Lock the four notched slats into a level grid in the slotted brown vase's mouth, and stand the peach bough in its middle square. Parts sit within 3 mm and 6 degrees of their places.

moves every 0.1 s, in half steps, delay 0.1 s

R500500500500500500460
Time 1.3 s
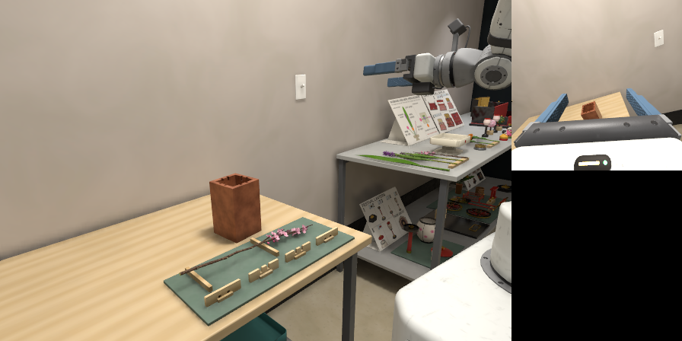C517 R571509455431507572571527565110e597429358

R488506499500496497460
R467514497498488496460
R444532494496478492460
R425554492493468487461
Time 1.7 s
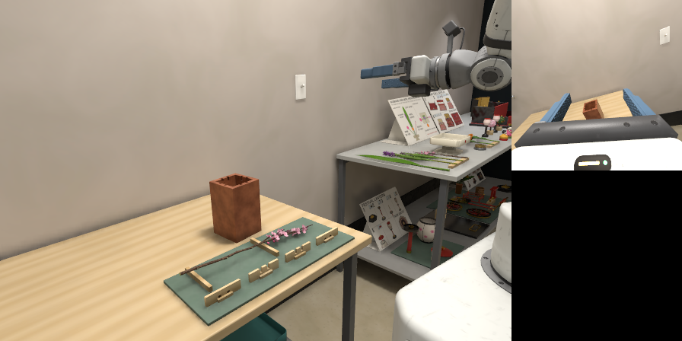C517 R566511454427509568568526569094e596430359

R417574489492460481500
R413588485493454479500
R415592482494452478500
R421592481499450476500
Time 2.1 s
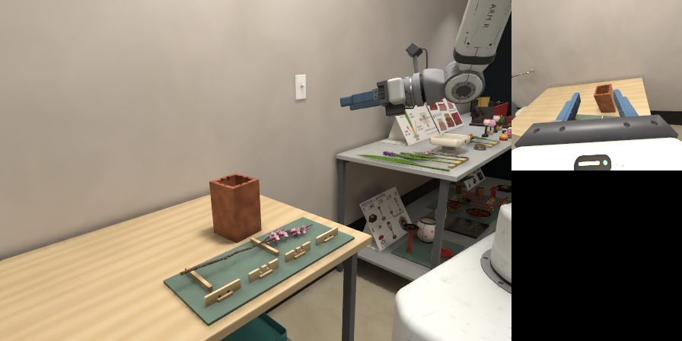C517 R548528451412524541546522586060e595434378

R429590480501450476500
R434590481503450477500
R438588482506450479500
R442586480509450479500
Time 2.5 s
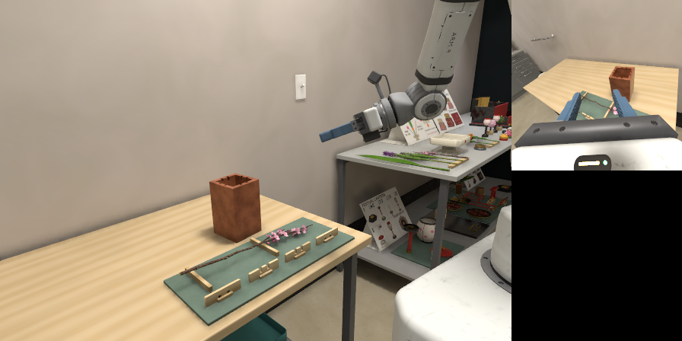C517 R535544448408536514521516596060e592440391

R445586480510450480500
R448588479512450481500
R449590480511450483500
R452590480512452484500
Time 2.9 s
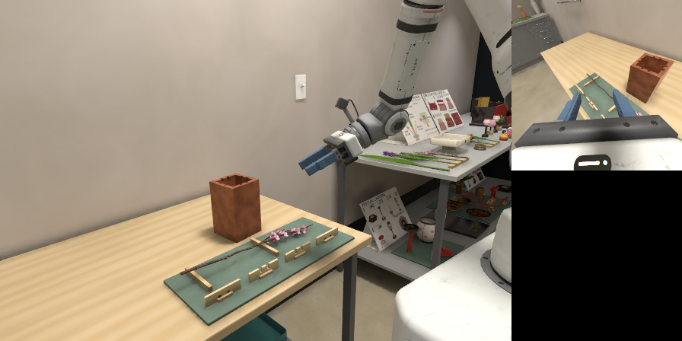C517 R524562443413548486488507599060e583450405

R453594479514452486500
R455600477514450486500
R458600479511452489500
R465594480510458490500
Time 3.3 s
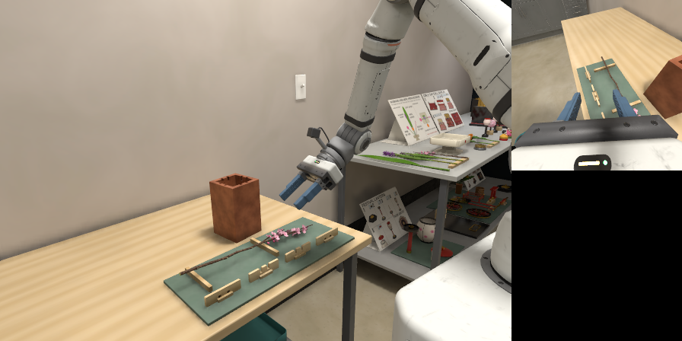C517 R513584438430559460451501587060e568467418

R472582481509466492500
R478568483507474495500
R484552488502484497500
R492538491501492498500
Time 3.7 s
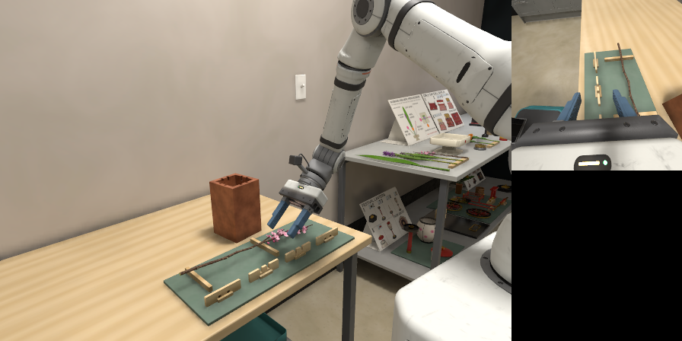C517 R509597435441563451436500577060e561476423

R494522495
hold
hold
hold
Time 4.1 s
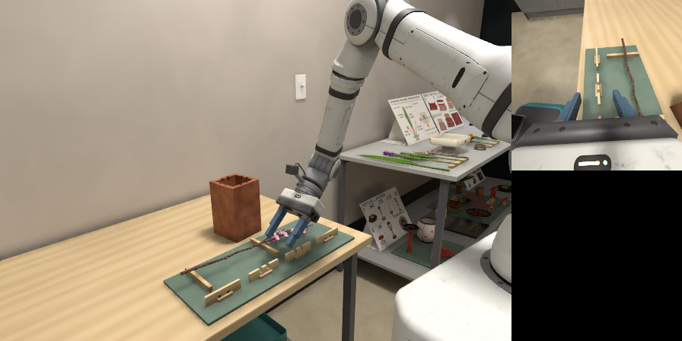C517 R508602434442564450434500575060e558480424

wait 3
R491510493500500500461
R480522484
R469536475500502500500
R464540472
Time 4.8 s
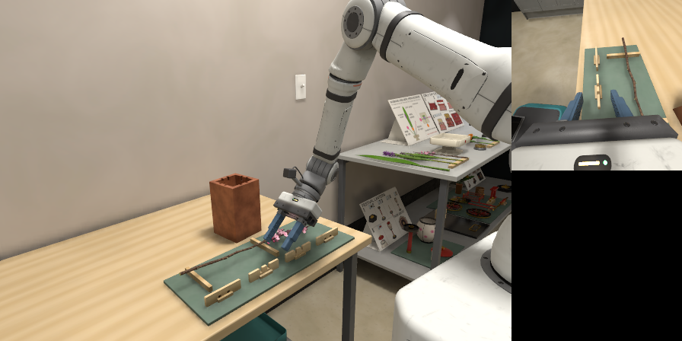C517 R504605432442564450435500576043e555483424

R465542473500504500500
R469538478500502500481
R480530484
R487522490
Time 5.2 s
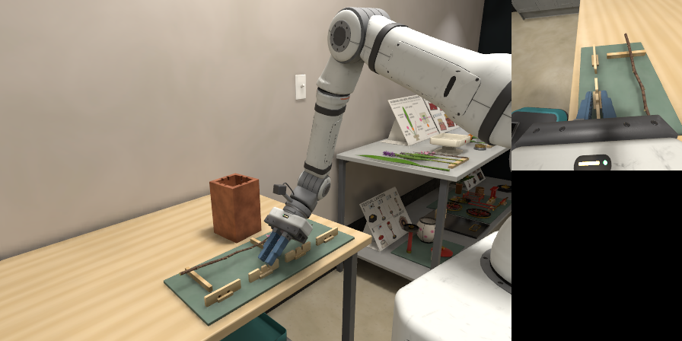C517 R498613427441564451436500577015e549488424

R495512496
R498504499
hold
R500500500500500500485
R500500500
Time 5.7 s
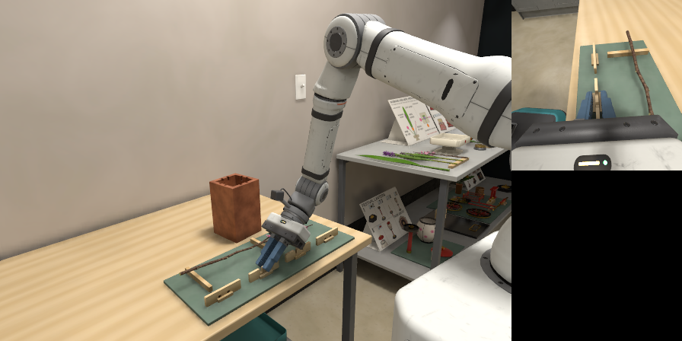C517 R498615426441564451436500577015e548490425

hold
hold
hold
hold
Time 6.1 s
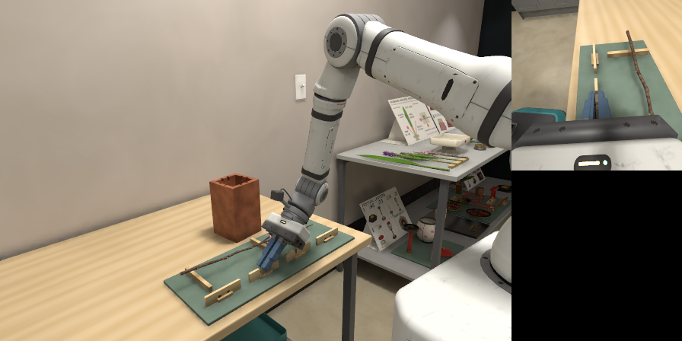C517 R498615426441564451436500577005e548490425

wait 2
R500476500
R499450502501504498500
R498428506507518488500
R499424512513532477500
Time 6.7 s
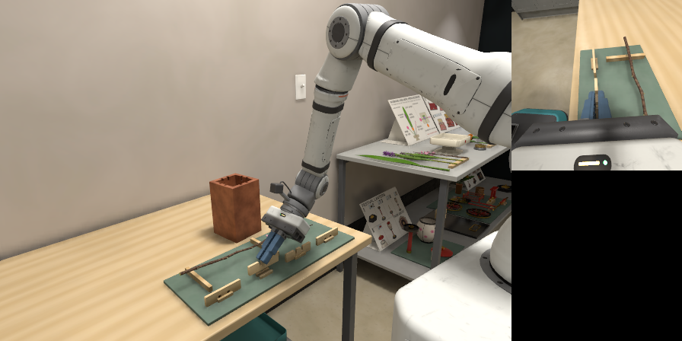C517 R498609427441565452437500578005e549486423

R496426518518542474500
R496432522520548475500
R493438528519550476500
R494440531519550479500
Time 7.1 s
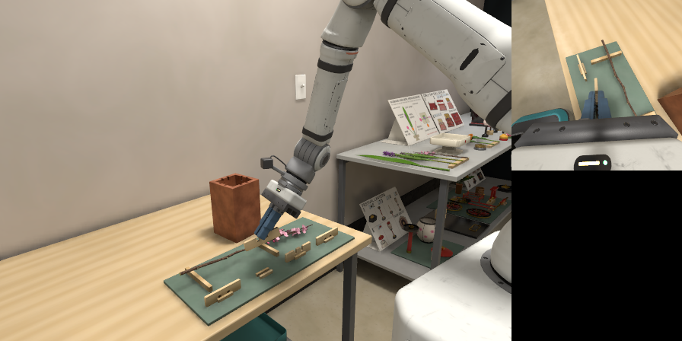C517 R497594431443579479463499593005e552466410

R493444535519550482500
R493448538519552482500
R491452541520554485500
R488454541519554489500
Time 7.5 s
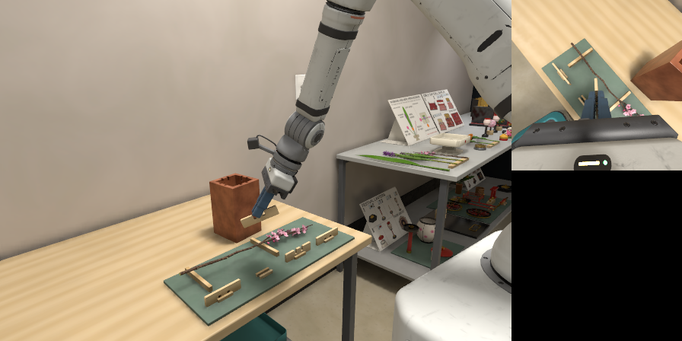C517 R495582439453587513502487599005e553451393

R489456543517554491500
R489458543516556492500
R487460546517556495500
R487464546517556498500
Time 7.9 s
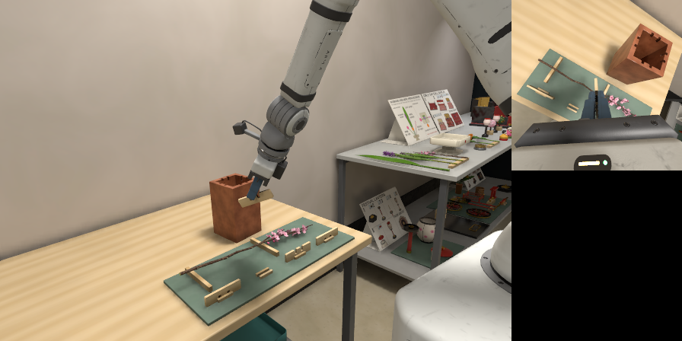C517 R493575446465587535534476591005e552448387

R489468547516556500500
R489468547514556501500
R489472547514556501500
R489474547515556504500
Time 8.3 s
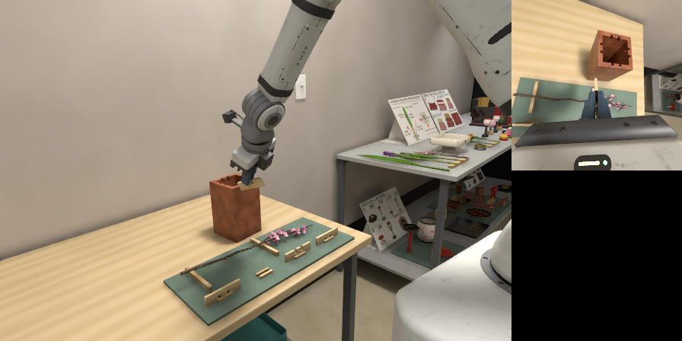C517 R491568455483582554565468569005e547448383

R487478546516556505500
R487480546515556507500
R488482544514554508500
R488484544514554508500
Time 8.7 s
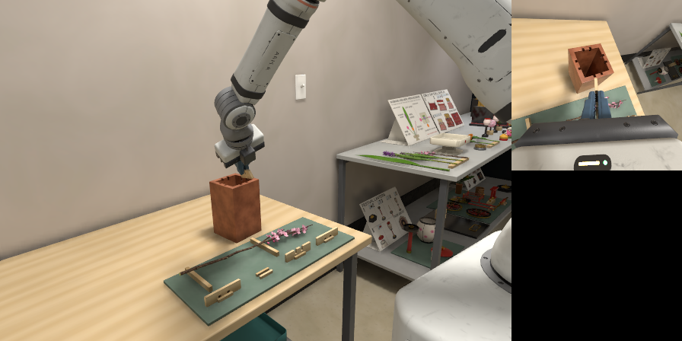C517 R488564465504576565587466535005e540453384

R488486544515554510500
R485490544514556511500
R487492546514556511500
R487494546514554514500
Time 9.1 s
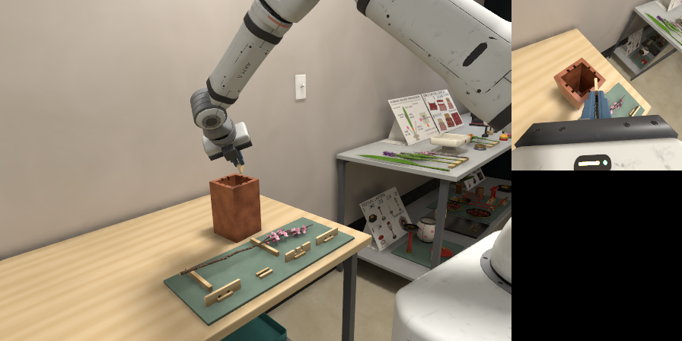C517 R486562473524571566596471496005e532462388

R485498544516554515500
R484502546515554517500
R483508548515552517500
R482512549514550518500
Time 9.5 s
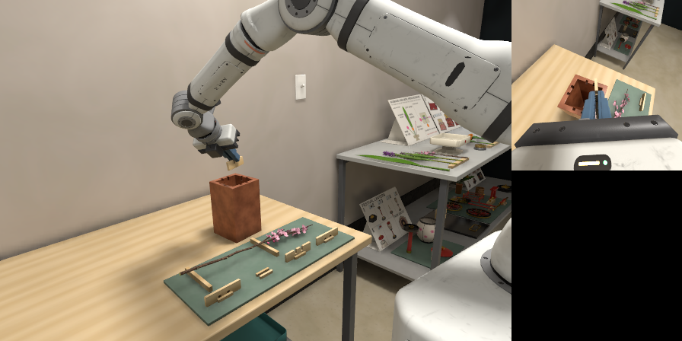C517 R482562484543568559587485454005e523480397

R483522545515548520500
R483528540512542520500
R488532529509528512500
R492528517503512505500
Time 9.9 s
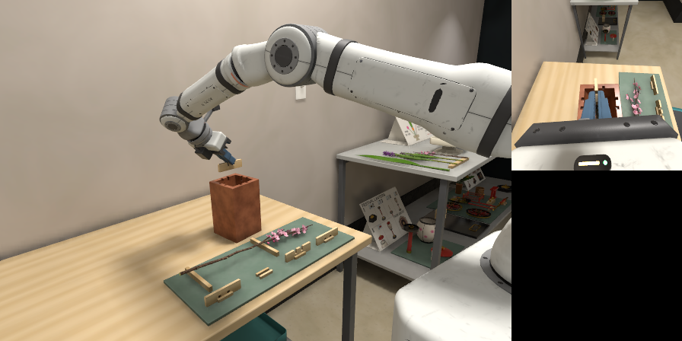C517 R479567491550569552573498431005e519496403

R496518505
R499506502502500501500
R500498500
hold
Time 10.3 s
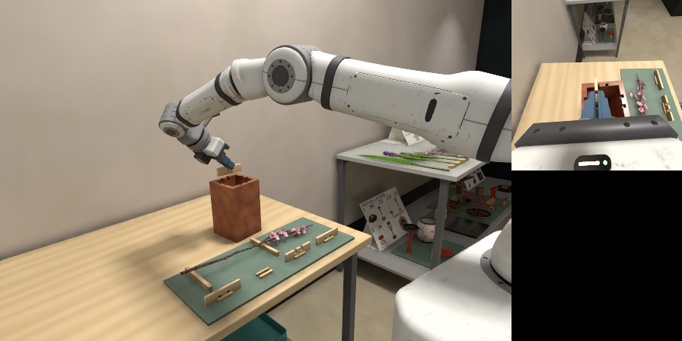C517 R478570492551569551571500429005e517503405

hold
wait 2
R501500498
R501502498
R504506498
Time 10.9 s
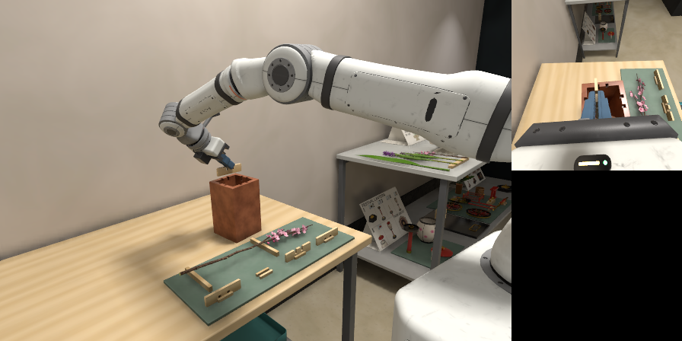C517 R478570492551569551571500429005e517503405

R504510498
R504510498
R501510498
R500510500
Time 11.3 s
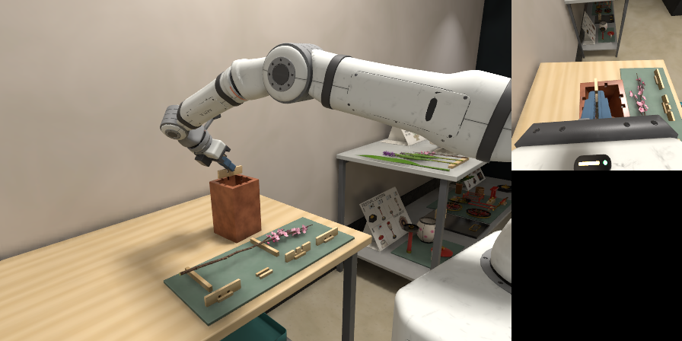C517 R479572492551569551571500429005e518503405

R502510501
R503508502
R505508504
R505508504
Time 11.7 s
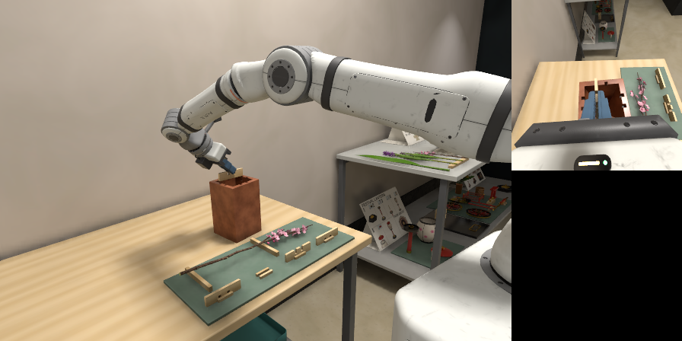C517 R479574492551569551571500429005e517504405

R505508504
R503506502
R503508502
R503510502501500498500
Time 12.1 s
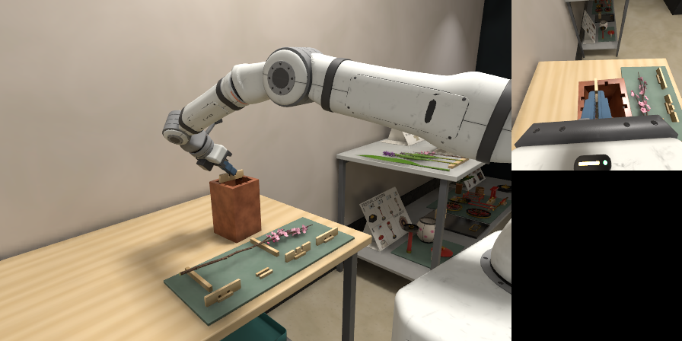C517 R480575492551569551571500429005e518504405

R502512501504500495500
R501512498505500494500
R501514498505500494500
R500510500505500497500
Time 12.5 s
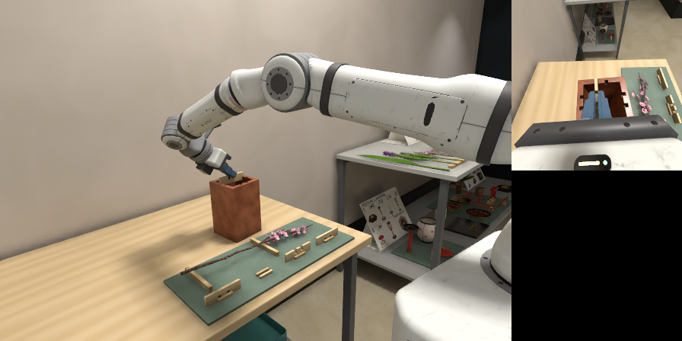C517 R480577492553566553571500429005e516507405

R500508500504500498500
R500506500502500497500
hold
hold
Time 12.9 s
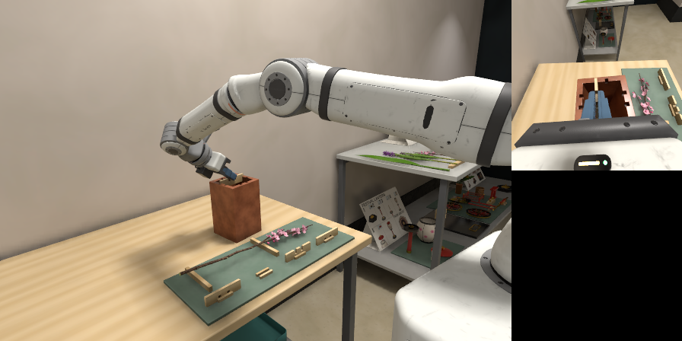C517 R479579492554564554571500429005e516509405

R501502498500500500510
R501502498500500500508
hold
hold
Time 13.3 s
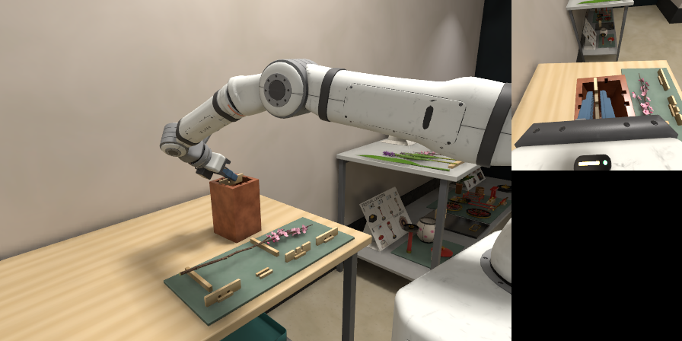C517 R480579492554564554571500429013e516509405

R500498500
R501484498
R502462494
R511452476
R525460449500500500527
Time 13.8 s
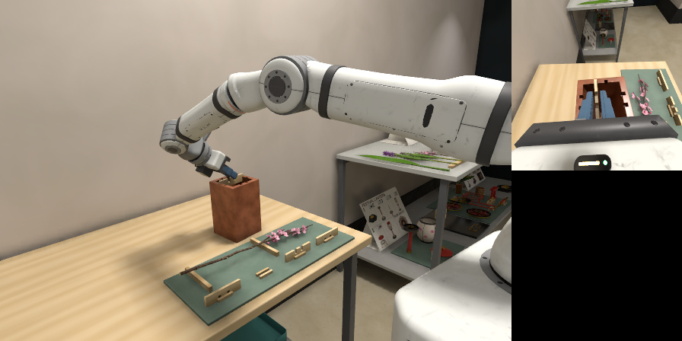C517 R480576492554564554571500429013e516506404

R539478424500502500500
R546492409499504502500
R553508400499506502500
R560520392
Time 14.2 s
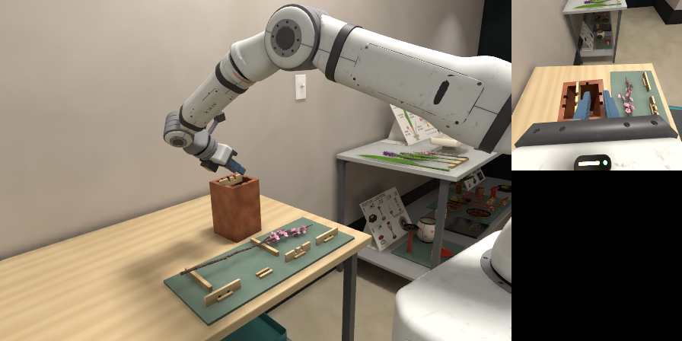C517 R486571479555564554570500429028e519487398

R566534387498506499500
R568544388498508499500
R569560399497508500500
R568574411497506500500
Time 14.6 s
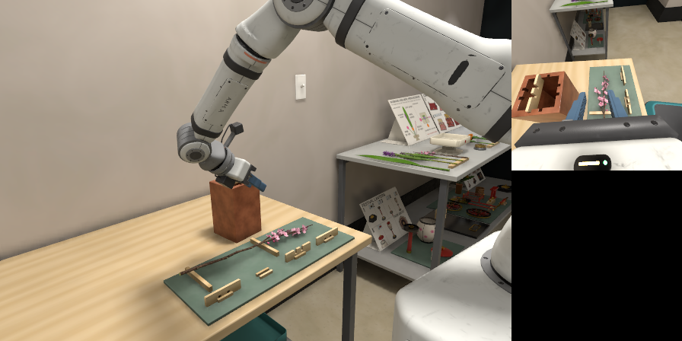C517 R499576457557564552568500426040e522474389

R562586431497506500500
R553588452500506500500
R540582475
R531572489
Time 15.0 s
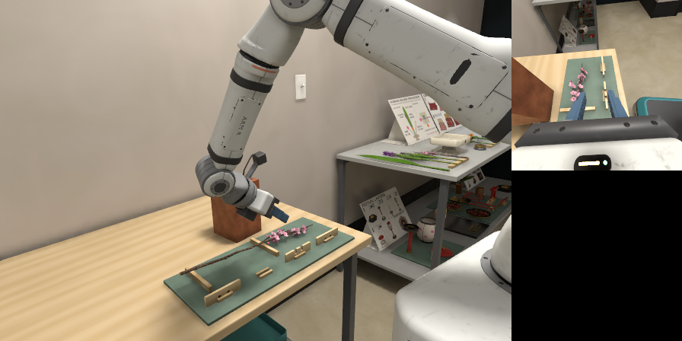C517 R513594442559564550565500424040e519477388

R521556499
R515540504497502500500
R508522503
hold
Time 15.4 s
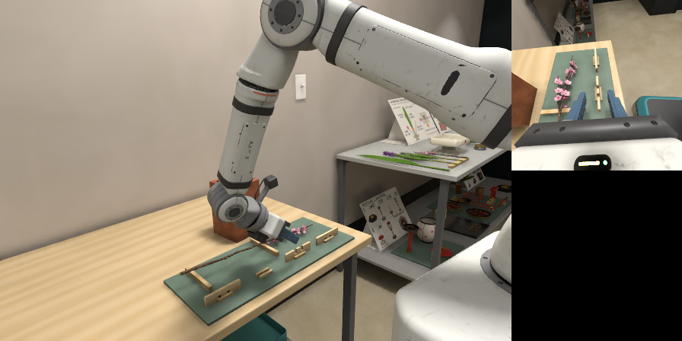C517 R517604442559564549564500423040e517482391

hold
hold
hold
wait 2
R509512507500500500480
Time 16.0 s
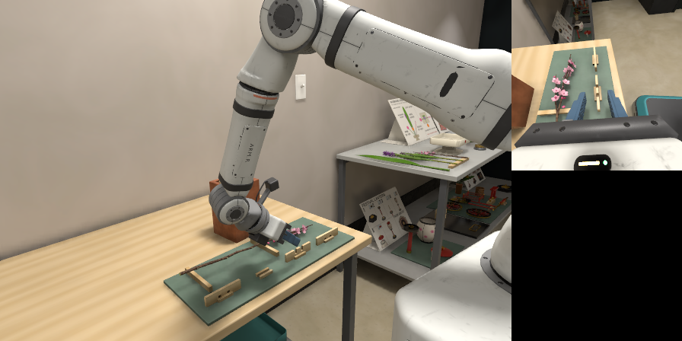C517 R517605442559565548564500423040e517483391

R520524516
R528536522
R528538522500500500480
R522532517
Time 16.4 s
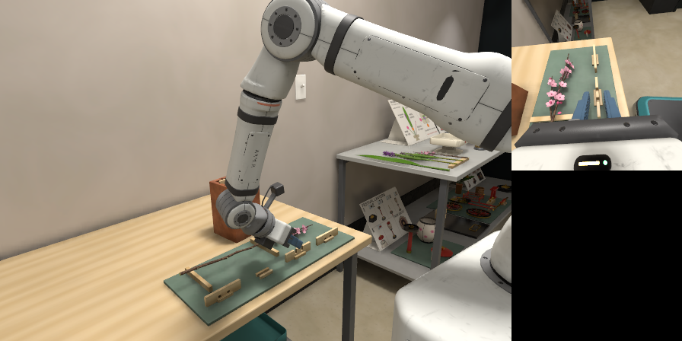C517 R522611446559565548564500423017e518487396

R514524511
R506514505
hold
hold
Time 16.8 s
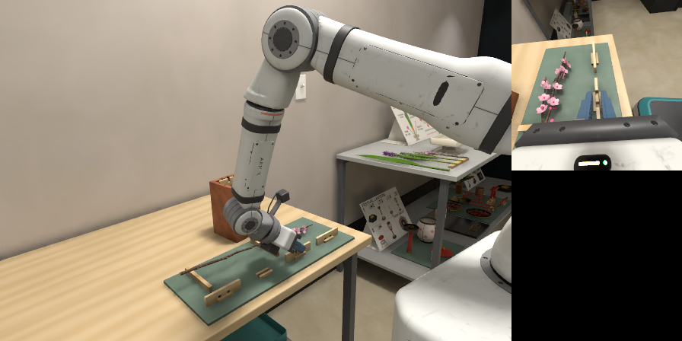C517 R524615448559565548564500423015e518490398

R500498500500500500485
hold
hold
hold
hold
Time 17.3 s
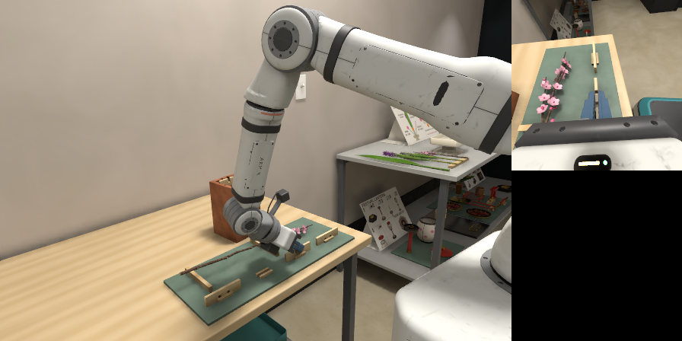C517 R523614448559565548564500423005e518490398

hold
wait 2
R500480500
R500456500
R496426505502498501500
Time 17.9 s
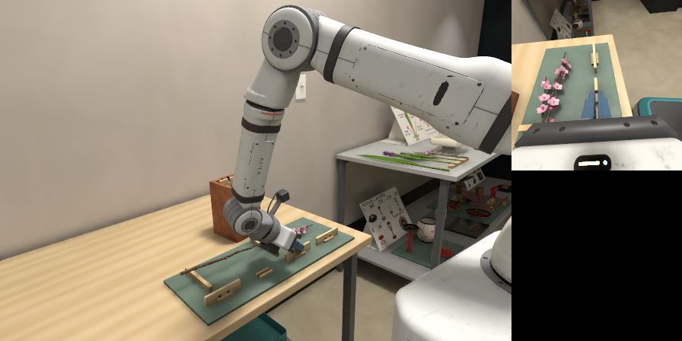C517 R523612448559565548564500423005e519486397

R490408510
R478396521499498502500
R466392534496496502500
R450396550498496503500
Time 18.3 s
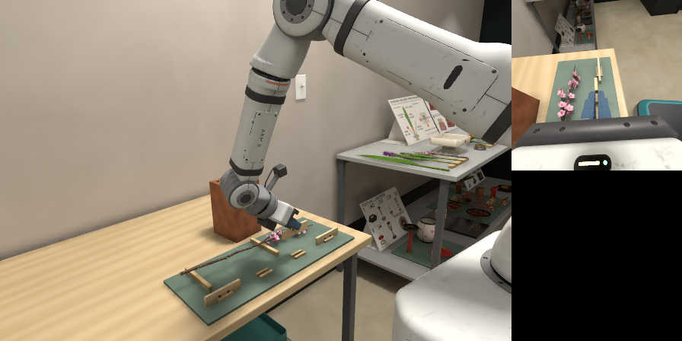C517 R521597450558565549565500424005e523476394

R439406561499494502500
R427422570499494502500
R422434576498494503500
R420448579498494503500
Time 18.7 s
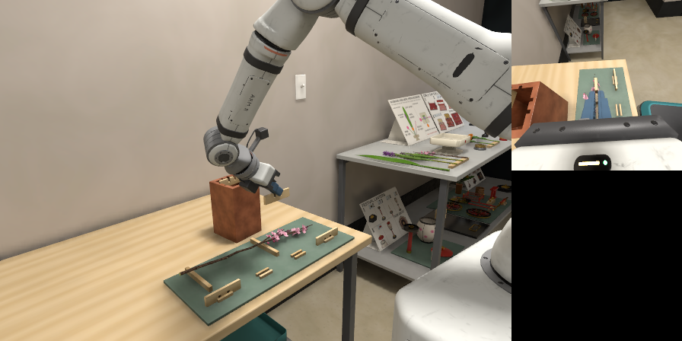C517 R509578461555567550568500426005e528470392

R419460581498494503500
R421474575
R430486567500496503500
R444498555
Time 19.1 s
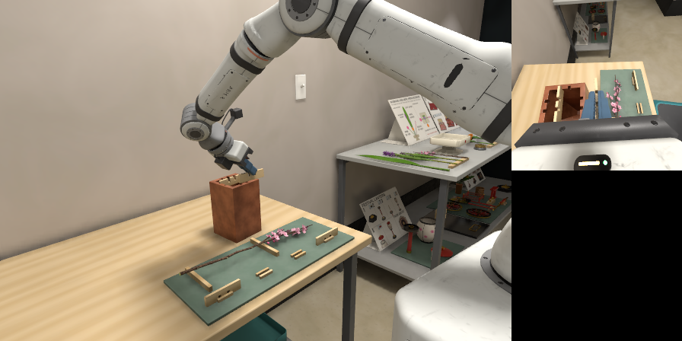C517 R493569476552569550570499428005e524479397

R456504547
R470512532
R481516518500498500500
R492512507
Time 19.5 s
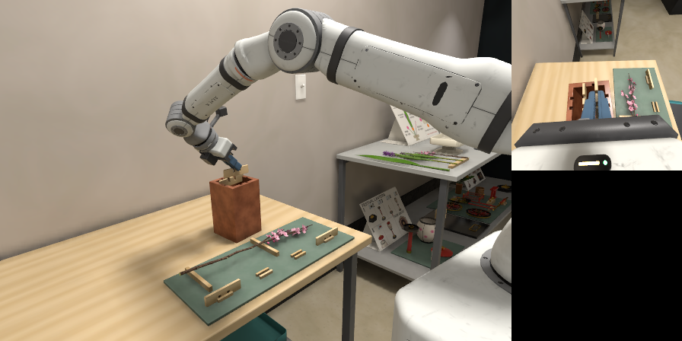C517 R483570486551570550570500429005e520491402

hold
hold
R500498500
hold
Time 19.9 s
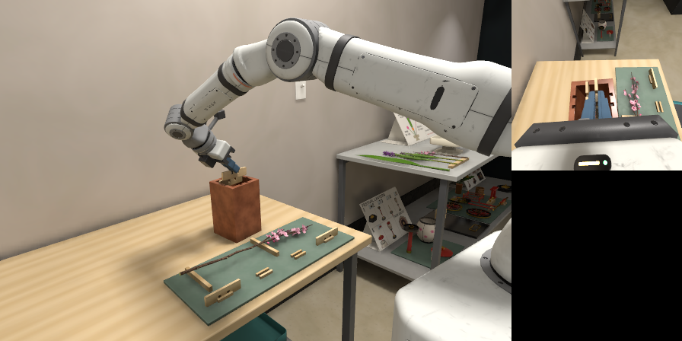C517 R482571487550570551571500430005e519494402

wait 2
R502502501
R502504504500502500500
R503506505
R503508505500502500500
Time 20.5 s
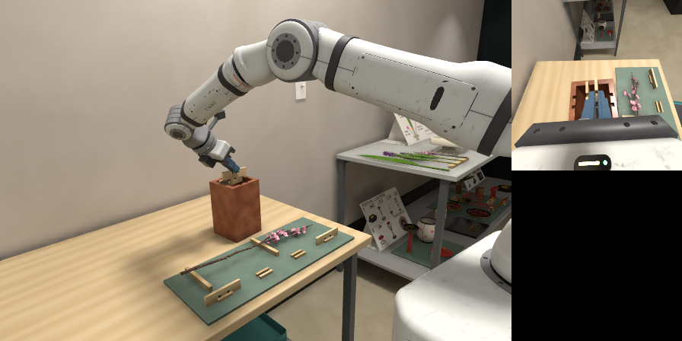C517 R482571487551570550571500429005e519494403

R503510502
R503510502
R503510502
R505508504
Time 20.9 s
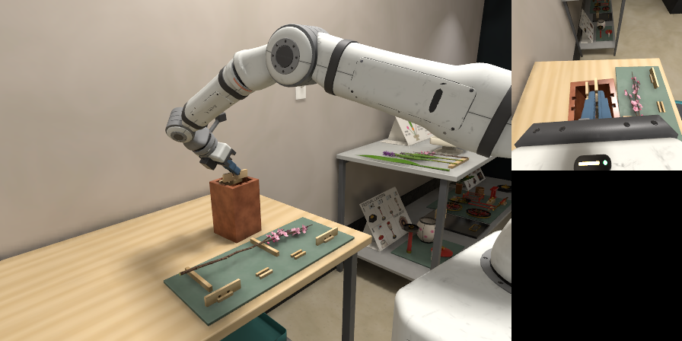C517 R483574488551570550570500429005e519496404

R505508504
R503506502
R503508502
R503510502
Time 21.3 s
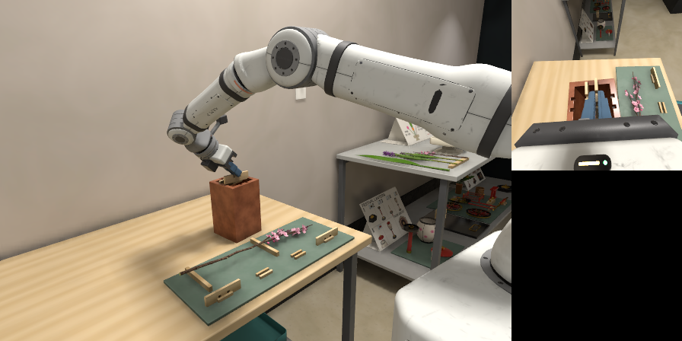C517 R483575488551570550570500429005e519497404

R503512502501500498500
R502512501505500497500
R502512501507500495500
R499514502505500494500
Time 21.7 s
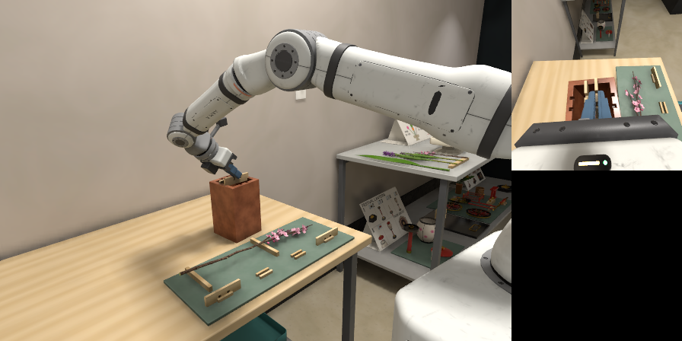C517 R483577488552568551570500429005e518498404

R499510502504502495500
R499510502504500498500
R499506502504500498500
hold
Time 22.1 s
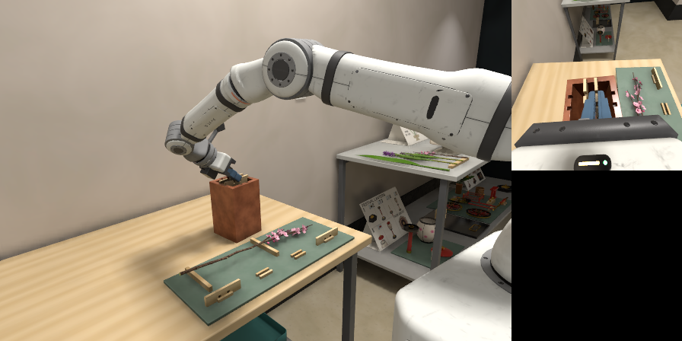C517 R483578488554565553570500429005e517501404

hold
R499502502
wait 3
R500500500500500500500
hold
hold
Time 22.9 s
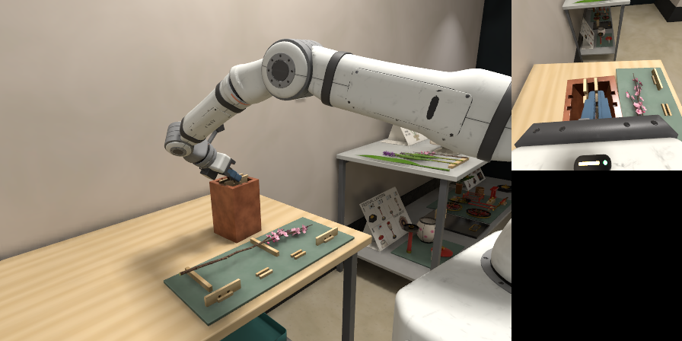C517 R483578488555564553570500429005e517501403

hold
hold
R500500500500500500510
R500500500500500500508
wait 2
R500490500
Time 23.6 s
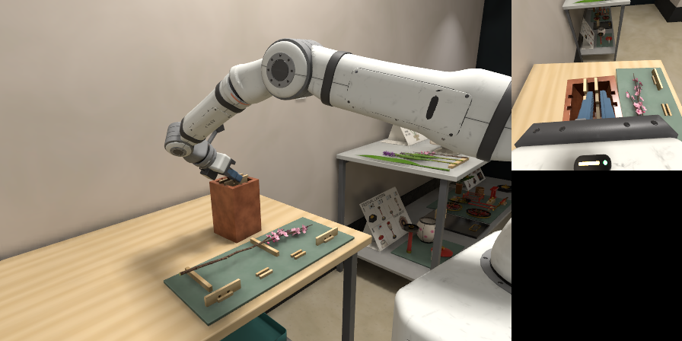C517 R483579488555564553570500429013e517501403

R503472500499500502500
R516464490
R542468472500502500500
R567486456500502500527
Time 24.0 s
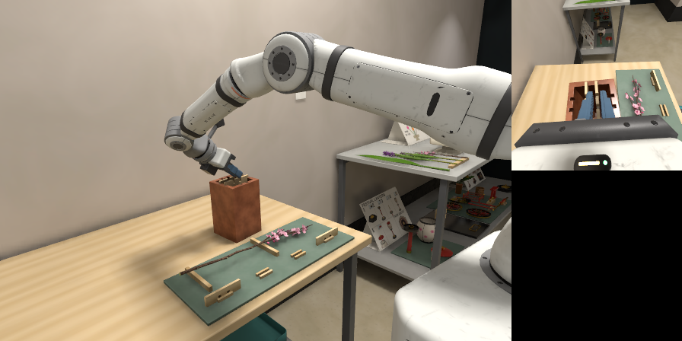C517 R484574488554565553570500429013e518497403

R581502449500502500500
R592518445500504500500
R598532440
R604540439500506500500
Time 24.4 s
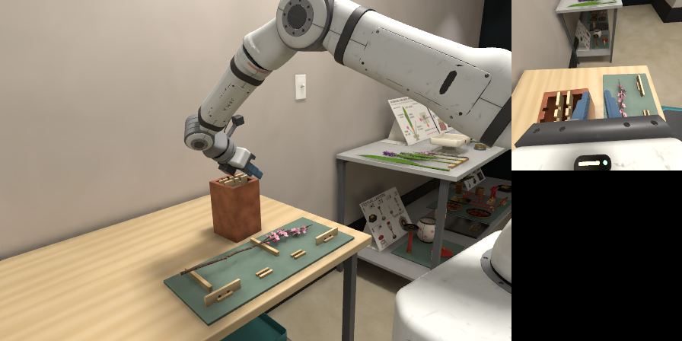C517 R502575477555565553569500427036e526477398

R605548440498506499500
R600556447498506499500
R597564451498506499500
R588568460
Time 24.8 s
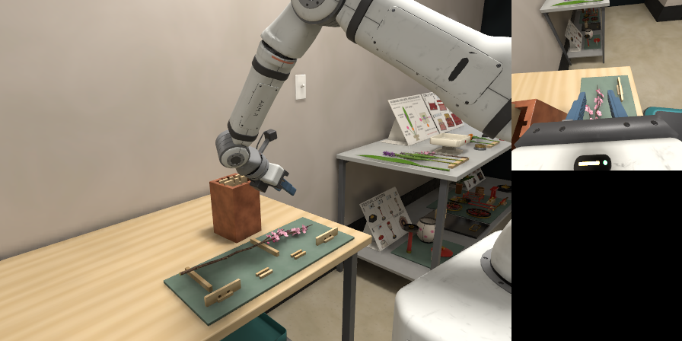C517 R520583467557564551567500425040e530472398

R575568470500504500500
R558564482500504500500
R542558492
R528548499
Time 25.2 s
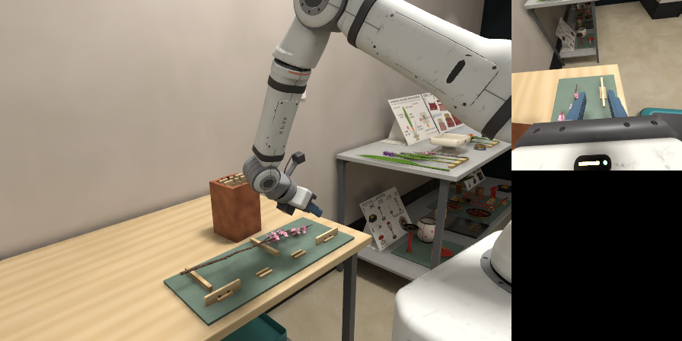C517 R535597461558564550565500424040e531475402

R517538501
R509522502
R504510501
hold
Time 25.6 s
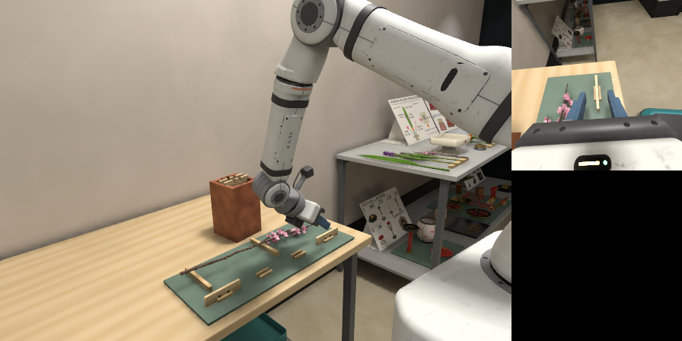C517 R540605461559564549564500423040e531480406

hold
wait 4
R508512509500500500480
R519524518
R527534524
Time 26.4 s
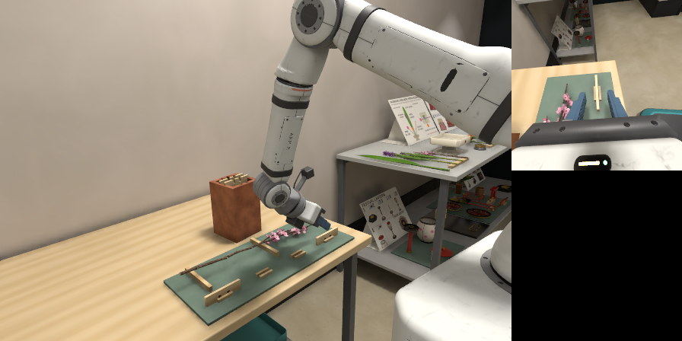C517 R541606462559564549564500423037e531482408

R527534524500500500482
R521530519
R516522512
R508512506
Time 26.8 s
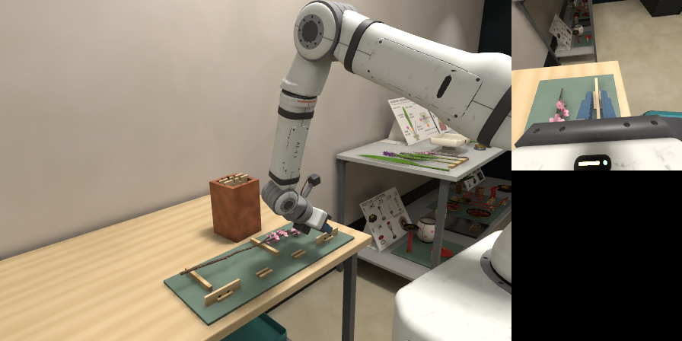C517 R545612466559564549564500423015e533487412

hold
hold
R500500500500500500485
hold
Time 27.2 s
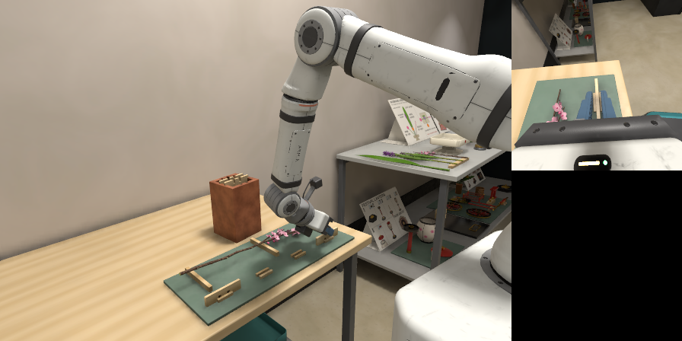C517 R546614467559564549564500423015e533488413

hold
hold
hold
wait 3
R500478500
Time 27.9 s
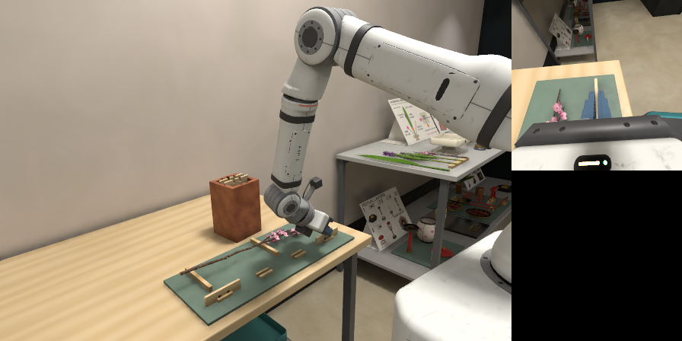C517 R546614467559564549564500423005e533488413

R498452499499500502500
R496424499491494505500
R489412501483484509500
R481406505477474513500
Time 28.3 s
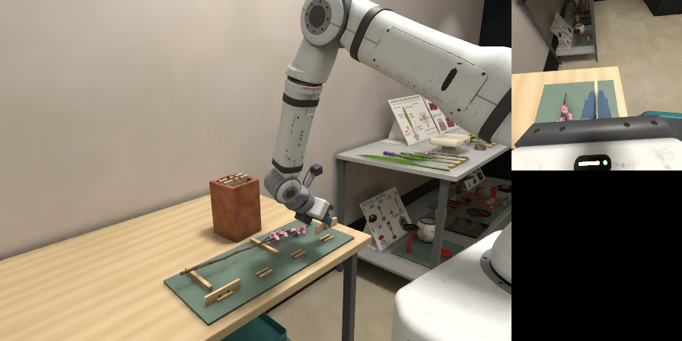C517 R546604467556567548566499425005e536480410

R472408506476468514500
R463416509479464517500
R456424511482460516500
R450432514486458514500
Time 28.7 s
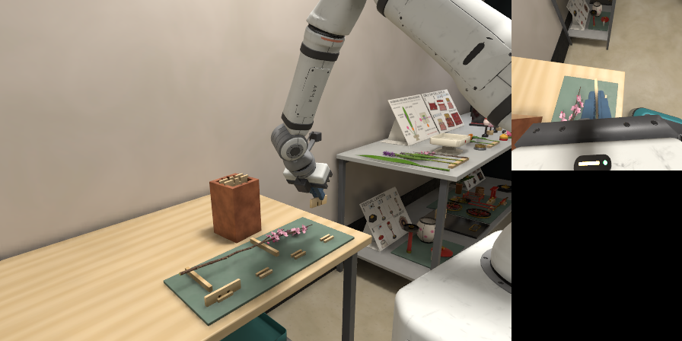C517 R539586469537580548582496443005e547461402

R446438516489454514500
R442444518492452514500
R438448520496450512500
R433454521499448512500
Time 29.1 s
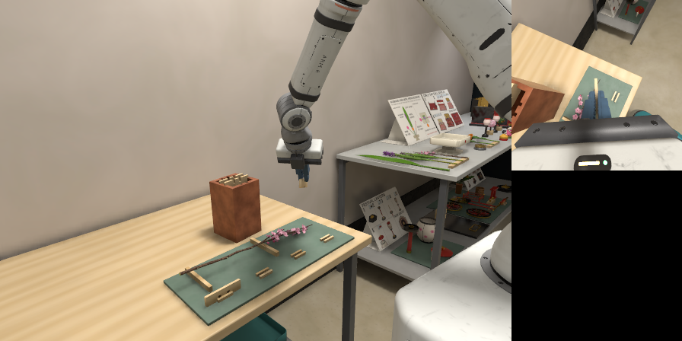C517 R527573472511586550597502475005e556450394

R430460521503448510500
R427466522505448509500
R423468523509448507500
R422474525512446507500
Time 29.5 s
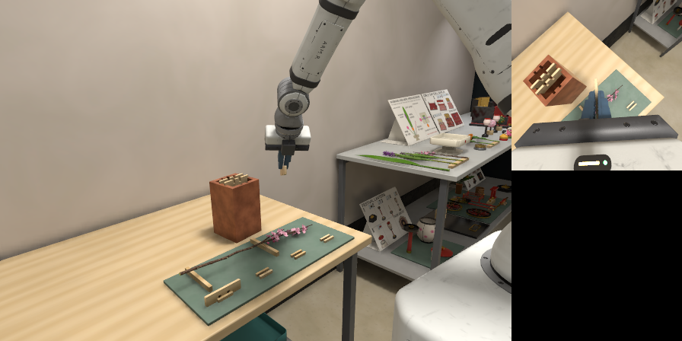C517 R514566476490585552599508507005e557449392

R420480524515448507500
R416486526519448505500
R412492528520450503500
R412502528520452503500
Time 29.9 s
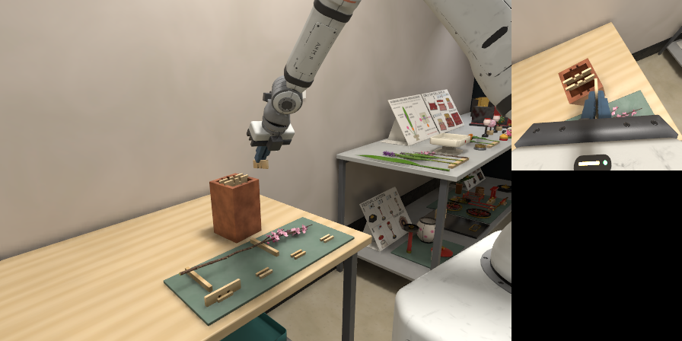C517 R497563481468578553590508543005e556450394

R415510527520458503500
R427520524519466502500
R442528518517474501500
R465530513510484500500
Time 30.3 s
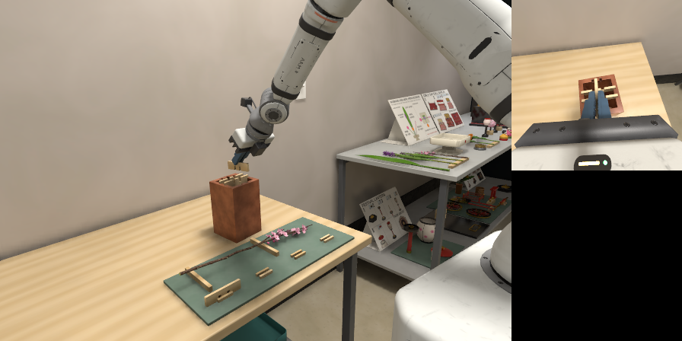C517 R480566486452571552574501568005e549460401

R482528506
R495518503
hold
hold
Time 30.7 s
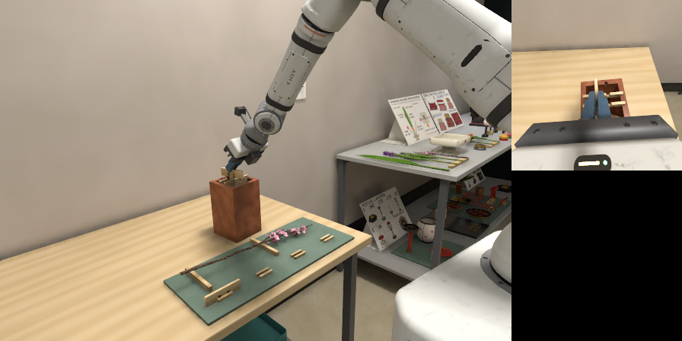C517 R478570487450570551572500570005e547463404

R501500498
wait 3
R500500500
R502504501502498501500
R500508503
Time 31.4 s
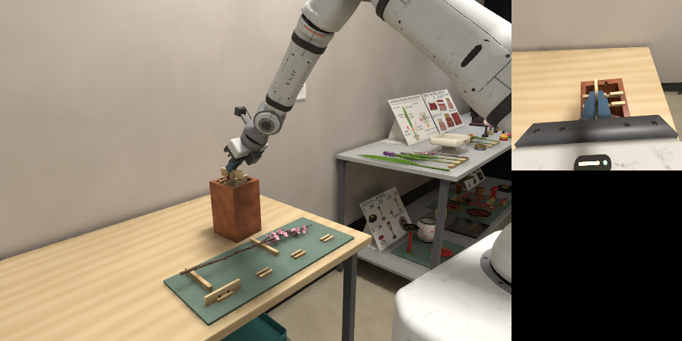C517 R478570487450570551572500570005e547463404

R499512504
R496510505
R495508503
R495506503
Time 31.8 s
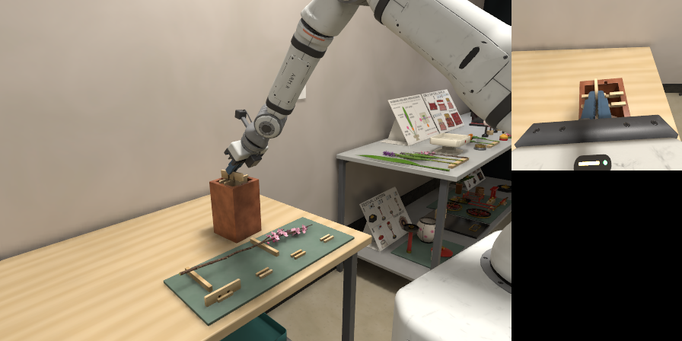C517 R478573488449569551571500570005e546464405

R496508502
R498508503
R498508503
R499508502
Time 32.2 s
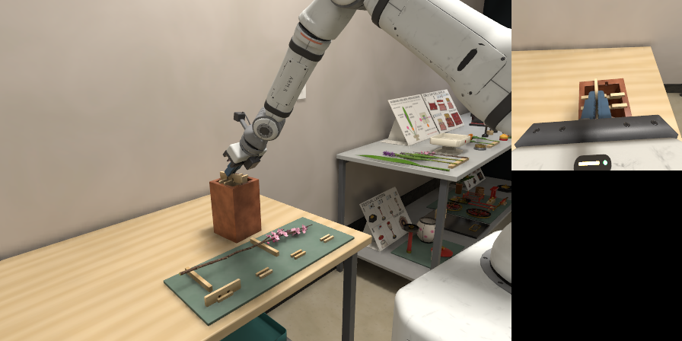C517 R477574489449569551571500570005e545466406

R499508502
R500508500502500501500
R500508500503500502500
R501510498505500504500
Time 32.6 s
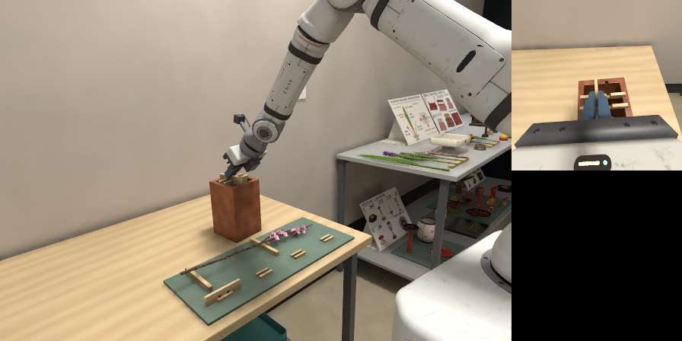C517 R477576489449569551571500570005e545467407

R501510498506500505500
R503510500505500507500
R503508500503500505500
R504506498
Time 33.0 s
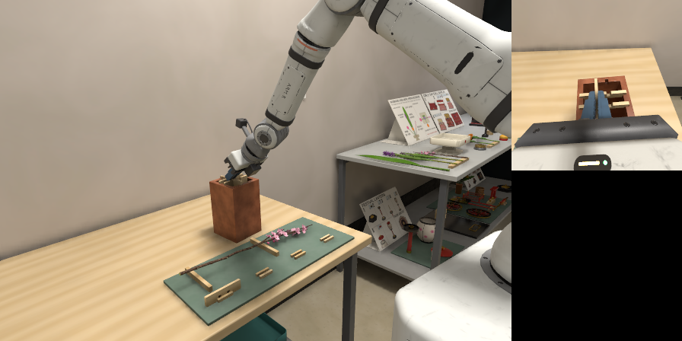C517 R477578488447566554571500570005e544468407

hold
R501504498
R501504498500500500500
hold
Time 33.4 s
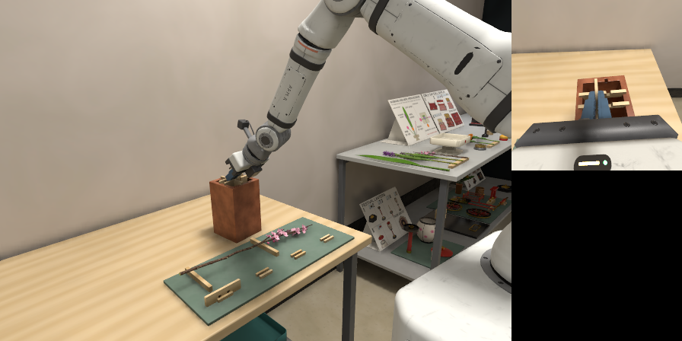C517 R477578488446564554571500570005e545468408

hold
R500500500500500500500
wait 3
R500500500500500500510
R500500500500500500508
hold
hold
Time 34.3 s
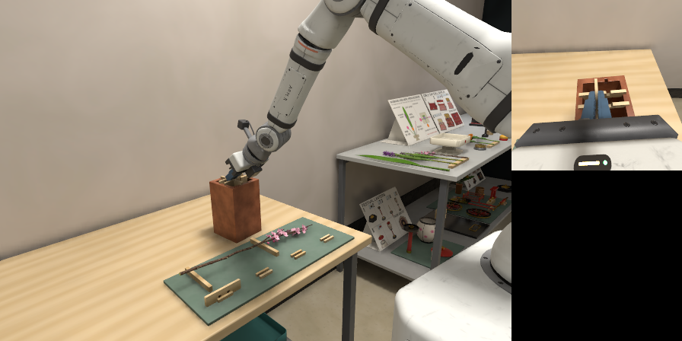C517 R477578488446564554571500570012e545469408

hold
R501486496
R502468491
R504462462502488497500
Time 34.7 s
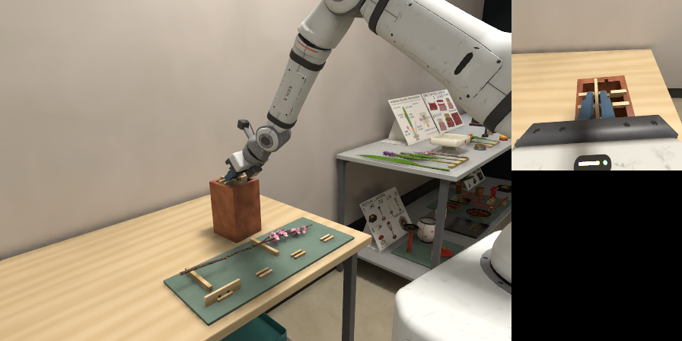C517 R477577488446564554571500571013e545467406

R509474423506470492527
R512494395509456489500
R511510386509448489500
R508522387507444491500
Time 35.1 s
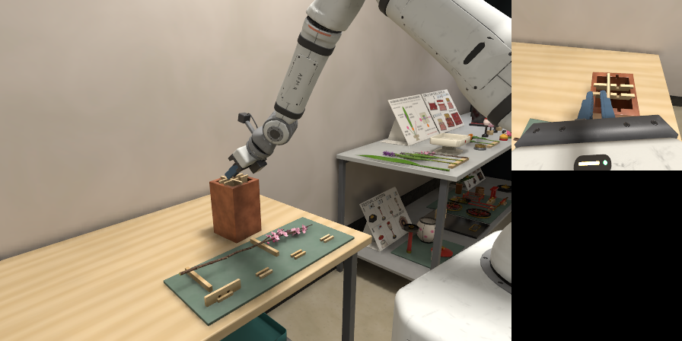C517 R479572473439565545554493584020e549459401

R508530389505442494500
R506532395501440496500
R508534399500440497500
R505538402497440500500
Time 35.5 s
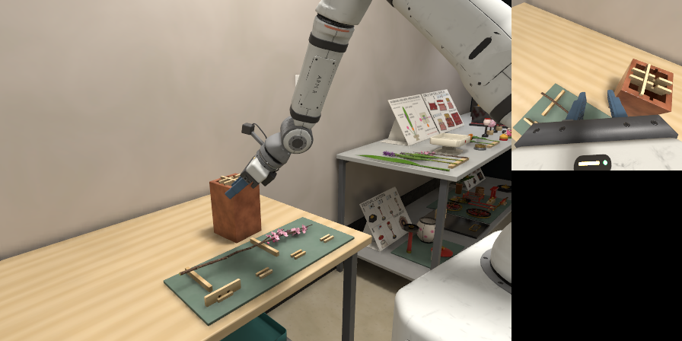C517 R480577454429566524523488597040e550458400

R505542402494442501500
R505544407493442499500
R506546408492440501500
R506554411490440500500
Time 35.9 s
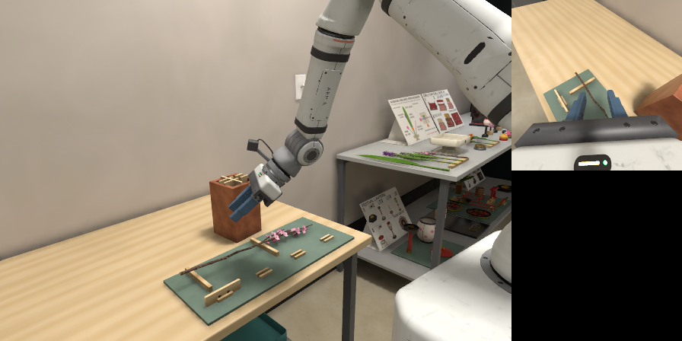C517 R481585435426567494483491598040e549462404

R504560414488442499500
R498562428488448499500
R497560442490458500500
R495552461493472499500
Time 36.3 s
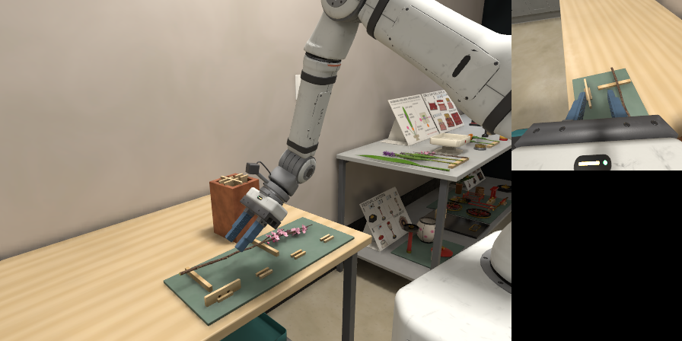C517 R482598417436565459444498583040e541475411

R495540478497484500500
R496524489
R498510496
hold
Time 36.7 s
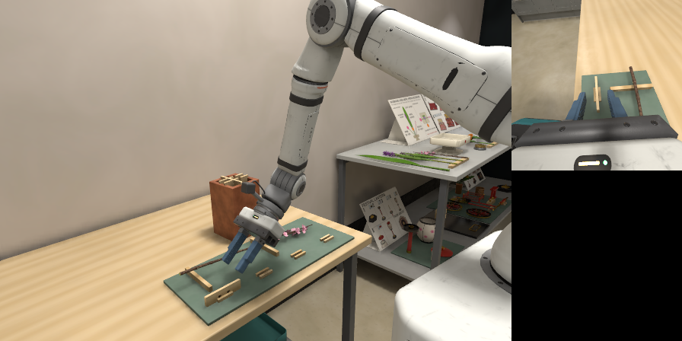C517 R481605412441564451436500577040e538481412

hold
hold
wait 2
R491512493500500500480
R481524485
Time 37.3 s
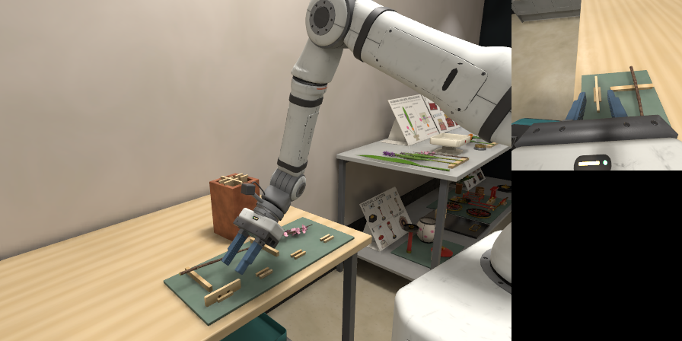C517 R481605412441564451436500577040e537481412

R475534477
R476534479500500500479
R479530481
R486524489
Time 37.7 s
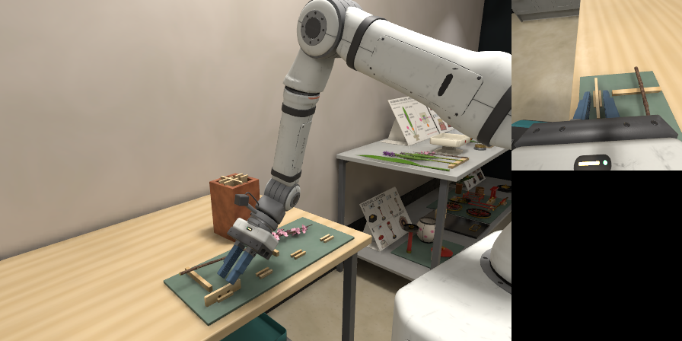C517 R477611409441564451436500577018e533485412

R492512494
hold
hold
R500500500500500500485
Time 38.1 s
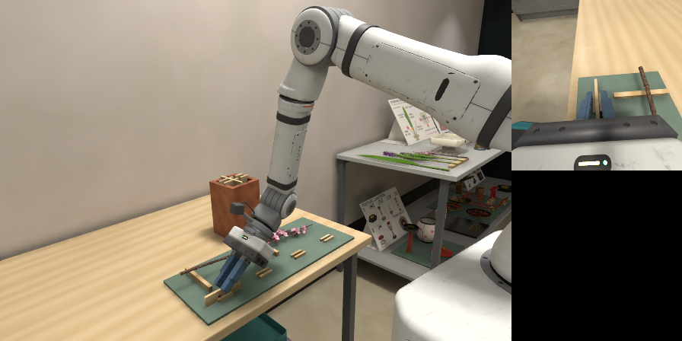C517 R475614407441564451436500577015e531488411

hold
hold
hold
hold
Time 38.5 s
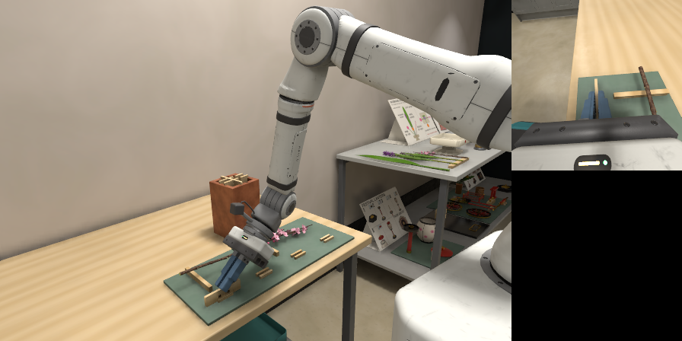C517 R475614407441564451436500577005e531488411

hold
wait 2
R500476500
R502452501500502500500
R501422511504512498500
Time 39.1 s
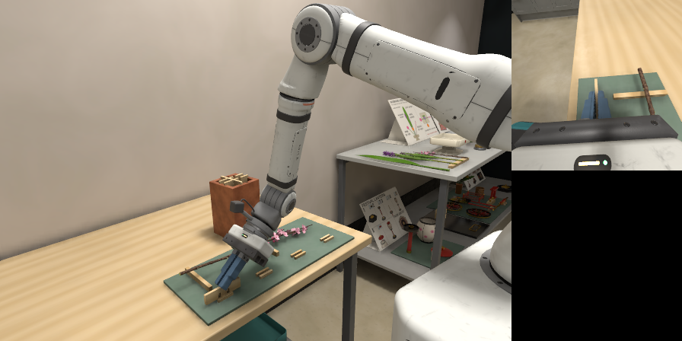C517 R475611407441564451436500577005e531487411

R500404526508526496500
R500394551511540496500
R504396569512548497500
R504408585511552496500
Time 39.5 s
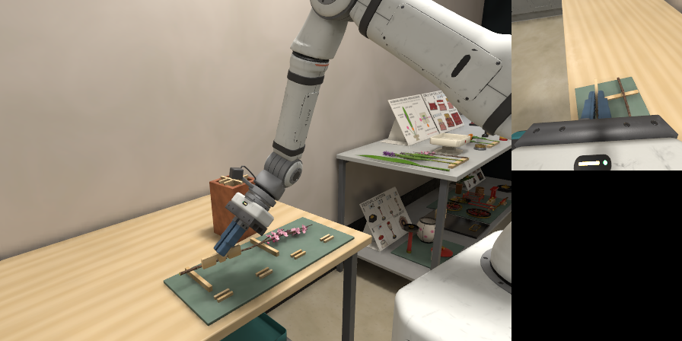C517 R475592414434568468453496588005e538470404

R505420591508554496500
R507434597507556498500
R509442601506556499500
R510450604503556500500
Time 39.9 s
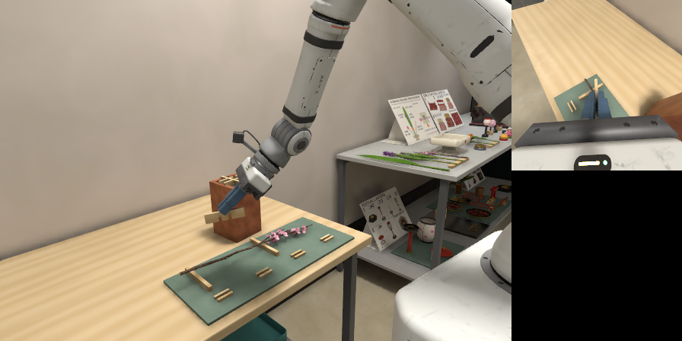C517 R476577433429570497488492599005e548457397

R508454606502556501500
R510460610499558502500
R512464614499558502500
R513470620498556503500
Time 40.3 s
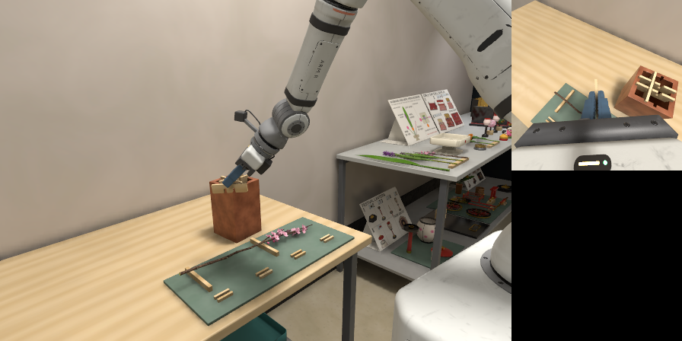C517 R478568454433570525527492596005e552453395

R513478622495554506500
R514488621495550506500
R515498611495544506500
R511510590496534505500
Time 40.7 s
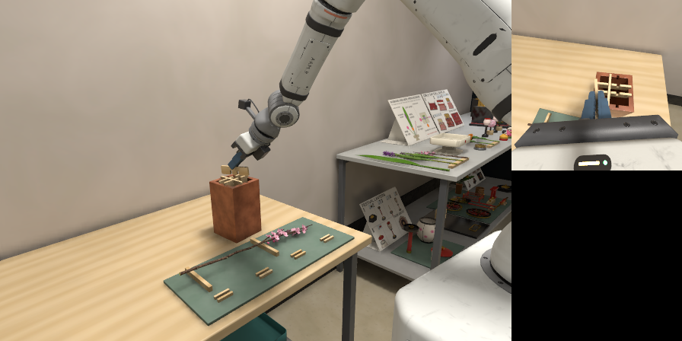C517 R481565478443569544559497580005e552455398

R507520572496526505500
R504526547
R501524524
R501514508
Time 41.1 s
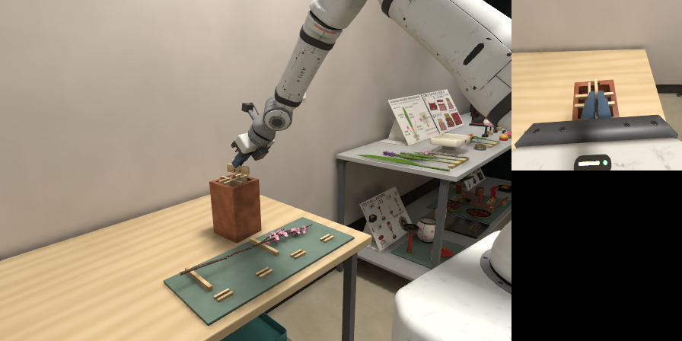C517 R482569490449569551571500571005e550461405

hold
hold
R498500499500502500500
hold
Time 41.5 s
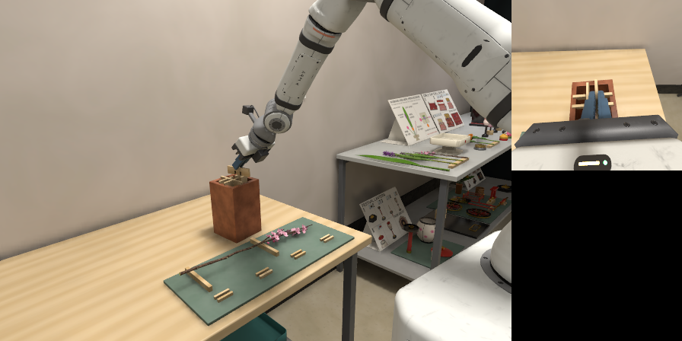C517 R482570491449569551571500571005e550463406

hold
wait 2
R499502502
R498504503
R496506505
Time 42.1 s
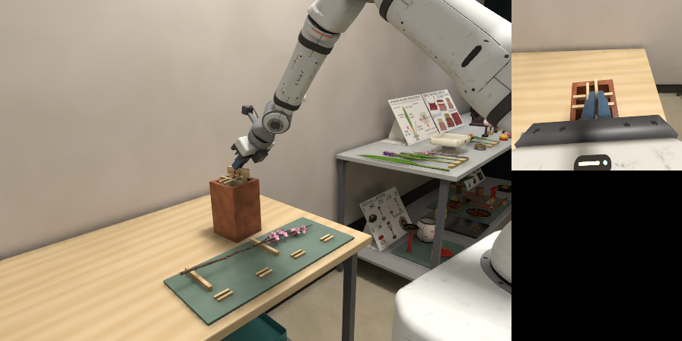C517 R482570491449569551571500570005e549463406

R496508502500502500500
R496508502
R498508503
R496508505
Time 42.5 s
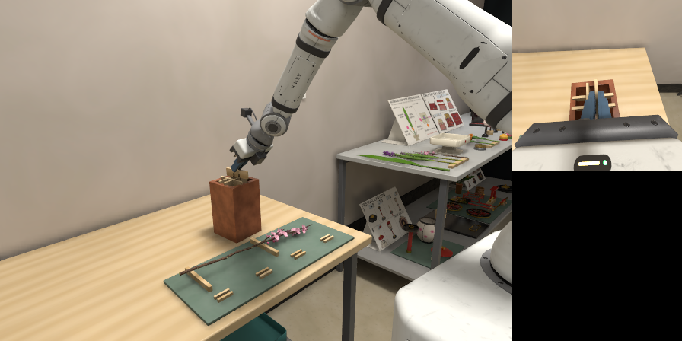C517 R481572492450569552572500570005e548465407

R496508505
R495508503
R498508503
R498508503
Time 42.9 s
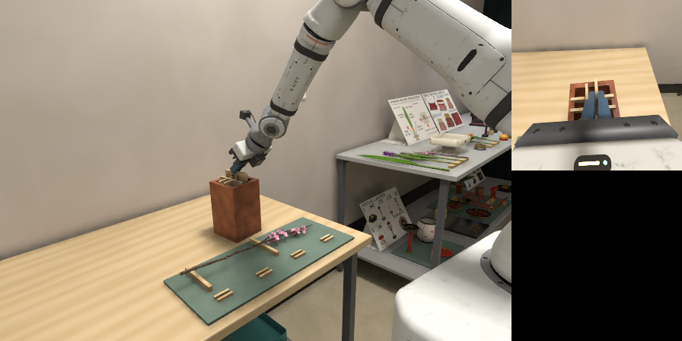C517 R480574493450569552572500570005e548466408

R498506503
R498508503502500501500
R498510503
R499512502503500502500
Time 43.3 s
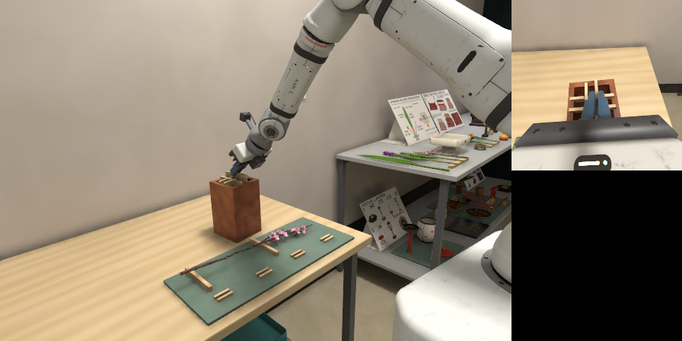C517 R480575493449569552572500570005e547467408

R499510502503500505500
R500512500505500507500
R500510500506500505500
R500512500505500504500
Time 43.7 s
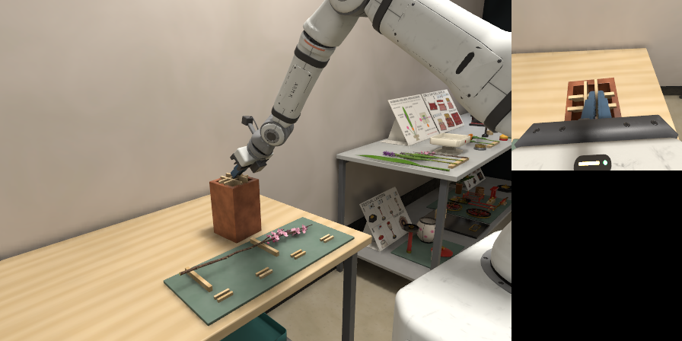C517 R481577493447566554572500570005e547468409

R500508500503500502500
hold
R500506500
R500506500500500500500
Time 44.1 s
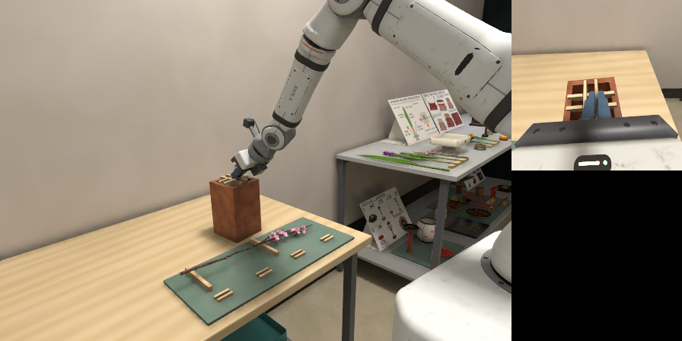C517 R481578493446564555572500570005e547469410

hold
hold
R500500500500500500500
hold
hold
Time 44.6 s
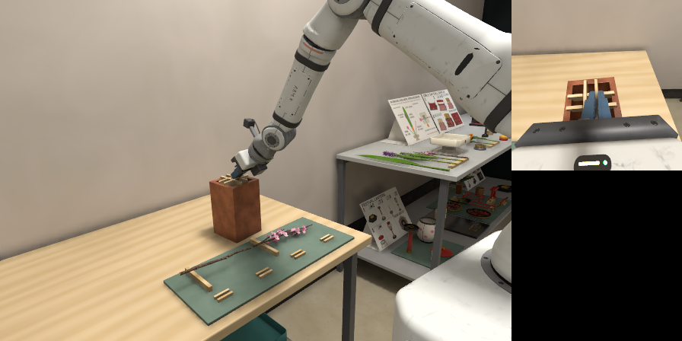C517 R481578493446563555572500570005e547469410

hold
R500500500500500500510
R500500500500500500508
hold
hold
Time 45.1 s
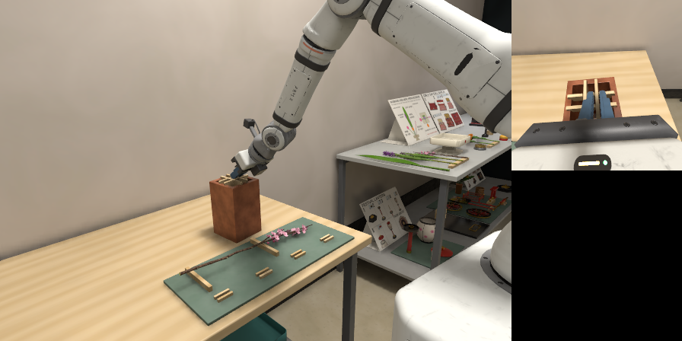C517 R481578493446563555572500570013e547469410

R500494500
R500474497
R504458485501494498500
R514458453507476495500
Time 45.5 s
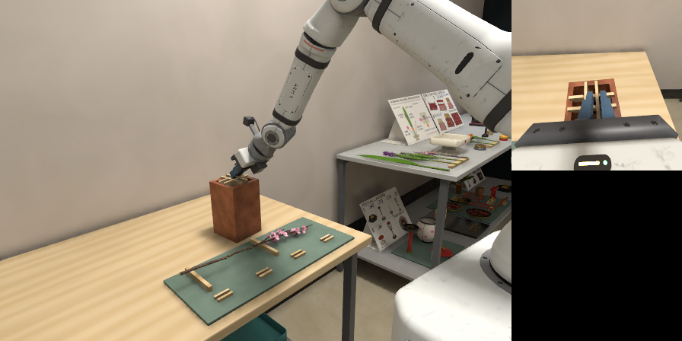C517 R481574492445563555571499571013e548466408

R522472426511460493540
R524492415509452495540
R520508416505448497540
R519524421502446497540
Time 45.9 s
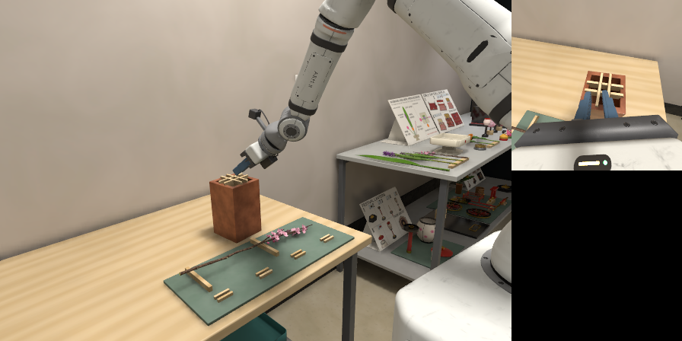C517 R485571477433562541546492588029e554459405

R519530424501446498540
R520540426498446499532
R519546431493444499500
R518558435491442498500
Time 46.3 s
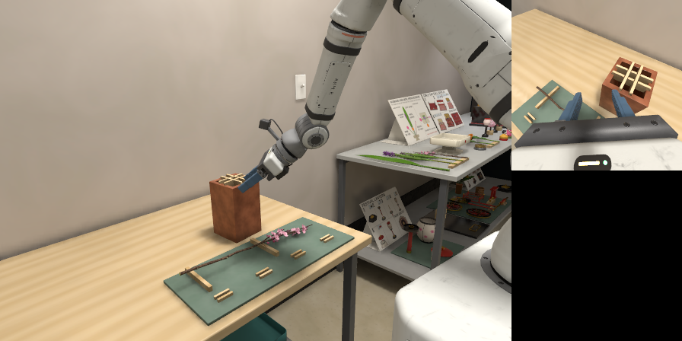C517 R488576464424563518516491598060e557460407

R517566442490444497500
R513568454490450497500
R511564470491462498500
R508552483494478498500
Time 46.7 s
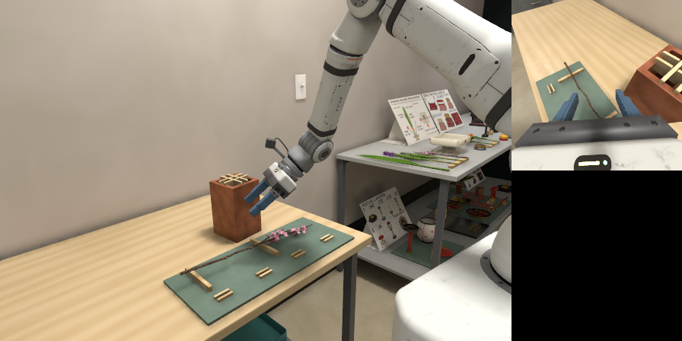C517 R491589453425564486480498598070e557469416

R503534492497490500500
R500514497
hold
R500500500
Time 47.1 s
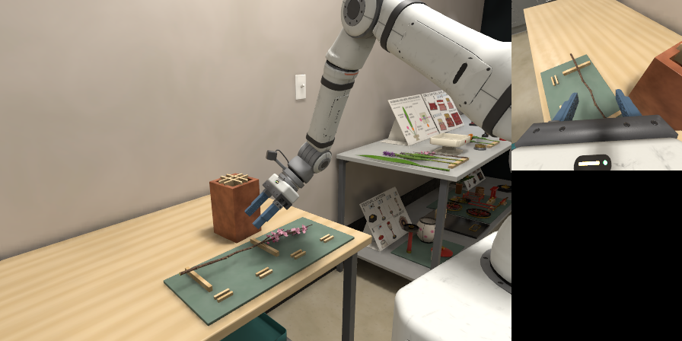C517 R492595452426564479473500596070e556477421

hold
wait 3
R502514494509490502464
R501530488519480505500
R503540487528472509500
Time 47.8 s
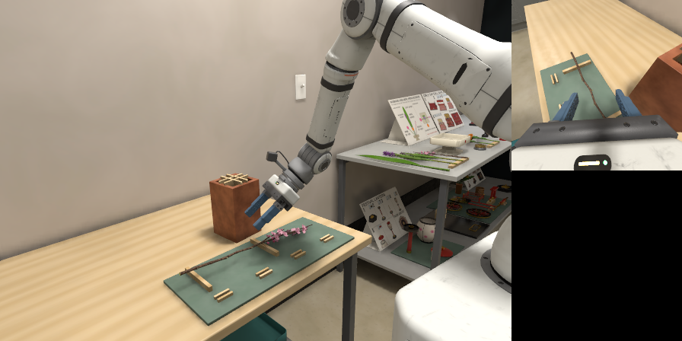C517 R492597451426564479469496595069e556477421

R501538488533470510500
R500536490534470512500
R499536492533470510500
R497542495530474511500
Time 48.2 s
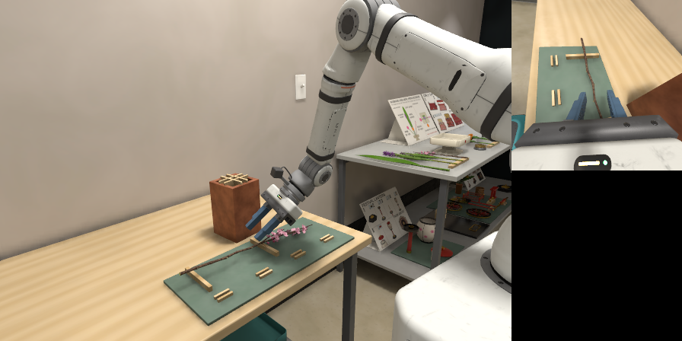C517 R492605449426563478452473583034e554482424

R493544499524478509492
R490540503515486504500
R491528505506494502468
R496516502
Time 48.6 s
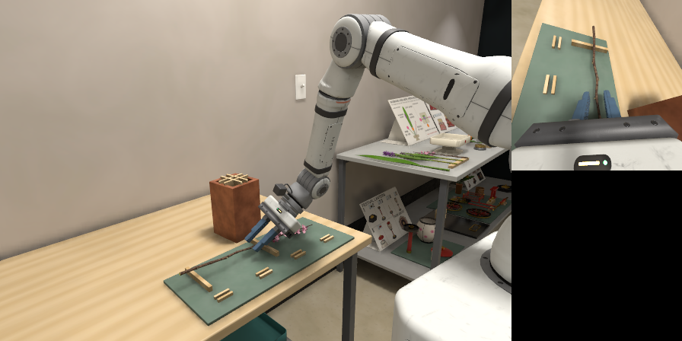C517 R491613449426563477443460571017e551491427

hold
R502500501
hold
hold
R500476500
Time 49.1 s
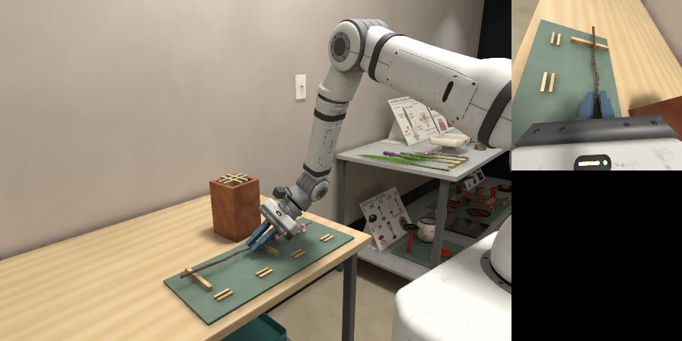C517 R491614449426563477443459571013e551492427

R500450497
R500418490504494501500
R502402481510488503500
R501392476519474508500
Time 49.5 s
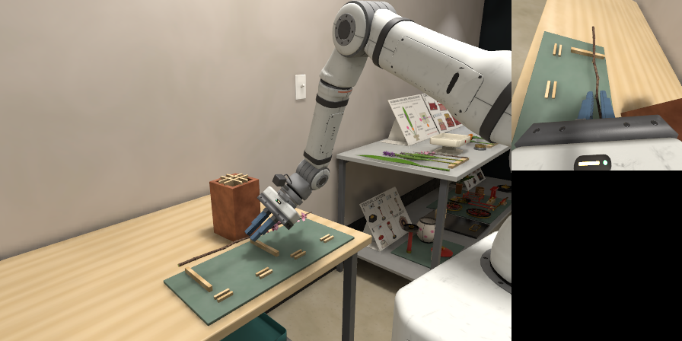C517 R491603448426563476442458569013e553485424

R504396472527464511500
R503404474532456515500
R503412480534456514500
R501418486534456514500
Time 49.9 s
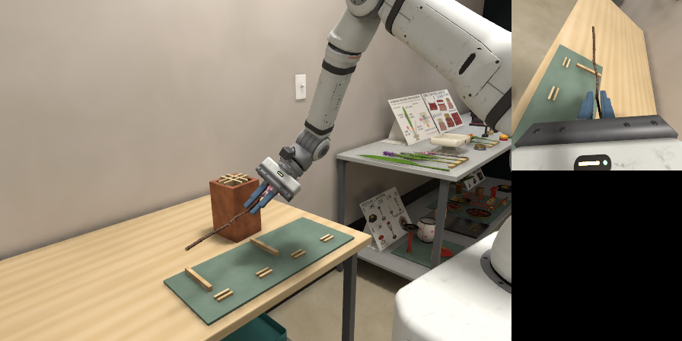C517 R491581443428562470431439539013e557466413

R500422490534456514500
R502426494534456514500
R502428497536458513500
R503430502536458513500
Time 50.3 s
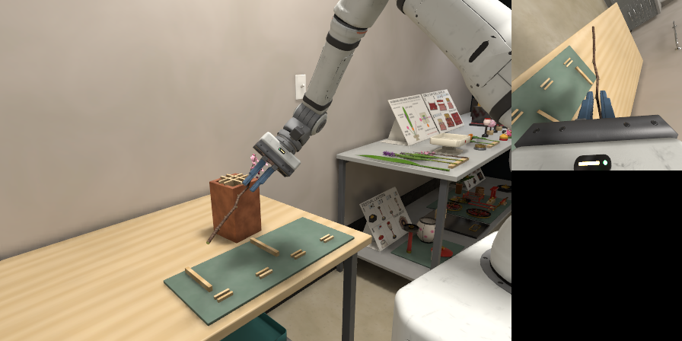C517 R492567441431563464431428507013e559460408

R501432508536458513500
R502436514537458511500
R501438518537460511500
R501440521537458511500
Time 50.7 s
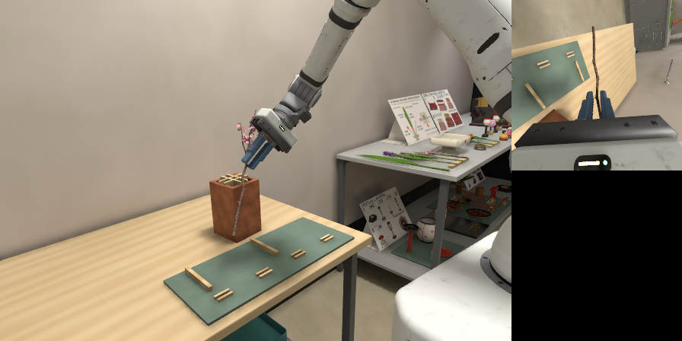C517 R492552444437568462443426464013e562453402

R501442528537458508500
R501446534538458507500
R500448538538460507500
R500450546539460508500
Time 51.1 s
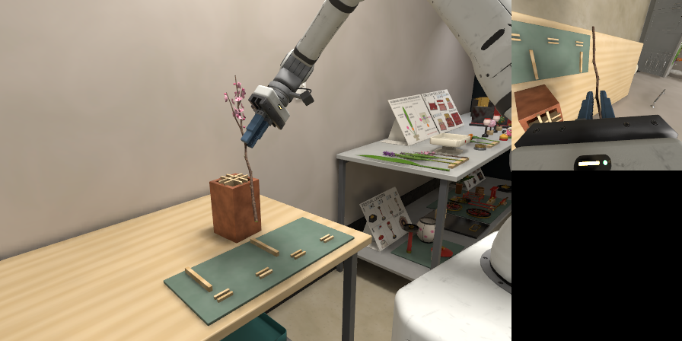C517 R492542449443573462459435435013e562451400

R499452553538460507500
R499456560539460505500
R499460566539460502500
R500462571540458501500
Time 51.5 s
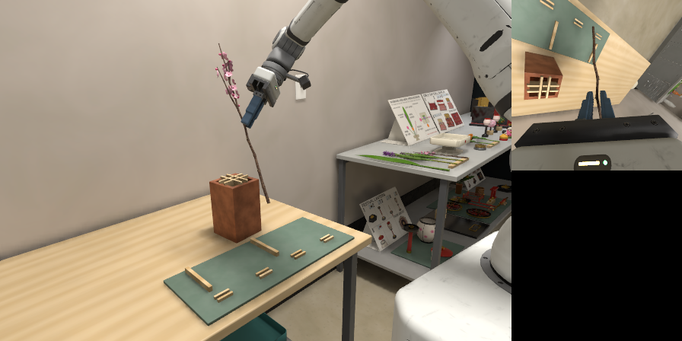C517 R492532462451581469487458410013e561453402

R498466580540460501500
R499470588541462499500
R498474593540464498500
R498478587535470497500
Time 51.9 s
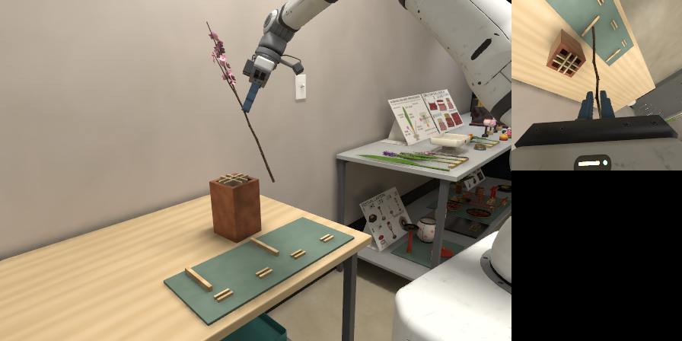C517 R491526477457588478511481402013e559458406

R498484574530476498500
R497490556521484499500
R498492539514490501500
R498496522507496501500
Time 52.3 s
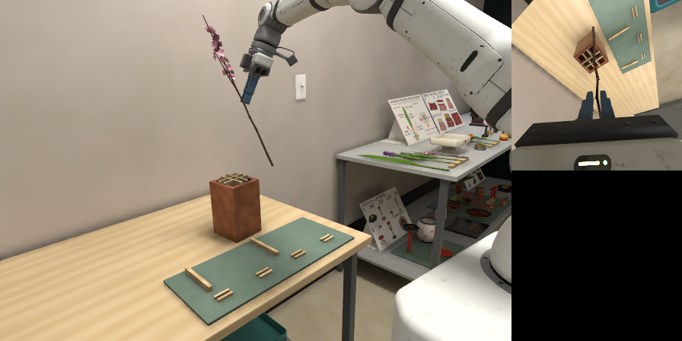C517 R491523491461592489526500404013e556468414

hold
hold
hold
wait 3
R488502496497500513500
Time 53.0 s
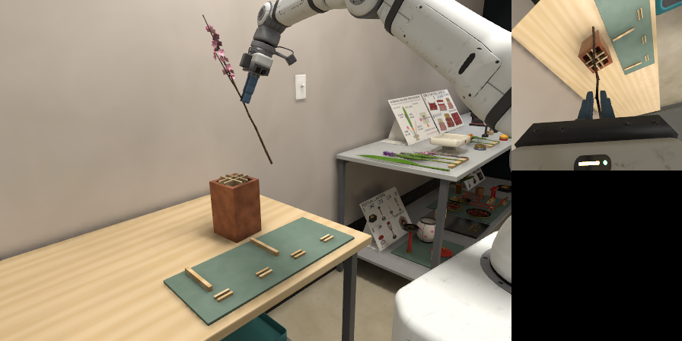C517 R491523492461592490527501404013e556469415

R475502493494498523500
R469502494491498531500
R471500495490500533500
R471502495490502533500
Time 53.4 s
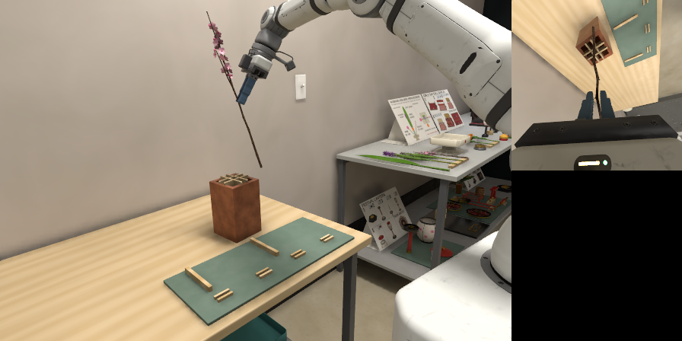C517 R486524491448584486527501404013e557469416

R472500493490504533500
R472500493492504527500
R475500496495504519500
hold
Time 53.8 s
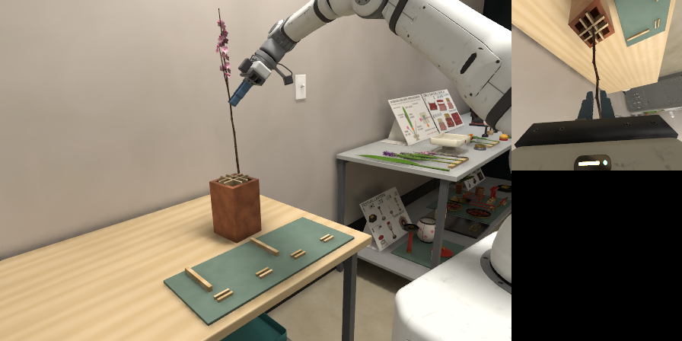C517 R480524490432571482525500403013e559469416

R494500498
hold
hold
hold
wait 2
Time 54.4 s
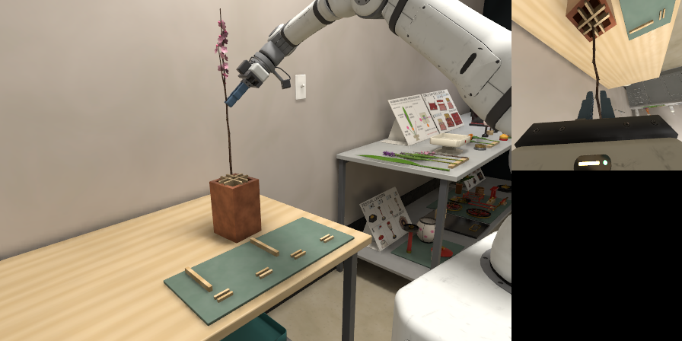C517 R479524490430569482524500403013e559469416

R504506501
R507512501501500498500
R507518501
R503518500
R501522498
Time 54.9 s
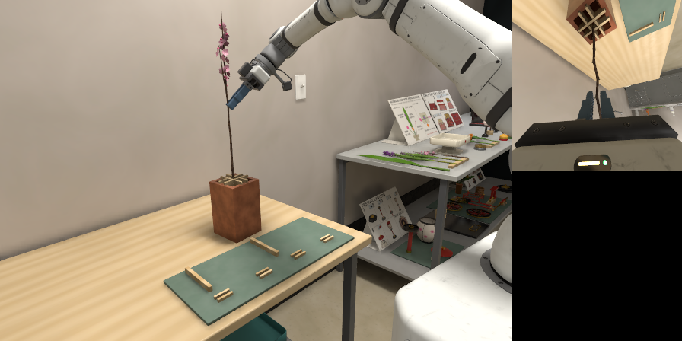C517 R480526490430570483524500403013e559469416

R500528500
R500538500
R500548500
R500562500
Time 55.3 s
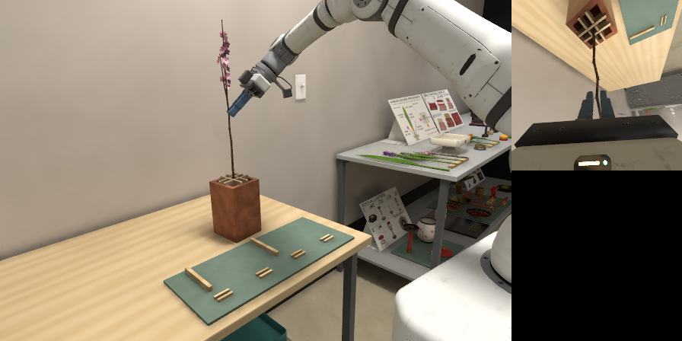C517 R480532490431570483524500403013e558470417

R501572498
R500578497
R500578497
R498576496
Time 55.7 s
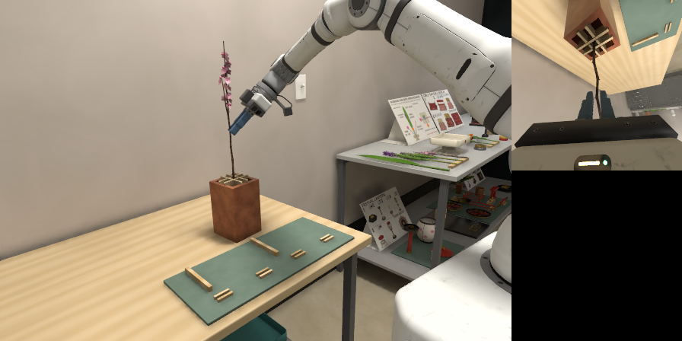C517 R480546490431570483524500403013e557474420

R500570497
R501560498
R502550501
R500536503
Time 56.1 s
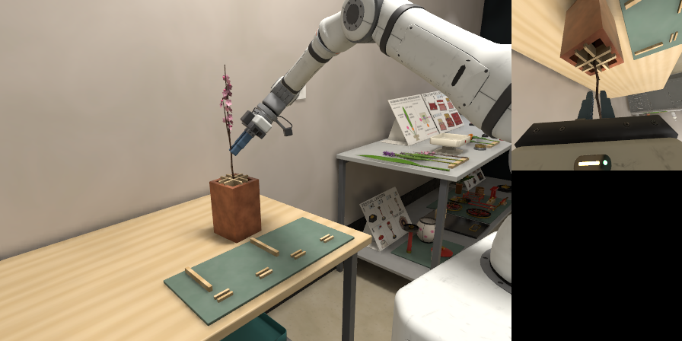C517 R480560489431570483524500403013e556479422

R500524503
R502512501
R500508500
hold
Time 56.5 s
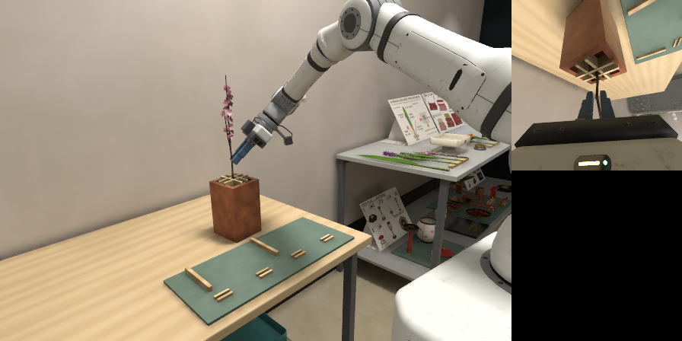C517 R480566490431570483524500403013e555482424

R500500500
hold
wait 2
R501500498
R501502498
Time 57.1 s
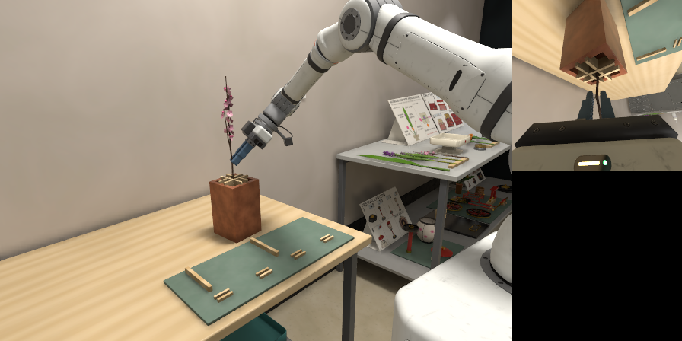C517 R480566490431570483524500403013e555482424

R500504500
R500506500
R500508500
R501508498
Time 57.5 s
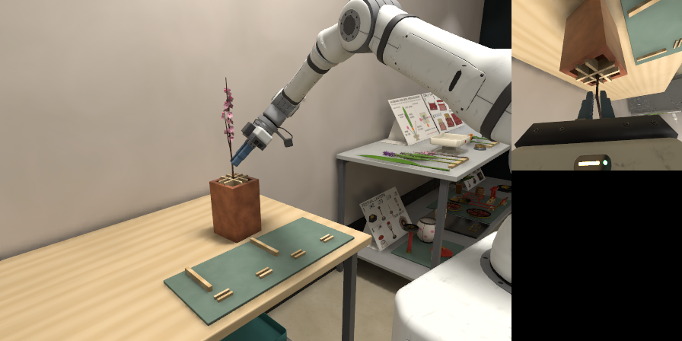C517 R480568490431570483524500403013e555483424

hold
R500504500
hold
hold
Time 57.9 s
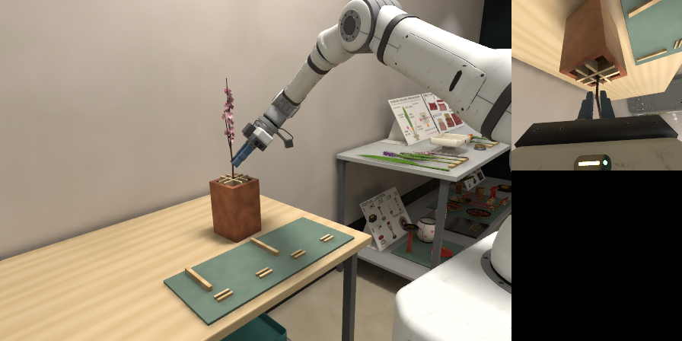C517 R480568490430570483524500403013e555483424

hold
R501504496
R501504493503500500500
R500502490506500499500
R501502493
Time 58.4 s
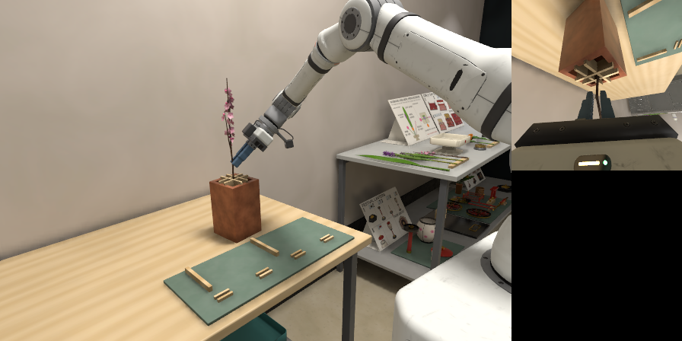C517 R480568489430570484524502403013e555482424

hold
hold
hold
R500502497500500500510
R500502497500500500507
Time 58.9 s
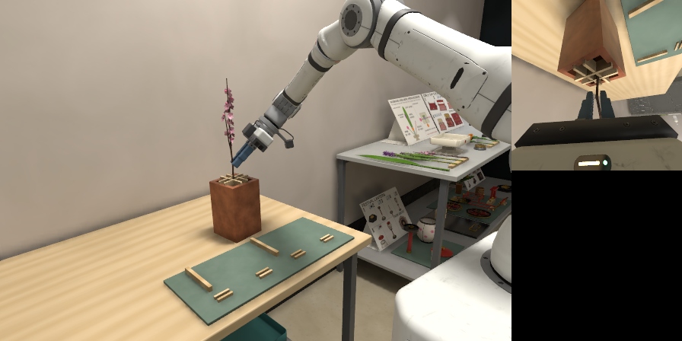C517 R480568489430570485524503403013e555481423

hold
hold
R510496503500500500513
R531492506
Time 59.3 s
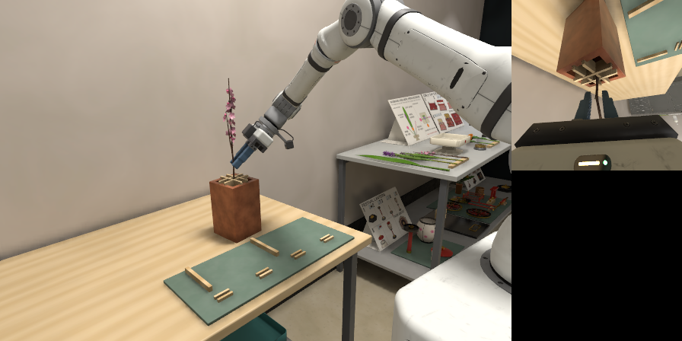C517 R480568488430570485524503403020e555481423

R554482512500500500540
R572468516
R576456517
R576450517
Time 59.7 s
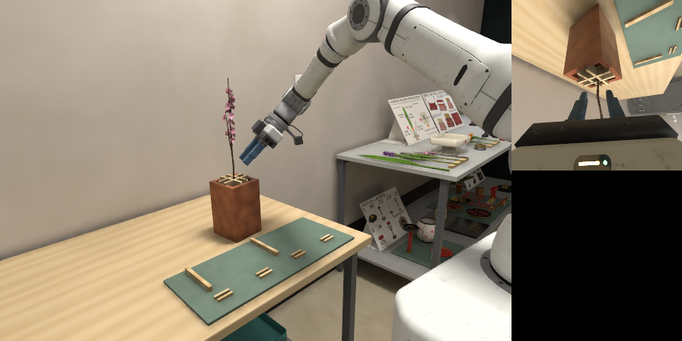C517 R491564491430570485524503403044e563476423

R570446514
R564448512
R552454508
R542464508
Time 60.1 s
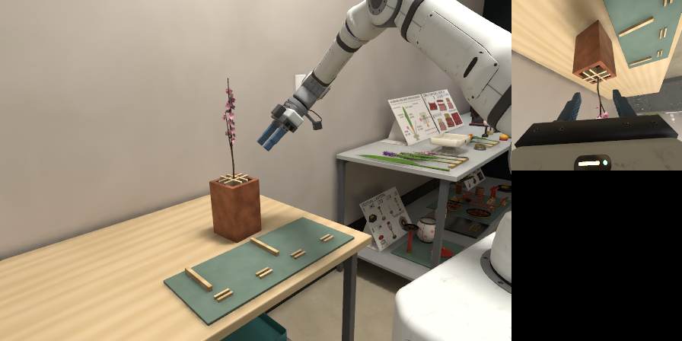C517 R503554494430570485524503403060e569471422

R526478505
R512490504
hold
hold
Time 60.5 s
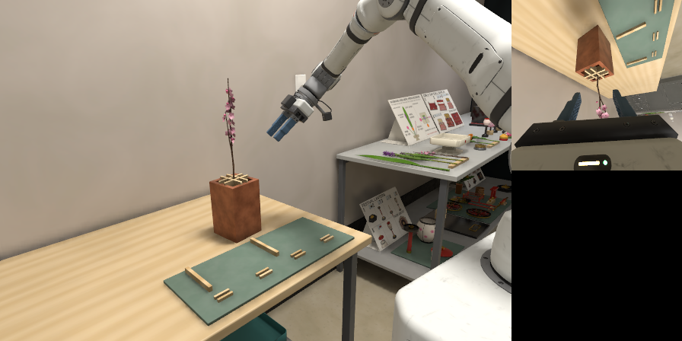C517 R510549495430570485524503403060e572469421

hold
hold
hold
hold
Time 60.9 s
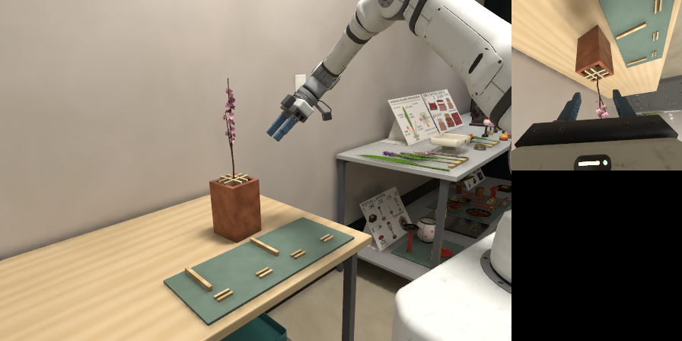C517 R509549495430570485524503403060e572469421

hold
hold
hold
hold
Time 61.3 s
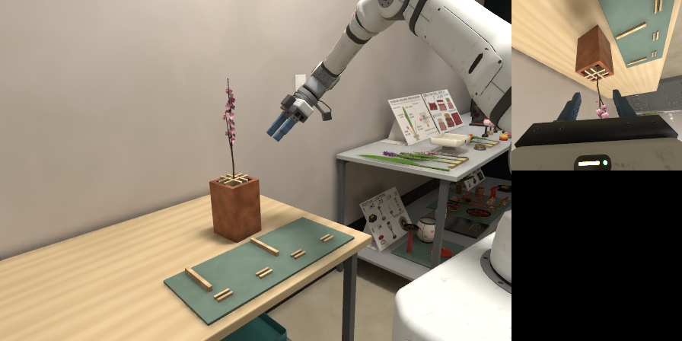C517 R509549495430570485524503403060e572469421

done
